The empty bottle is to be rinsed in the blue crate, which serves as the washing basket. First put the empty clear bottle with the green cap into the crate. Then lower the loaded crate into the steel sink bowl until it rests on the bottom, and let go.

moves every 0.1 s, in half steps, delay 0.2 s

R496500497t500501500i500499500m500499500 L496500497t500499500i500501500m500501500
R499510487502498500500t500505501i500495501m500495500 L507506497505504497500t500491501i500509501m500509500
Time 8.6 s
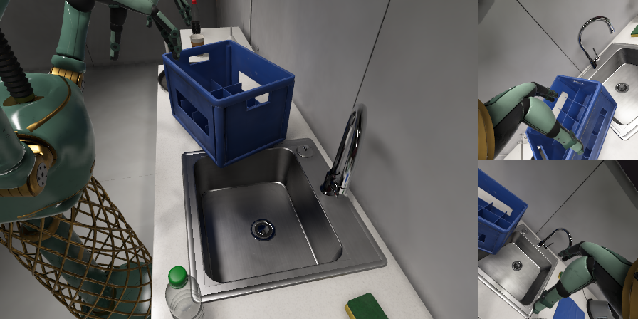C542 R462545367500600500598500519081t513490603i518589604m503590605e412540332 L455557445500600500402500481081t513510603i518411604m503411605e393546461

R502524470506496501500t500504501i500494501e508514451 L524516495510510492500t500489501i500513501m500512500
R506536452510494502500t500507501i500494501m500495500e513526427 L539526492515516489500t500485501i500514501m500512500
R508546440512492502500m500495500e515538417 L549532490517522485500t500488500i500512500m500512500
R510554433514492503500t500507501i500497501m500498500e521552412 L555534489520524482500t500495500i500502500m500502500
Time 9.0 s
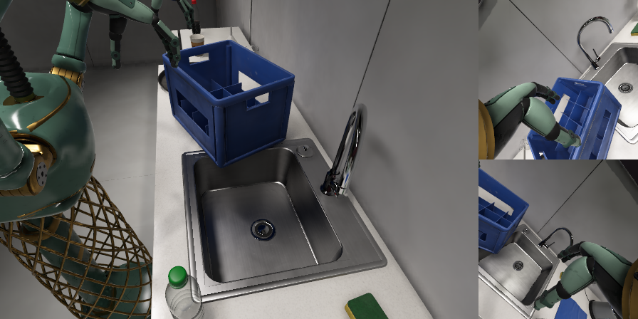C542 R462549363499600503598500521078t513493604i518584605m503585605e412541327 L459559445504600505401505486068t513502604i518421605m503420605e394547462

R511556431514492503500t500516501i500490501m500495500e526566416 L555536489520524482500t501483498i500511499m500507499
R509558430514490503500t500504500i500497500m500498500e528576424 L555538491520526482500t500498500i500500499m500502500
R508558432514490503500t500511500i500493500m500495500e522582435 L556538495522526482500t501485498i500510499m500506499
R508556434512490502500t500491499i500506499m500501500e512582445 L556538497523524480500t499504500i500498500m500502500
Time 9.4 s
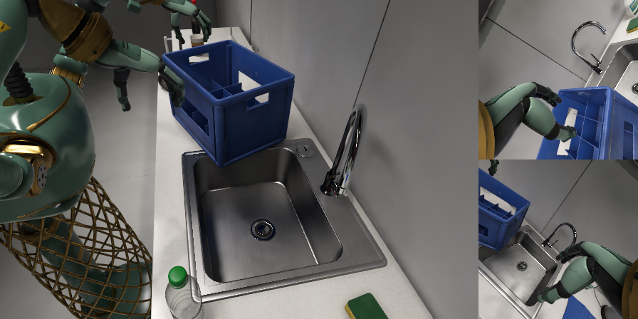C542 R465561349497599513596499528061t513505606i518576607m503581605e416552308 L473567443518597518402518506046t513488604i518432605m503428605e398550464

R508556432512490502500i500505499e505574456 L556538497521526480500
R508558432514490503500m500502500 L556538497520526482500
R508558434514492503500 L556540497520524482500
R508556434512492502500 L556540497521526480500
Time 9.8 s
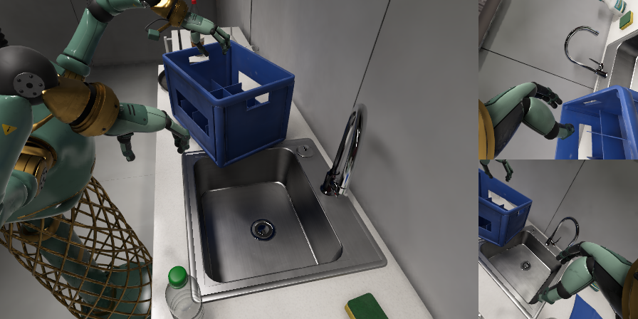C542 R468573334494597524594497535067t513500605i518580606m503580605e418570295 L487575442536589529408528529044t513488604i518432605m504431605e403554466

R510556435512490502500 L556538497521526480500
R510558435512490502500 L555538499522524482500
R510558435512490502500 L555540499522524482500
R506552440512492502500 L553538499520524482500
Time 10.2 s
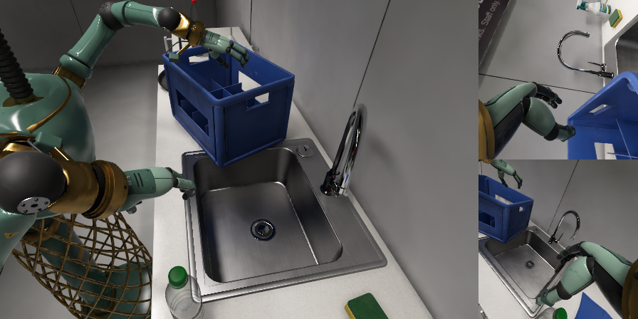C542 R470586319490594534591495542070t513498605i518581605m503581605e415583289 L500583441553578534420533550046t512490604i518431605m504431605e410560467

R505544448510494502500 L549534500518522483500
R505536458508494502500 L541528500515518485500e529516478
R503530468506494501500 L530522502513514488500e524506472
R500518480 L516512501508510491500e519506479
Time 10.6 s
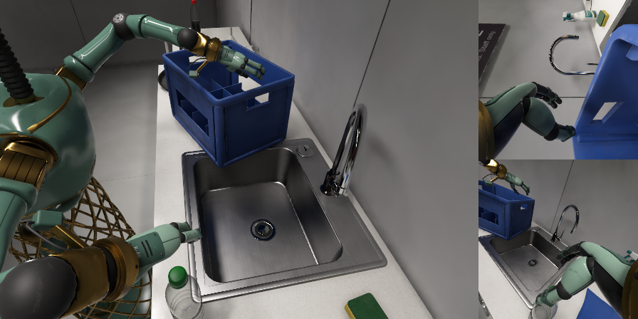C542 R473597306485590542588493547070t513498605i518581605m503581605e414588288 L513591440568565534434533568046t512490604i518431605m504431605e417566465

R497506493
hold
hold
hold
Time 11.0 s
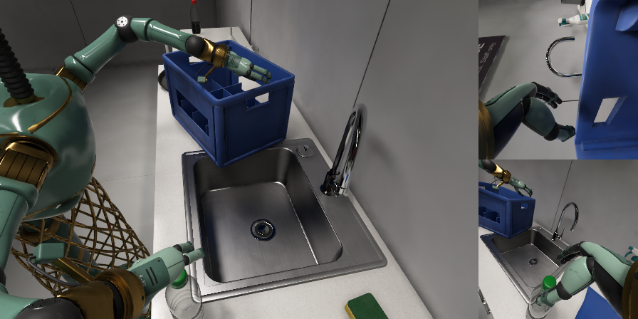C542 R474601302484589543587492548070t513498605i518581605m503581605e415588288 L517593440573560533440532573046t512490604i518431605m504431605e420567462

R495500503 L496502501
L496506499t500494500i500505500m500505500
L494518499
L494532501i500505500e510518502
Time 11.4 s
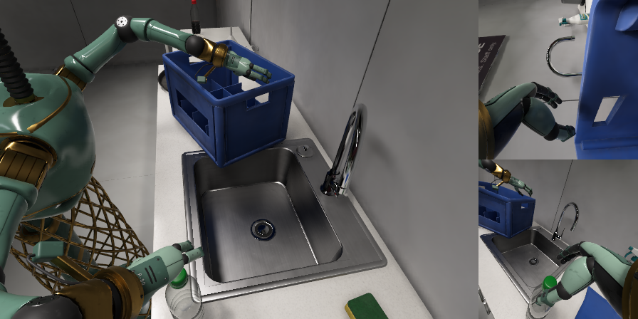C542 R474601302484589543587492548070t513498605i518581605m503581605e415588288 L517593440573560533440532573046t512490604i518431605m504431605e420567462

L494542501t500496500i500505500m500504500e511526504
L494546501t500497500i500505500m500504500e513532507
L496502501500500500500t500500501i500502500m500501500e506502493
L498506510487496503500t500503500i500497500m500498500e504508501
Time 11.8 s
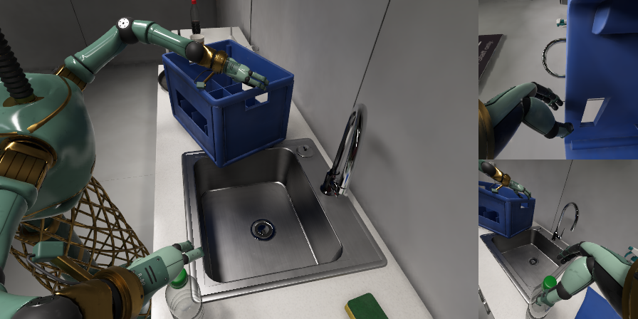C542 R473601302484589543587492548070t513498605i518581605m503581605e415588288 L516598440571561535440528575034t513484604i518438605m504437605e420568463

Lt500503500e507514504
hold
hold
L498496498501502496500t500501500i500499500
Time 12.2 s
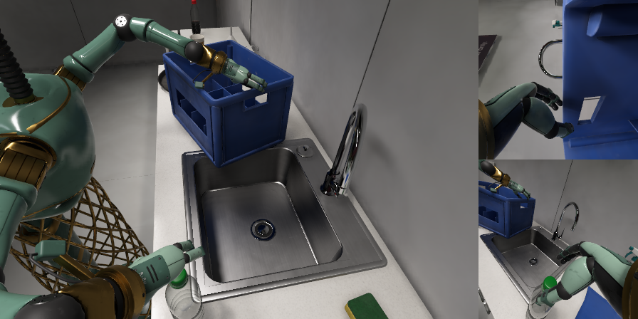C542 R474601302484589543587492548070t513498605i518581605m503581605e415588288 L515599440569564534438528574037t512485604i518436605m504436605e420565461

L496500497502510498500t500504500i500496500m500496500
L496500497504518501500
L499488506504522501500
L499476512504530499500
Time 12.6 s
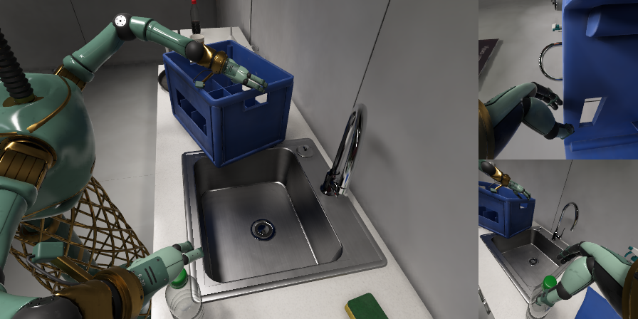C542 R474601302484589543587492548070t513498605i518581605m503581605e415588288 L515599439571564530442527577041t512487604i518434605m504434605e420565460

L494486507505532503500
L493494505505530505500
L491496502503524505500
hold
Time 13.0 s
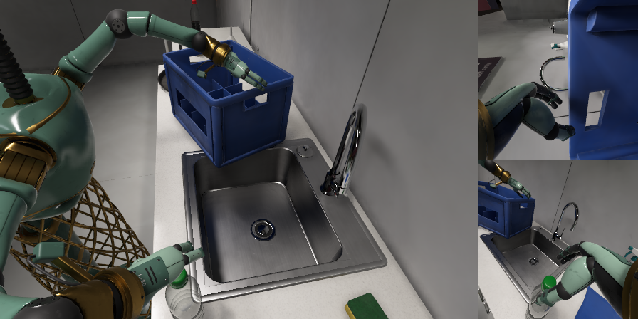C542 R474601302484589543587492548070t513498605i518581605m503581605e415588288 L515597439574565517460522589045t512489604i518432605m503432605e421559448

hold
hold
hold
L495500503500500500500
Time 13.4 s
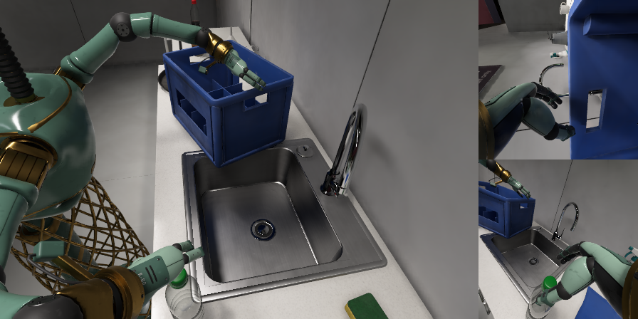C542 R474601302484589543587492548070t513498605i518581605m503581605e415588288 L515597439574566512466521592045t512489604i518432605m503432605e423561448

L495502503t500496500i500503500m500503500
L495516503t500494500i500505500m500505500
L493532505i500505500
L493540503t500495500i500505500m500504500
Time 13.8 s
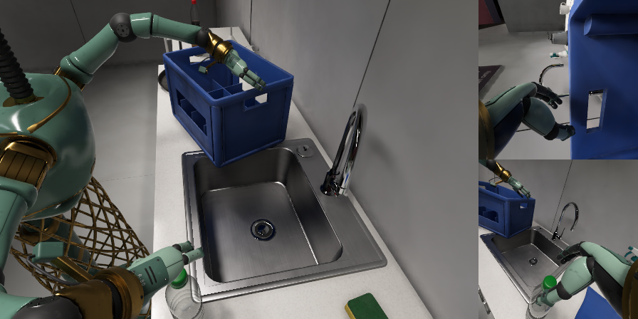C542 R474601302484589543587492548070t513498605i518581605m503581605e415588288 L515597439574566512466521592043t512488604i518433605m504433605e423561448

L493542503t500496500i500505500m500504500
L494534501t500496500i500505500m500504500
L494526501t500496500i500505500m500504500
L494516501t500496500i500505500m500504500
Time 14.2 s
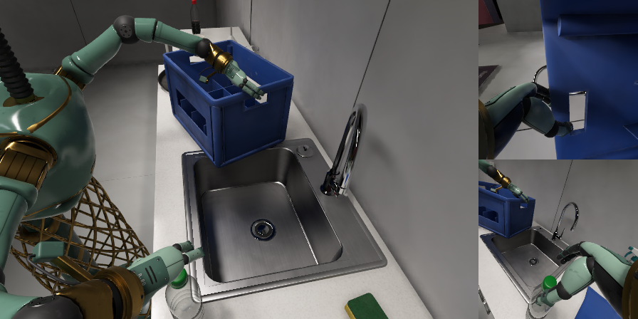C542 R474601302484589543587492548070t513498605i518581605m503581605e415588288 L515605439574566512466521592031t512482604i518440605m504438605e424563450

Lt500496500i500505500m500504500
Lt500496500i500499500m500504500
L495500503t500496500m500504500
Lt500496500m500504500
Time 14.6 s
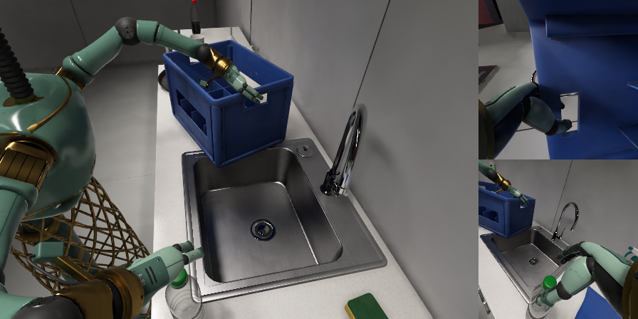C542 R474601302484589543587492548070t513498605i518581605m503581605e415588288 L515608439574566512466521592021t513478604i518445605m504443605e424565451

Lt500496500m500504500
Lt500496500m500504500
Lt500496500m500504500
Lt500496500m500504500
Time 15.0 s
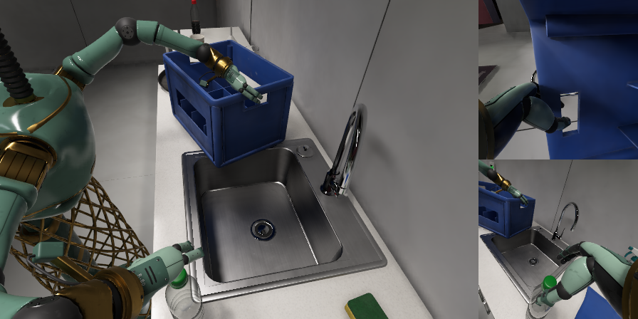C542 R474601302484589543587492548070t513498605i518581605m503581605e415588288 L515608439574566512466521592016t513474604i518442605m504448605e424565451

Lt500496500m500504500
Lt500496500m500504500
Lt500495500m500505500
Lt500495498i500504499m500501499
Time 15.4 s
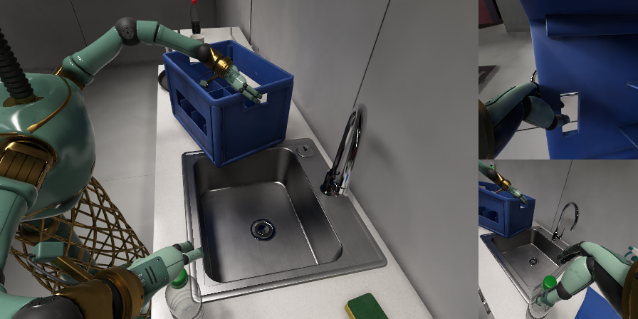C542 R474601302484589543587492548070t513498605i518581605m503581605e415588288 L515608439574566512466521592010t513470605i518442605m504452605e424565451

Lt502481491i499513496m500506496
Lt504470482i499521492m501510493
Lt504469481m501512493
L492498500t503472483i500509497m501513493
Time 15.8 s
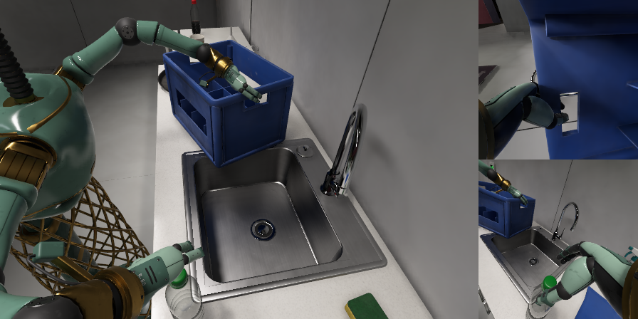C542 R474601302484589543587492548070t513498605i518581605m503581605e415588288 L515608439574566512466521592001t514465603i517449603m503453605e424565451

L488498499t502472482i500506498m499513493
Lt502471482i500507498m498514493
hold
Lt502471482m497515492
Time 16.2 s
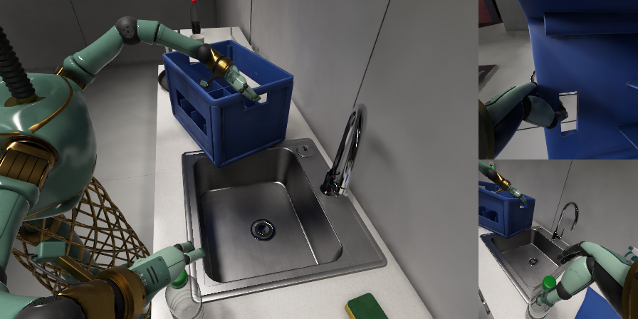C542 R474601302484589543587492548070t513498605i518581605m503581605e415588288 L515608439573567513466520592000t515463602i517456601m508454604e424564452

L491496502t502470481i500508496
hold
L489490496
L486482491500504498500e503496484
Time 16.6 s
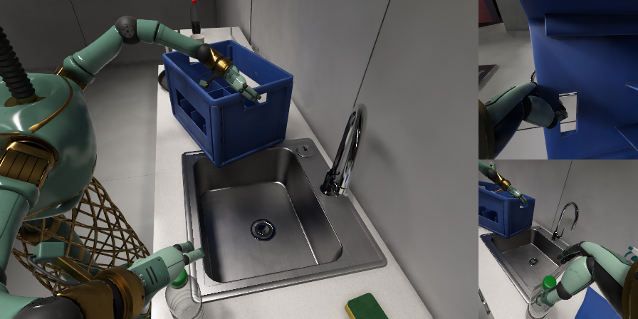C542 R474601302484589543587492548070t513498605i518581605m503581605e415588288 L514608439573567512466520592000t515463602i518455602m505454605e424564452

L483474482501506496500i499507497m499516490e502492482
L479472473501508496500
L472478459500510498500
L466478450500510498500
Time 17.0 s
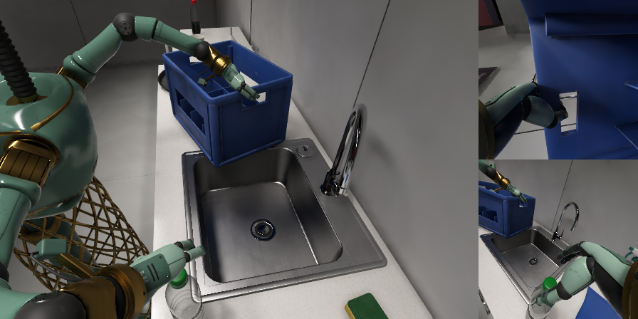C542 R474601303484589543587492548070t513498605i518581605m503581605e415588288 L513606437574567511468520593000t515463603i518456602m505454605e422561450

L463482445500512498500t500472482i499510496m500514492
L463488441500514498500t499473483i499512495
L460494436500514498500
L457494432501516496500i500514494m501514491
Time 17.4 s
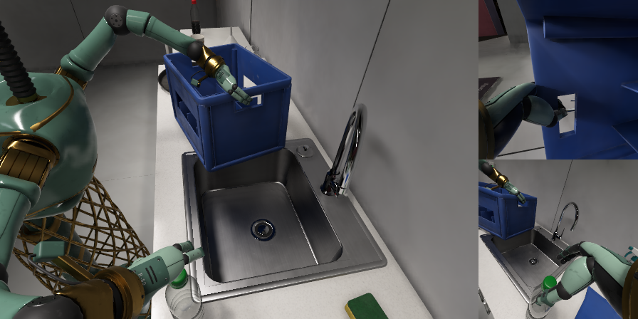C542 R474601302484589543587492548070t513498605i518581605m503581605e415588288 L507604426574567504477520595000t516460602i517453603m504457604e419557449

L457492432501516496500e499494485
L457494432501514496500e502496480
L460494436501512496500
L463494443503512496500t503471481i501516492m501511493
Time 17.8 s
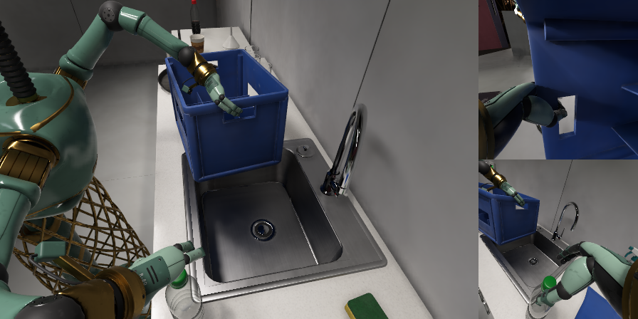C542 R474601302484589543587492548070t513498605i518581605m503581605e415588288 L499604411574568494488521597000t515460602i516454603m504458605e417554448

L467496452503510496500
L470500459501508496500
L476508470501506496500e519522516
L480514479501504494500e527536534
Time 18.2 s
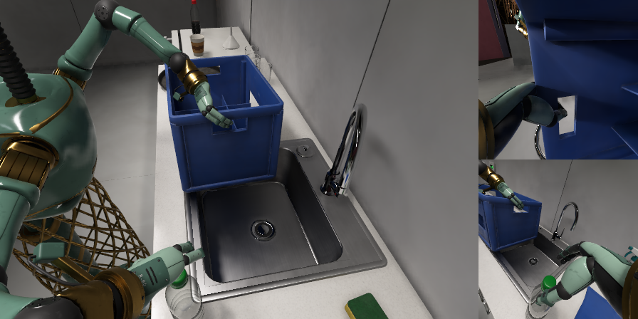C542 R474601302484589543587492548070t513498605i518581605m503581605e415588288 L493604398573568488497521598000t516460602i514454603m502457605e416552445

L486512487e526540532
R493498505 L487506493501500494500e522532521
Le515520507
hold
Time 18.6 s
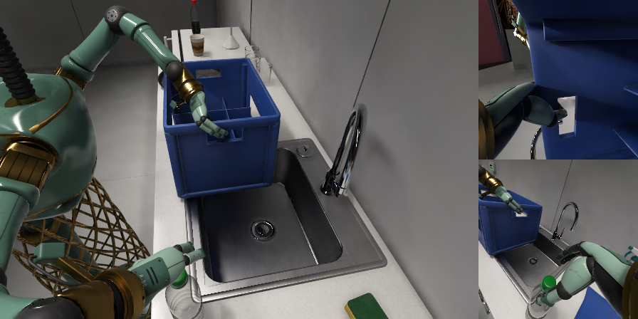C542 R474601302484589543587492548070t513498605i518581605m503581605e415588288 L491608393573567486500520598000t516460602i514454603m502457605e419558451

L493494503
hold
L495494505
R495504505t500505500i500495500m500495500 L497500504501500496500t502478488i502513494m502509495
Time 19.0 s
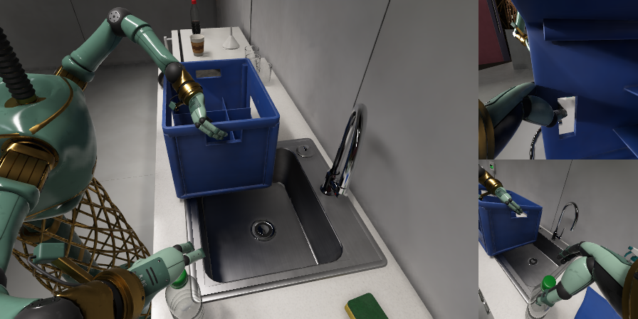C542 R474601302484589543587492548070t513498605i518581605m503581605e415588288 L490608392572567486500520598000t515460602i514454603m502457605e419559453

R498518508t500511500i500488500m500488500 Lt500493498i501503499m501502499
R502534509t500511500i500488500m500488500 Lt500501500i500499500m500499500
R503542507t500511500i500488500m500488500 Lt501502499i500497500m500498499
R499542506t500510500i500488500m500488500 Lt500502499i499496500m499497499
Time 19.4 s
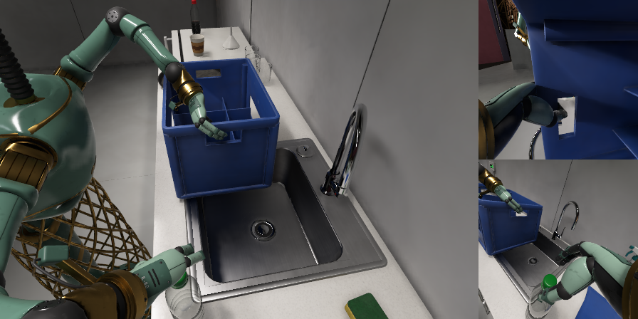C542 R474604302484589543587492548056t513504605i518573605m504573605e415589288 L490608392572568486500520598000t515462603i514453603m502456606e419559452

R497534505t500510500i500488500m500488500 L497500505t500505500i499495501m500496499
R497526505t500510500i500488500m500488500 L497494505498500498500t498518501i500483501m500484499
Rt500510500i500501500m500495500 L497470505t497530501i503471501m502475498
R495502505t500499500i500501500m500499500 L496446507t497528500i504469499m503476497e481462465
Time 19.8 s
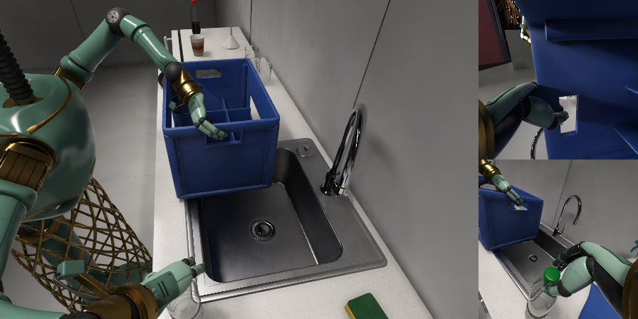C542 R475612302484589543587492548031t513516605i518559605m504559605e413592287 L490608392573567486500520598004t516466603i513448604m501451605e420559453

Rt500504499i500496499m500499499 L494428511t498514501i504488501m502488500e469456461
Rt500507498i500490498m500496498 L493428523502498500500t499503500i502503500m501499501
Rt500506499i500494499 L490454557505496503500t500498501i501511501
Rt500507498 L485482589507494506500m500503501
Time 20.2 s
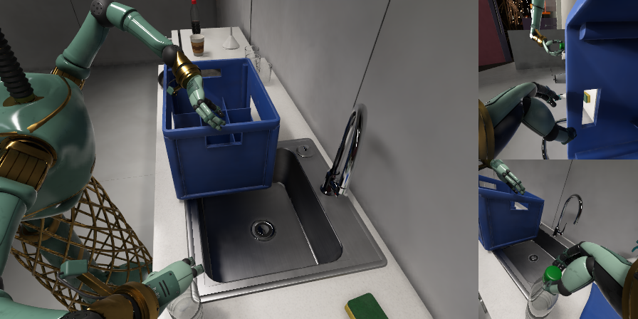C542 R475613303484589543587492548028t513517605i518558605m503557605e413592287 L490595395573567486500520598057t513493604i517420605m503427604e414552447

Rt500509498i499495499 L484496605507492508500i500505500
R496500507t500510498i499494499 L486502607509492508500i500502500
Rt500511498m500497499 L484504605509492508500
Ri500493498m500496499 L485502593507492506500e487498512
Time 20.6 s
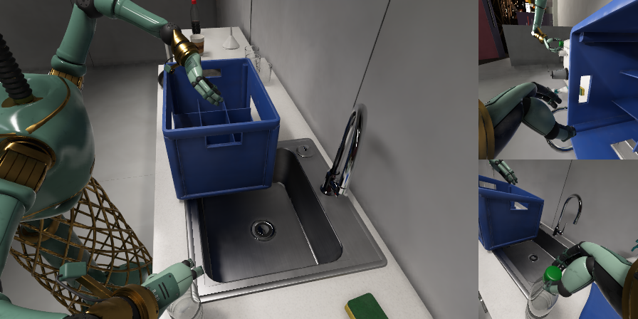C542 R475613303484589543587492548026t513518604i518557605m503557605e413592287 L487591414571570493495515599048t513491605i517430605m503430605e406546449

L489500553505496503500e498498502
hold
Rt500511498 L498502502
Ri499493498 L498502502
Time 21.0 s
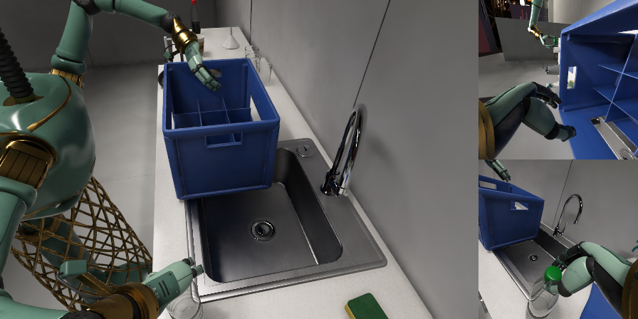C542 R475613303484589543587492548026t513518604i518556605m503556605e413592287 L485591429568573498491511599048t513491605i517431605m503431605e402546453

hold
hold
L497502504
L499502504
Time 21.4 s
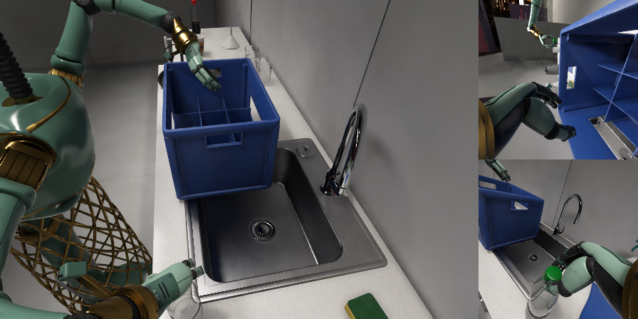C542 R475613302484589543587492548026t513518604i518556605m503556605e413592287 L485591429568573499491510599048t513491605i517431605m503431605e403546453

hold
hold
R495496503 L496500509500498500500
R491478506 L491500545504496503500
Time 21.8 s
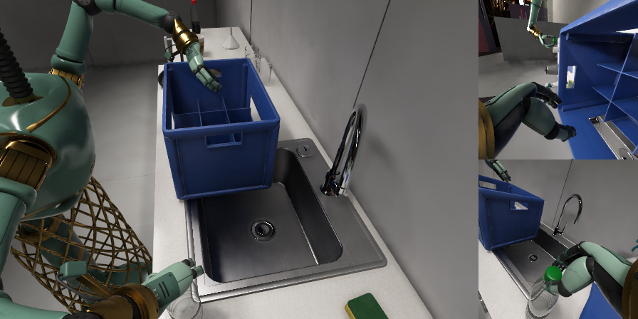C542 R475613303484589543587492548026t513518604i518556605m503556605e413592287 L485592429568573499491510599048t513491605i517431605m503431605e403546453

R485456511 L485500583507494506500
R482436525 L481500602507494506500
R483424541500502500500 L482500607507494506500
R485422560 L482500605509492508500
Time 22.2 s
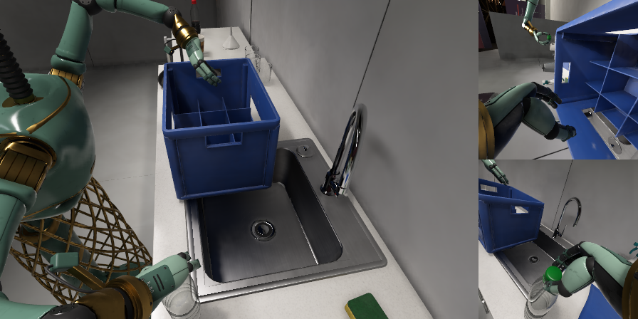C542 R474607304484589543587492548026t513518604i518556605m503557605e413591287 L484592441566575503488507599048t513491605i517431605m503431605e401546456

R491424574502504500500 L484500603509492508500e516518513
R493424580502504500500 L485502601509492508500
R493426580502504500500 L486502597509492506500
R491426580502504498500 L485502591509492506500
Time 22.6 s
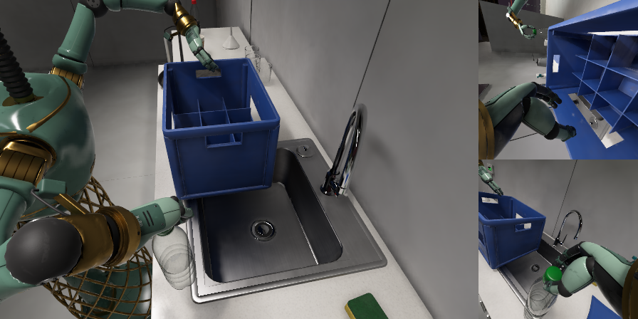C542 R472589317485589543589492546026t513518604i518556605m503556605e414587288 L480592465562578510482501598048t513491605i517431605m503431605e402550461

R491424582500504498500 L485500583509494506500
R491424582500504500500 L486500567507496506500
R493426582502504500500 L490502549504496503500
R493426582502504498500 L494502527
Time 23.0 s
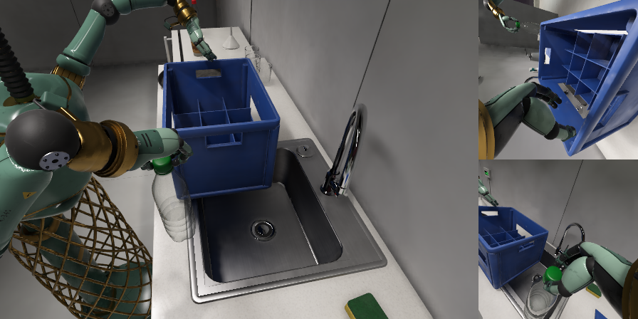C542 R471573335487589543590492543026t513518604i518556605m503556605e418576292 L477592484557580518478494597048t513491605i517431605m503431605e405556467

R491426580502504498500 L494500507502498500500
R492426578502506500500
R492426578e521442574
R493428580502504498500e519446584
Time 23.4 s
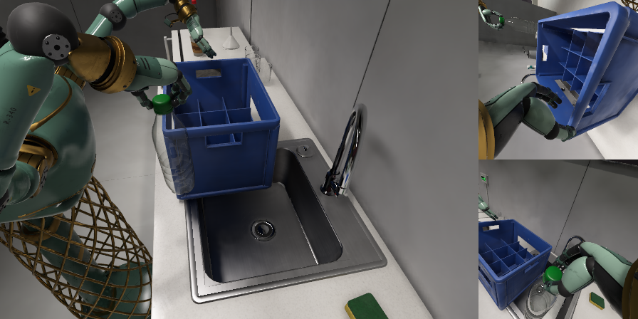C542 R470556353488589544591492540026t513518604i518556605m503556605e422562302 L477592489556581520476493597048t513491605i517431605m503431605e408561470

R494434585502504498500e513450595 L496502497
R491450592500506498500e507460593
R489474600
R488492604502504498500
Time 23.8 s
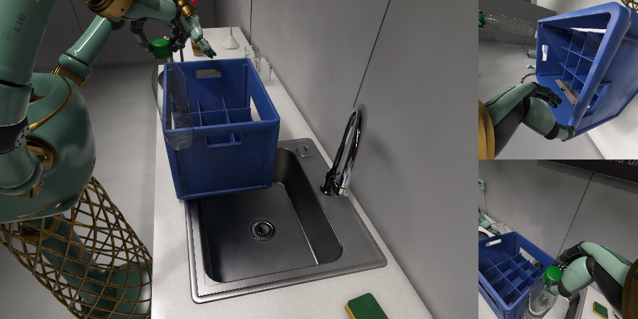C542 R469541372490589544593492537026t513518604i518556605m503556605e424549320 L477592489556580520476493597048t513491605i517431605m503431605e408561469

R489510600502506498500
R489540580
R493570554502502500500
R497592522502502500500e518520455
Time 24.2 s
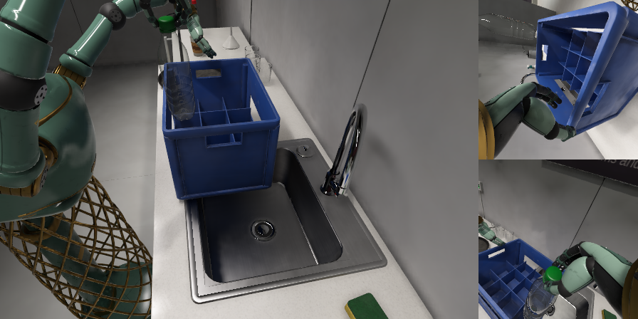C542 R467541396492589544594492533026t513518604i518556605m503556605e424544336 L477592490556581520476493597048t513491605i517431605m503431605e408561469

R498604500e519526447
R497604493
R495594495
R494574499
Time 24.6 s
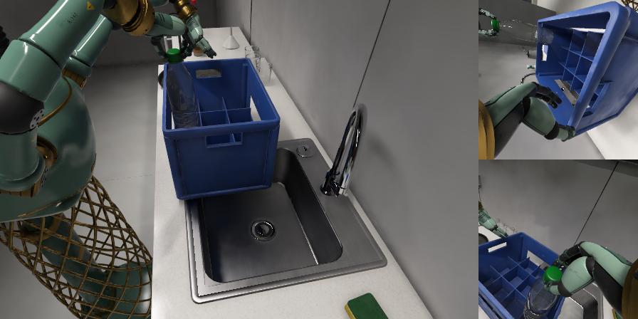C542 R466561401492589545594492532026t513518604i518556605m503556605e426547327 L477592489556581520476493597048t513491605i517431605m503431605e408560469

R496554499
R496530497
hold
R499500496
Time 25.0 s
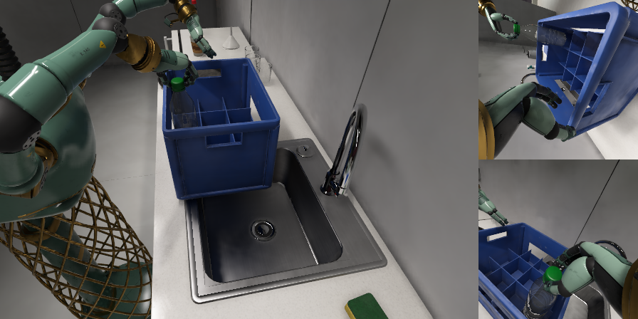C542 R466576401492589545594492532026t513518604i518556605m503556605e427550322 L477592489556581520476493597048t513491605i517431605m503431605e408561469

hold
hold
hold
R496500497
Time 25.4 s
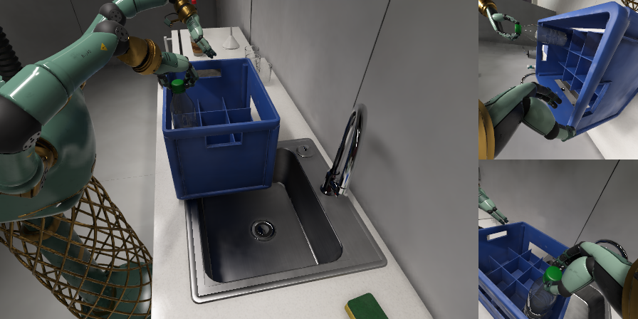C542 R466577401492589545594492532026t513518604i518556605m503556605e427550321 L477592489556581520476493597048t513491605i517431605m503431605e408561469

R495500495
hold
hold
R497500495
R497502495
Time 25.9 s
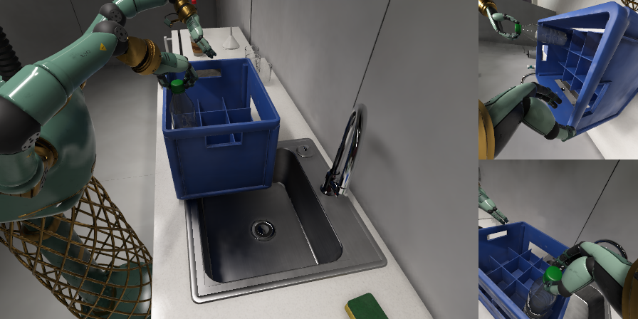C542 R466577401492589545594492532026t513518604i518556605m503556605e427550321 L477592489556581520476493597048t513491605i517431605m503431605e408561469

R499512496498500502500
R501522496495500505500
R501534496495500505500
R499544496e516510501
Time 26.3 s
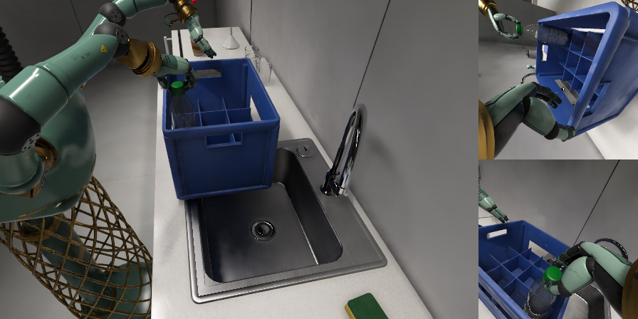C542 R466578400491589544594493532026t513518604i518556605m503556605e427550321 L477592489556581520476493597048t513491605i517431605m503431605e408561469

R497552495e517512497
R497558495e514510501
R496562497e513510505
R496564497e514510509
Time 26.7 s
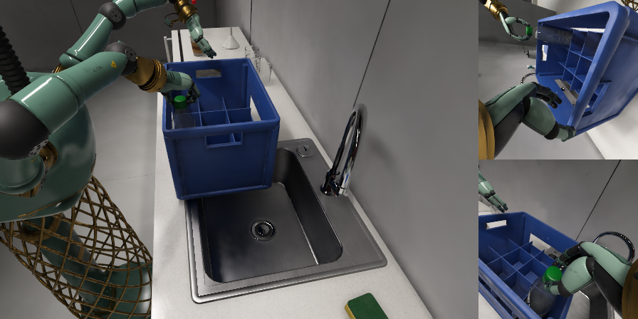C542 R466589400490590542594496532026t513518604i518556605m503556605e429552320 L477592489556581520476493597048t513491605i517431605m503431605e408560469

R498558498e514508511
R498550498e516506512
R496542497e514506511
R497534495e512506511
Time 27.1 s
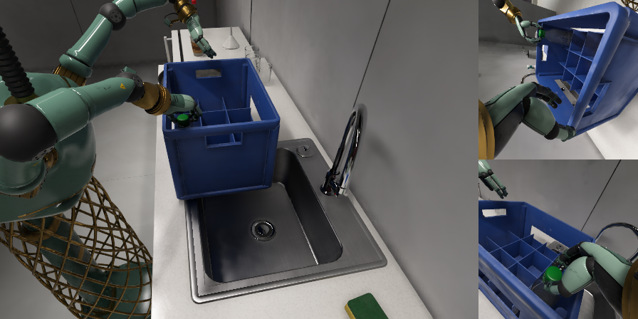C542 R466602400490590542594496533026t513518604i518556605m503556605e431553321 L477592489556581520476493597048t513491605i517431605m503431605e408561469

R497526495e512506509
R496518497e511506508
R496510497e509506508 L495500495
R496504497
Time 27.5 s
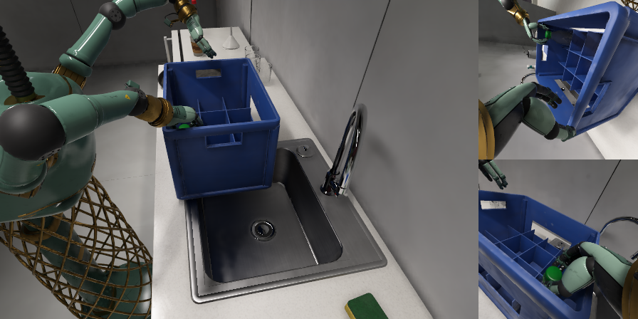C542 R466609400490590542594496533026t513518604i518556605m503556605e433554322 L477592489556581520476493597048t513491605i517431605m503431605e408560469

hold
R499502496498500502500
hold
hold
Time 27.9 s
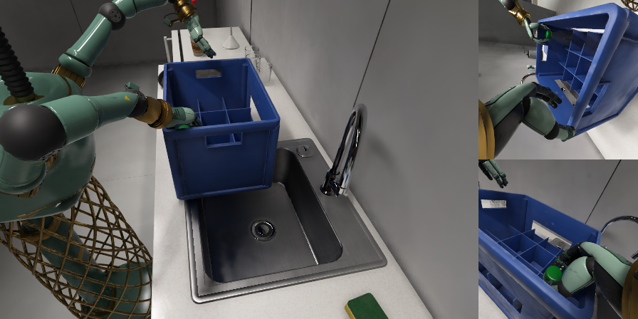C542 R466609400490590542594496533026t513518604i518556605m503556605e433554322 L477592489556580520476493597048t513491605i517431605m503431605e408561469

Rt500509498i500495499m501497499
Rt500504500i500498500m500499500
Rt500499500i500501500m500501500
Rt500498500i500502500m500502500
Rt500497500i500503500m500503500
R498502498t500496500i500504500m500504500
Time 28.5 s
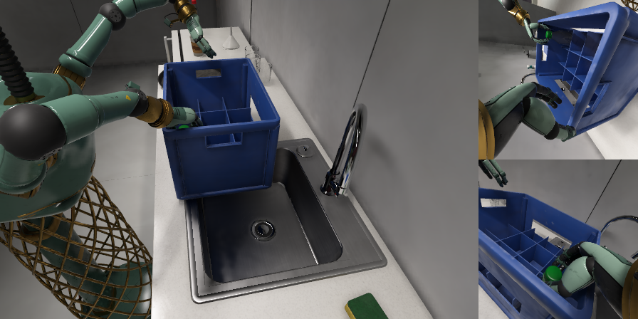C542 R466609400489590541594496533028t513516605i518557605m503557605e433554323 L477592489556581520476493597048t513491605i517431605m503431605e408561469

Rt500491500i500511500m500511500
Rt500494500m500510500
Rm500508500
hold
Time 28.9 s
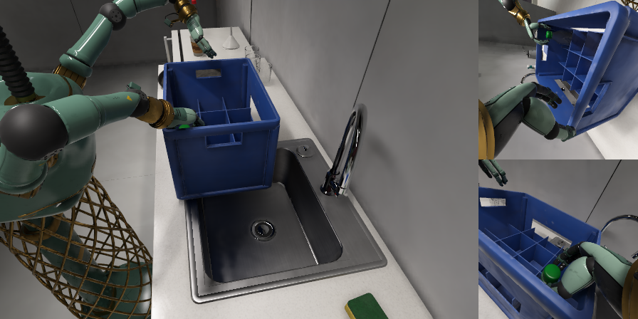C542 R466610400489590541594497533041t513511605i518565605m503565605e433554323 L477592489556581520476493597048t513491605i517431605m503431605e408561469

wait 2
R496498497
R496474497
R496446497500502498500t500499500
R499424496502506498500
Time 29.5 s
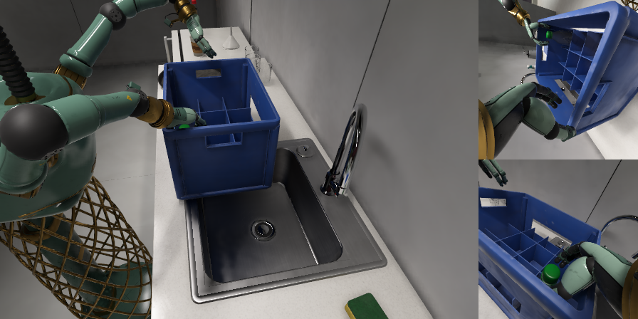C542 R466610400489590541594497533048t513509605i518569605m503570605e433554323 L477592489556581520476493597048t513491605i517431605m503431605e408561469

R503418495502510500500
R509446494502520502500
R514480493504530503500e492486521
R518498492504536501500e493486525
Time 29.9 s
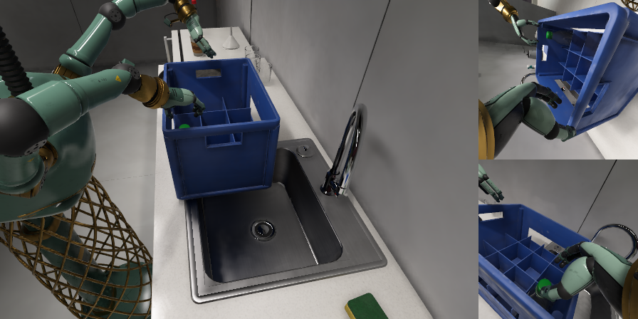C542 R467594400491590543596496528049t513508605i518569605m503570605e428551321 L477592489556580520476493597048t513491605i517431605m503431605e408561469

R518502492504538501500e492484529
R516500491504538501500e491482533
R516500491504538501500e492484537
R516502491502538500500e496488540
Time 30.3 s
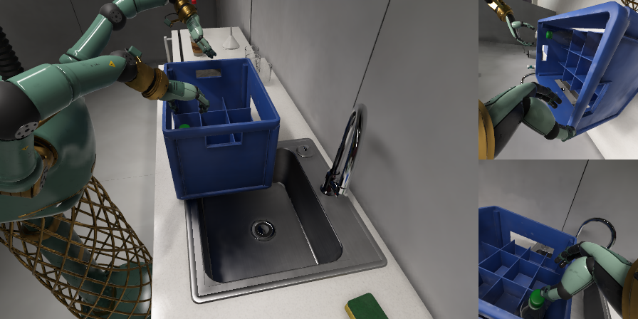C542 R471592399501589546600497503049t513508605i518569605m503570605e425547326 L477592489556581520476493597048t513491605i517431605m503431605e408561469

R516502493502536500500
R518500492504536501500
R516500491504538501500
R516502491504538501500
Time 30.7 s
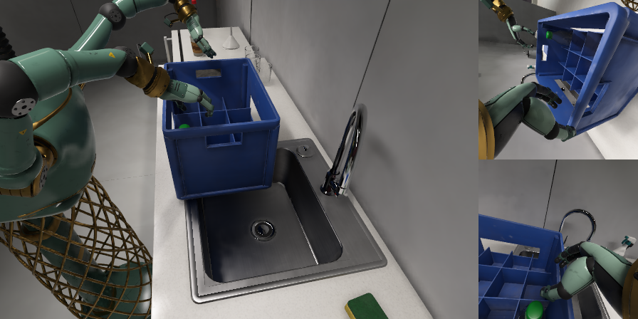C542 R476592398513588545597498475049t513508605i518569605m503570605e423544333 L477592489556580520476493597048t513491605i517431605m503431605e408561469

R516502491504538503500
R516500493504536503500
R518500494504536501500
R518502492502538500500
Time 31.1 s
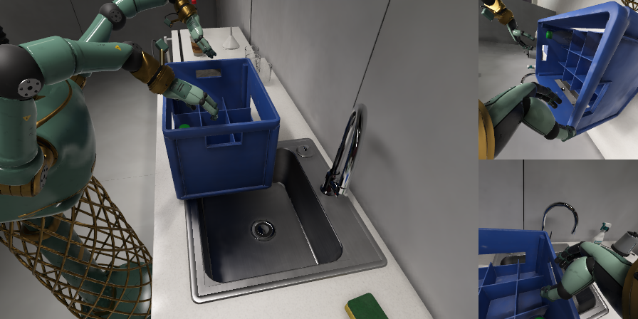C542 R480592397525587542585501448049t513508605i518569605m503570605e422542342 L477592489556581520476493597048t513491605i517431605m503431605e408561469

R516502491502538500500e518514543
R516502493504536501500
R518502494504536501500
R518500492504538501500
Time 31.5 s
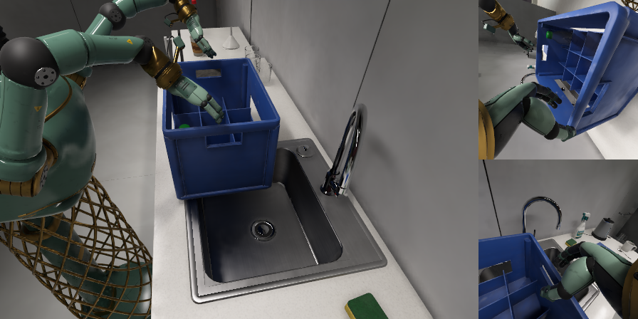C542 R485592395535587536567503426049t513508605i518569605m503570605e423544350 L477592489556581520476493597048t513491605i517431605m503431605e408561469

R516500493504536501500
R516502493504534501500
R516502493502532500500
R511500494502526500500
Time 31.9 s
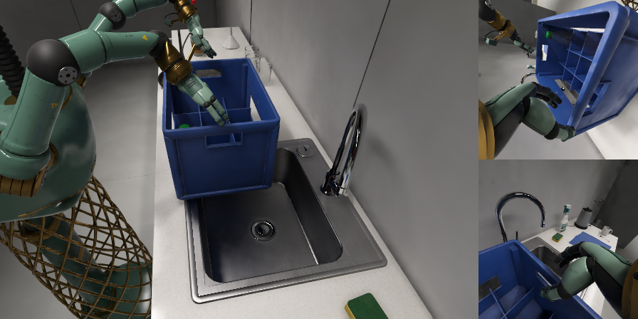C542 R490592394543586527544507410049t513508605i518569605m503570605e426548359 L477592489556581520476493597048t513491605i517431605m503431605e408560469

R508500493502518500500
R501502494502510500500
hold
hold
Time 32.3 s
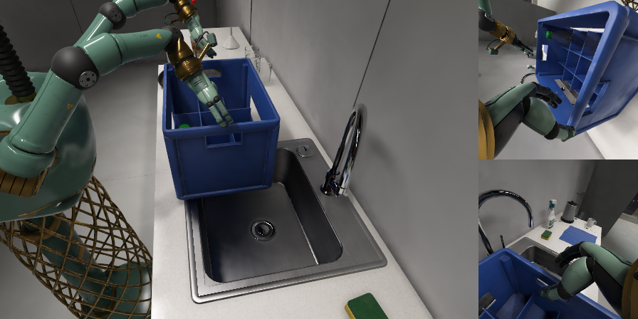C542 R493593394546586520525508404049t513508605i518569605m503570605e429553365 L477592490556581520476493597048t513491605i517431605m503431605e408560469

hold
hold
hold
R495502493
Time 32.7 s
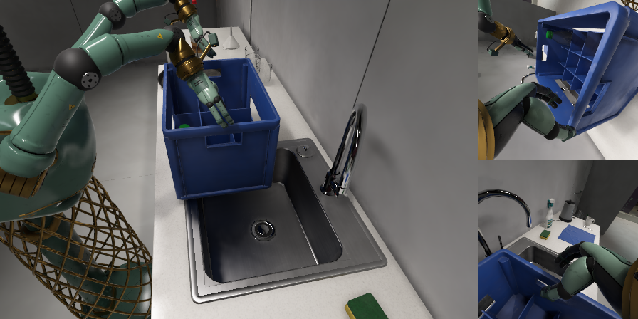C542 R494593394547586519524509403049t513508605i518569605m503570605e429553366 L477592489556581520476493597048t513491605i517431605m503431605e408560469

hold
hold
R497500495
hold
R497508495t500505500i500495500m500495500 L495508493t500496500i500505500m500505500
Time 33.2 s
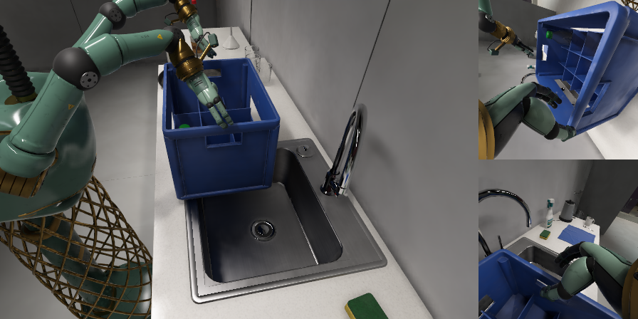C542 R493593393547586519524509403049t513508605i518569605m503570605e429553366 L477592489556581520476493597048t513491605i517431605m503431605e408560469

R497522495 L495522493
R497534493i500495500m500495500 L495534493t500496500i500505500m500505500
R497542495t500504500i500495500m500495500 L495542493t500496500i500505500m500505500
R497544495t500504500i500495500m500495500e518518504 L495544493t500496500i500504500m500505500
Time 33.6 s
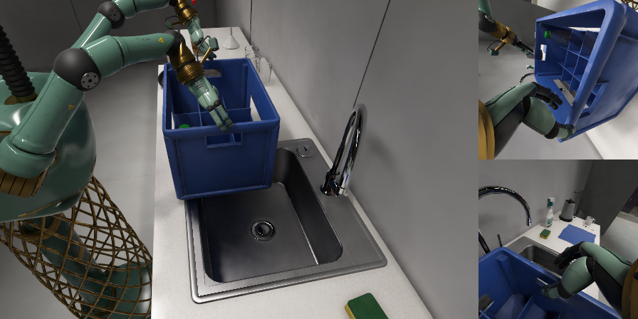C542 R494596393547586519524509403041t513512605i518565605m503566605e429553366 L477595489556580520476493597041t513488605i517435605m503435605e407560469

R497540495t500504500i500495500m500495500 L495540495t500496500i500504500m500505500
R497534495t500504500i500495500m500495500 L495534495t500496500i500504500m500505500
R495528497t500504500i500495500m500495500 L495526495t500495500i500504500m500505500
R495518497t500505500i500495500m500495500 L495518495t500495500i500504500m500505500
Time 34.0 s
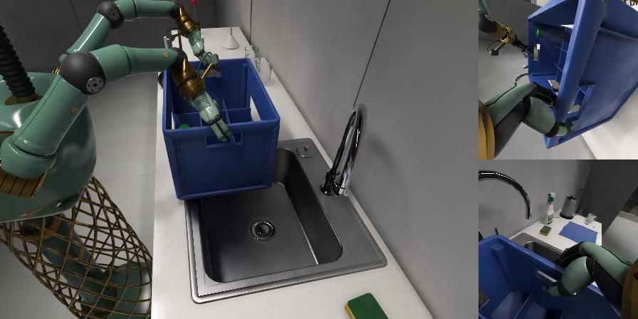C542 R494605393547586519524509403032t513516605i518560605m503560605e431555365 L477605489556580520476493597031t513484605i517440605m503440605e406560471

Rt500505500i500495500m500495500 Lt500495500i500504500m500505500
Rt500505500i500495500m500495500 Lt500495500i500504500m500505500
R497500493t500505500i500495500m500495500 Lt500495500i500504500m500505500
Rt500505500i500495500m500495500 Lt500495500i500504500m500505500
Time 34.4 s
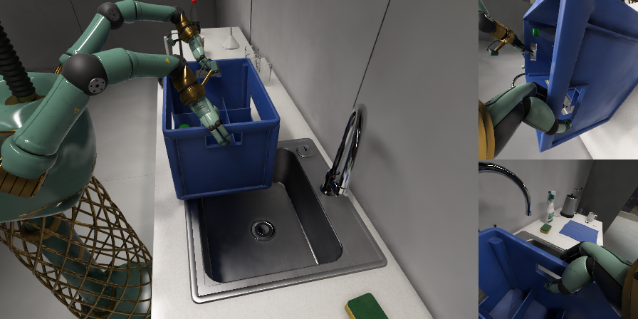C542 R494608393547586519524509403021t513521605i518554605m503554605e432556366 L477608489556580520476493597021t513479605i517444605m503446605e405561471

Rt500505500i500495500m500495500 Lt500495500i500504501m500501500
R496500497t500505500i500494500m500495500 Lt499495499i500504500
Rt500506500i500494500m500495500 Lt499494500i500505500
Rt500506500i500499500m500495500 Li500507500
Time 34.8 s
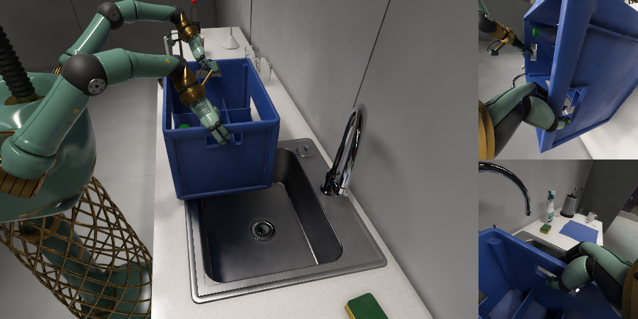C542 R494608393547586519524509403010t513526605i518548606m503549605e432556366 L477608489556580520476493597011t513473605i517449606m503449606e405561471

Rt500506500m500495500 Lt500496500
Rt500506500 Lt500499499i500505499m500501499
Rt500505498i499493498m500499499 Lt502486495i500509496m500506498
Rt501514493i498485494m500496497 Lt503474487i499517490m500511495
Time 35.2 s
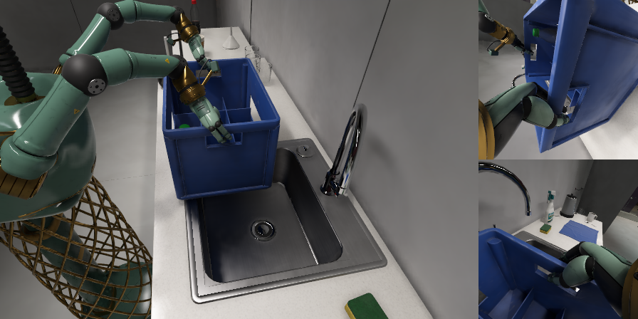C542 R494608393547586519524509403001t513532605i518548606m503543606e432556366 L477608489556580520476493597005t512469605i518454607m503449606e405561472

Rt503523488i498479491m501494496 Lt505465479i498523486m501514493
Rt503526486i498478489m501493496
Li499518489
Rt504528484i498476487m500493496 Lt505469481m500514493
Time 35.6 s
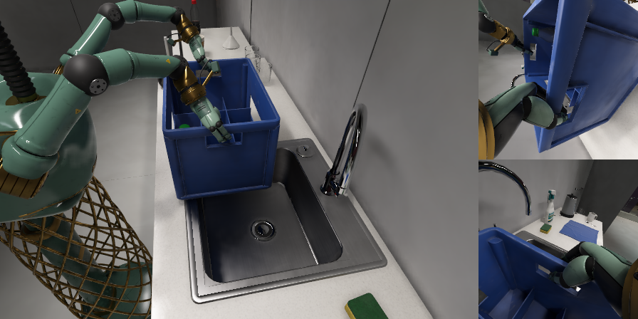C542 R494609393547586519524509403000t513536603i517545605m504540603e432556366 L477608489556581520477493597000t513465603i517458604m504450605e405561472

R495486495t504530481i497474485m500493495 L493486492m499514493
R495476493 L493474492
R494464489t504530481 L495462487
R494456480500500498500 L492456478
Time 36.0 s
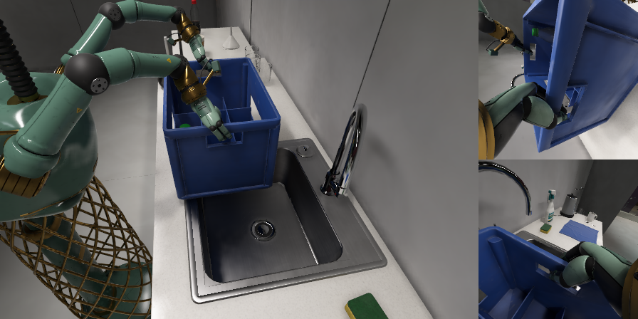C542 R494608394546586519523509403000t513537603i518545605m504536601e432555366 L478608490556581520476493597000t513464603i517458603m505450605e405561471

R498456461501500496500 L496456460501500496500
R506468444 L504466444
R516482432501500496500e523504470 L513480429501500496500e526492473
R524488425501498494500 L520488423501500494500e529492469
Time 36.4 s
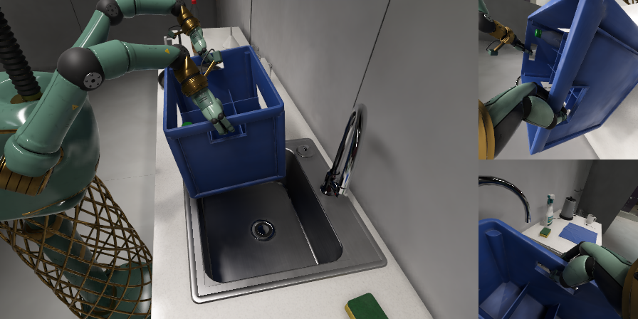C542 R496601389548586519523509403000t513537603i518545605m503536601e430552362 L479600485557580520476492597000t512464603i517457604m504452605e404557469

R529490418499498494500 L526490417499500494500e527496469
R530488416499500494500 L526488414499500494500e527496469
R530488414499500494500 L526488414500500492500m500514492e530498465
R528490416499498494500 L526490416500500492500e532502464
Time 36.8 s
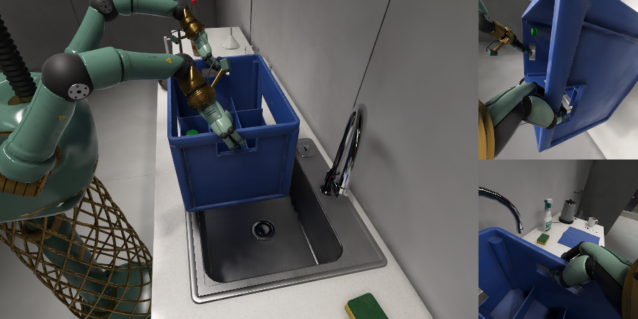C542 R503599373550584520524509403000t513538603i518545605m504535600e431550352 L486598469559578521476492597000t512464603i517458603m504451605e406552461

R525492419499498494500t504528482i497473484m501496498 L523490419499500494500e534506464
R522490425499500494500 L520490424499500494500e536508465
R518490432501500494500 L516492432499500494500
R514490442 L512492441499500494500
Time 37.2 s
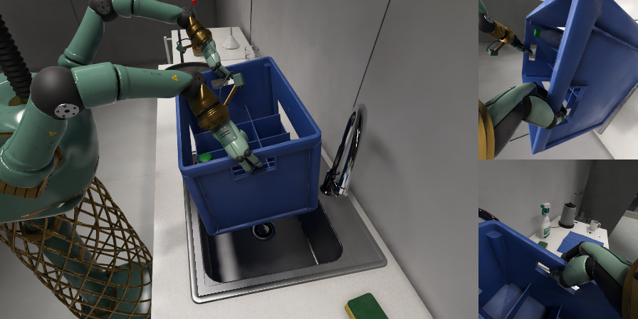C542 R512598355553582521524509403000t513538602i518545605m504535601e433550341 L494598451562576522475492597000t511464603i517458603m501451605e409549453

R510490453499500496500 L508492453
R506490462497500493500 L504492462499500496500i499517491m503515491
R504492472 L502494472
R502492482498498498500t504528484i497473485m501495497 L500494480499500496500
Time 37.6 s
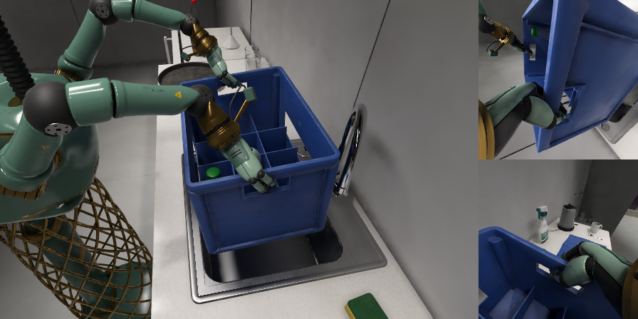C542 R517598343555581521524509403000t513538602i518545605m504535601e433551334 L499597438563574522475492597000t511463602i517459603m501451605e412549446

R498492491 L498494489
hold
hold
hold
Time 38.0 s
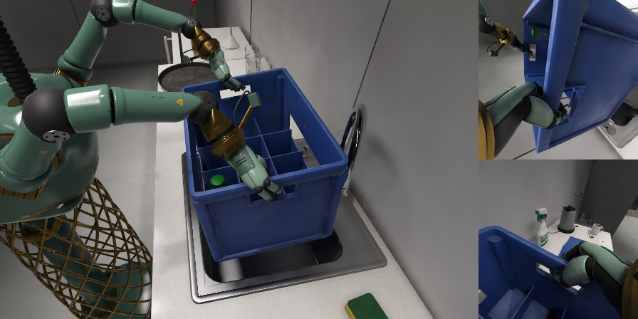C542 R519598339556580521525508403000t513538603i518546606m504535601e434552332 L501597434565573522475493597000t510463602i517459603m501452605e413550443

R485502501 L485504501
R485512501 L485514501
R490522500t503527483i497472484m501495496 L490522500
R492526500 L494528501
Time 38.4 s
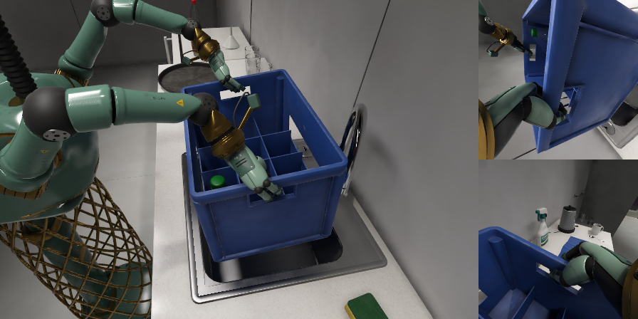C542 R519599339556580521525508403000t513538603i518546606m504535601e434552331 L501599435565573522476493597000t510463602i517459603m501452605e413550444

R493532503 L493534503t509471483m503515491
R491536502e527526506 L491538502
R489542502e530528504 L489542502
R487544501 L487546501
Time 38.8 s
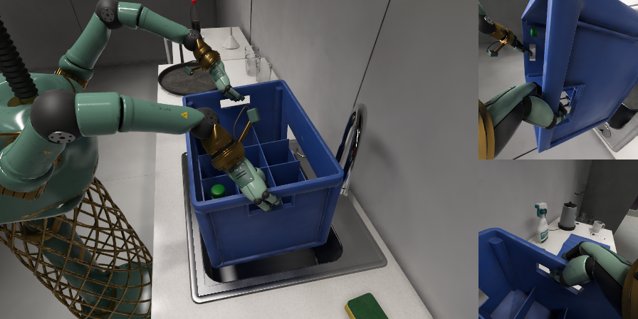C542 R519607339556580521525508403000t513538603i518546606m504534600e436553332 L501607434565573522476493597000t511462602i517459603m504453604e415552446

R487550501 L485552501i498518490m497511493
R487556501 L485558501
R489560502 L487562501t506470481
R489562502t503526485m501495496 L491564502
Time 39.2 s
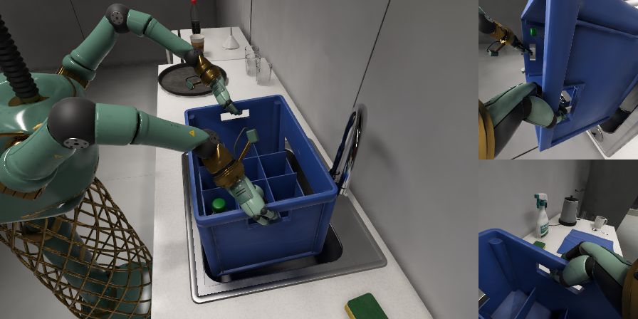C542 R519619339556580521525508403000t513538603i518546606m504534600e439557333 L501619435565573522475493597000t512462602i518458604m508455603e418556452

R493560503 L494564501500500502500
R498556502500500502500 L496558501499500504500
R505548503498500508500 L504550501496500507500
R509540504496500511500 L512542502496500509500
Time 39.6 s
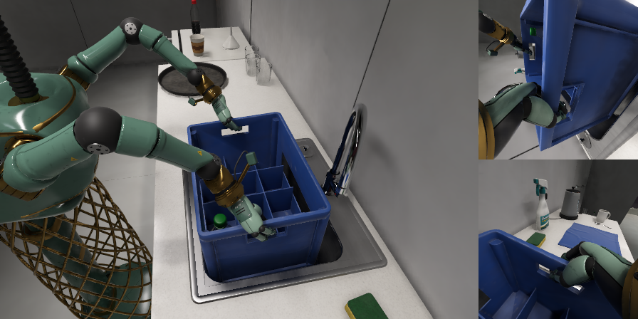C542 R520635339556580521525508403000t513538603i518546606m504534600e444563337 L502634435564573522475493597000t512462602i518458604m508455603e422566458

R509534504496498511500 L510534502498500512500m497508496
R507528506498498510500 L506528501498500510500t507471481
R501524504499500506500 L500524502497500505500
R493520503 L492522500497500504500m498510495
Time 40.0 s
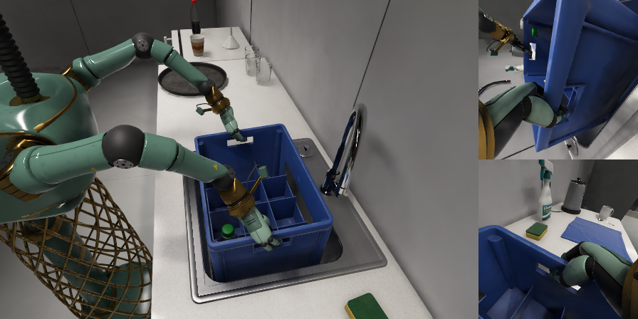C542 R524646340549585520524509403000t513538603i518546606m504534600e450573340 L506645436558579521475492597000t512462602i518458604m506455604e428575454

R487516503498498502500 L487518501
R485512503 L485514501
R485510501 L486510499500500500500
R486506499 L488504498t508470481i498517491m501511494
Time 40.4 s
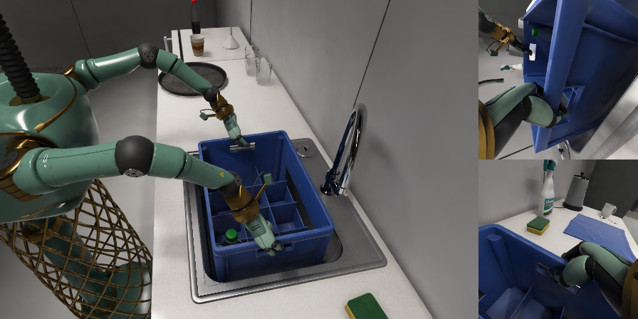C542 R526652340546586519524509403000t514538603i518545606m504534600e452580341 L508651436556580520475492597000t511461602i518459604m503454604e431581452

R488504499i497472484m501494496
hold
hold
R490510500t502520490i497478489m500497497 L491504496t506477487i499514493m501508495
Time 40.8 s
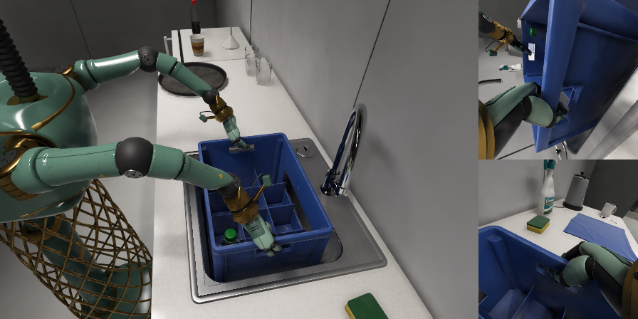C542 R525653341547586519524508403000t514539602i518545606m504533599e453582342 L507653437556580521475492597000t510461602i517459604m503455604e432584451

Rt500507497i499492497m500499499 Lt502492496i500505498m500503498
Rt500499500i500501500m500501500 Lt500501500i500499500m500499500
Rt500497500i500503500m500503501 Lt500503500i500498500m499497500
Rt500496501i500503500m500504501 L492500498t500503500i500496500m500496500
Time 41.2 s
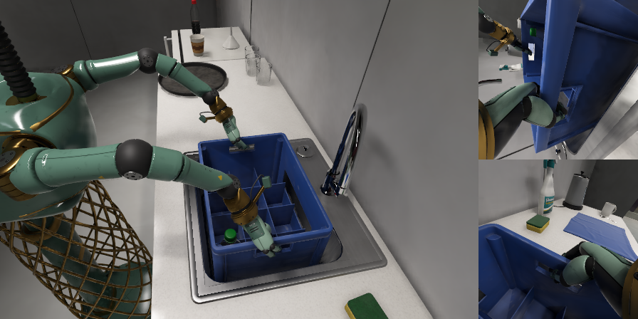C542 R525654341547586519524508403000t514539602i518545606m504533599e453583342 L507653436556580520475493597000t510461602i518459604m504456603e432585451

Rt499495500i500504499m499505500 Lt501512501i500488501m500489501
Rt499485502i500511500m499514503 Lt502521502i500483501m500481501
Rt498476502i499518500m499523505 Lt502521502i500481501m500483501
Rt499480502m499525505 Li500486500m500489501
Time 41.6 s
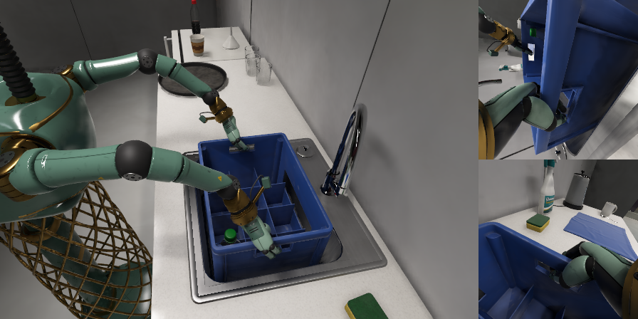C542 R525654341546586519524508403000t514536602i518549605m504536599e453584342 L507653436556580520476492597006t510469603i518451605m503448604e432585451

Rt499487500m500519503 Lt501507500i500492500
Rt500494500 Lt501503500
Rm501505501
hold
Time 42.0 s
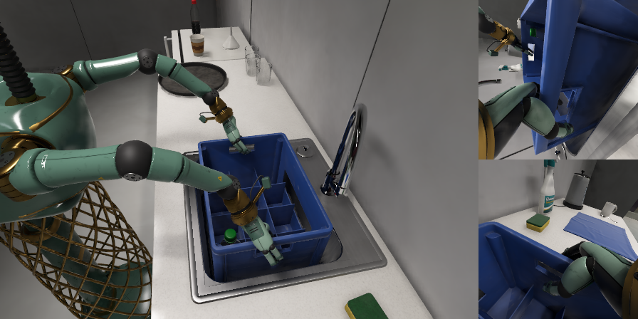C542 R525654341546587519524508403037t513515604i518566606m503563605e453584342 L507654436556580520476492597039t512486604i518435605m503434605e432585451

hold
R494494499e501512494 L494494501
R494472501e498496489 L494472501
R492446498 L492446500
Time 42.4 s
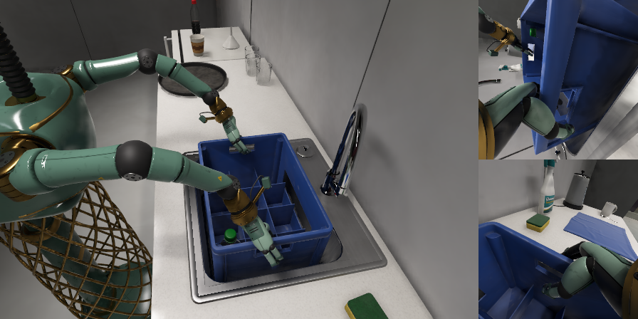C542 R525654341546587519524508403041t513512604i517566606m504566605e453584342 L507653436556580520475492597041t512487604i518434605m503434605e432585451

R490424500 L490426500
R484412501 L482414500
R465410501 L465412501
R449416501 L451416502e464430496
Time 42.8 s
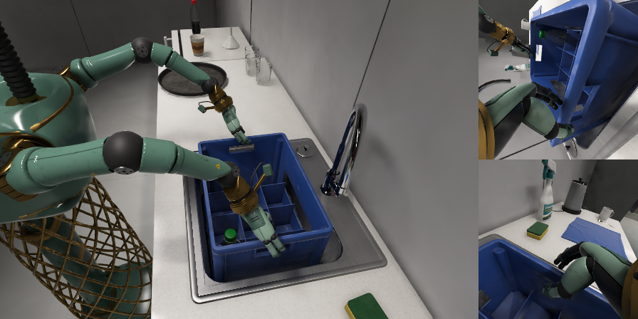C542 R524641341546586519524508403041t513512604i517566606m504566605e451577339 L507641436556580521476492597041t513487604i518434605m503434605e431577450

R447424501 L447424501e462436494
R451434500 L451434502e464448495
R459448502 L461448502e471464494
R471462502 L471462500
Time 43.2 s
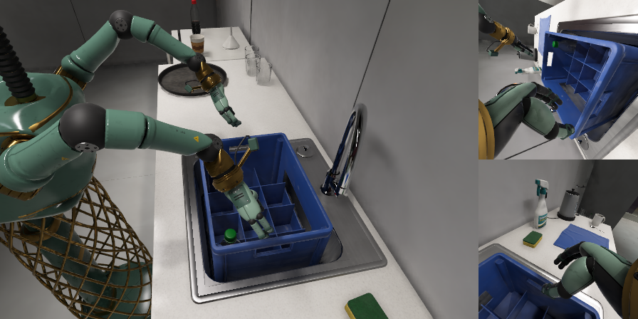C542 R515623341547586519524508403041t513512604i517566606m504566605e443561335 L497623436556580521476492597041t513487604i518434605m503434605e421560450

R484480501 L484480501
hold
hold
hold
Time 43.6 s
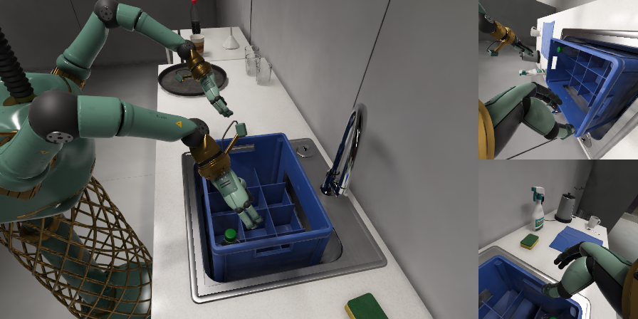C542 R510616341547586519524508403041t513512604i517566606m504566605e437554333 L492616436556580520476492597041t513487604i518434605m503434605e415553450

hold
hold
hold
hold
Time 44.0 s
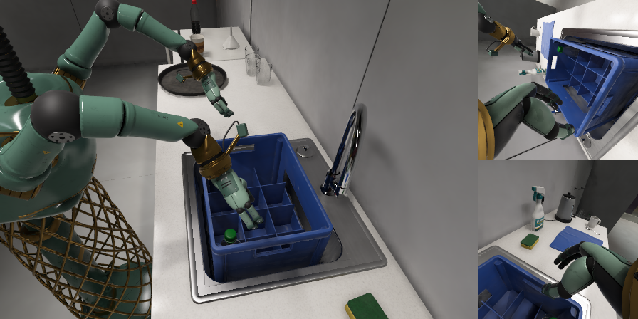C542 R510617341546587519524508403041t513512604i517566606m504566605e437554333 L492616436556581520476492597041t513487604i518434605m503434605e415553450

hold
hold
hold
hold
hold
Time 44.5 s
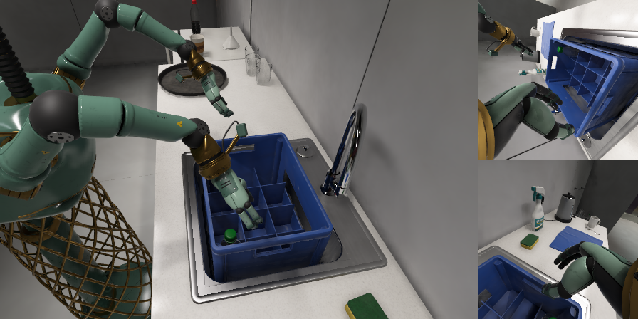C542 R510617341546587519524508403041t513512604i517566606m504566605e437554333 L492616436556581520476492597041t513487604i518434605m503434605e415553450

hold
hold
hold
hold
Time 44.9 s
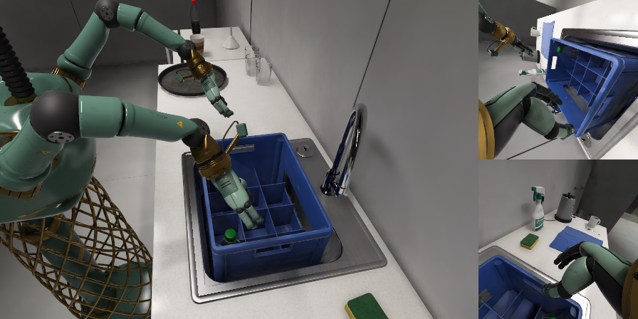C542 R510617341546587519524508403041t513512604i517566606m504566605e437554333 L492616436556580520476492597041t513487604i518434605m503434605e415553450

done
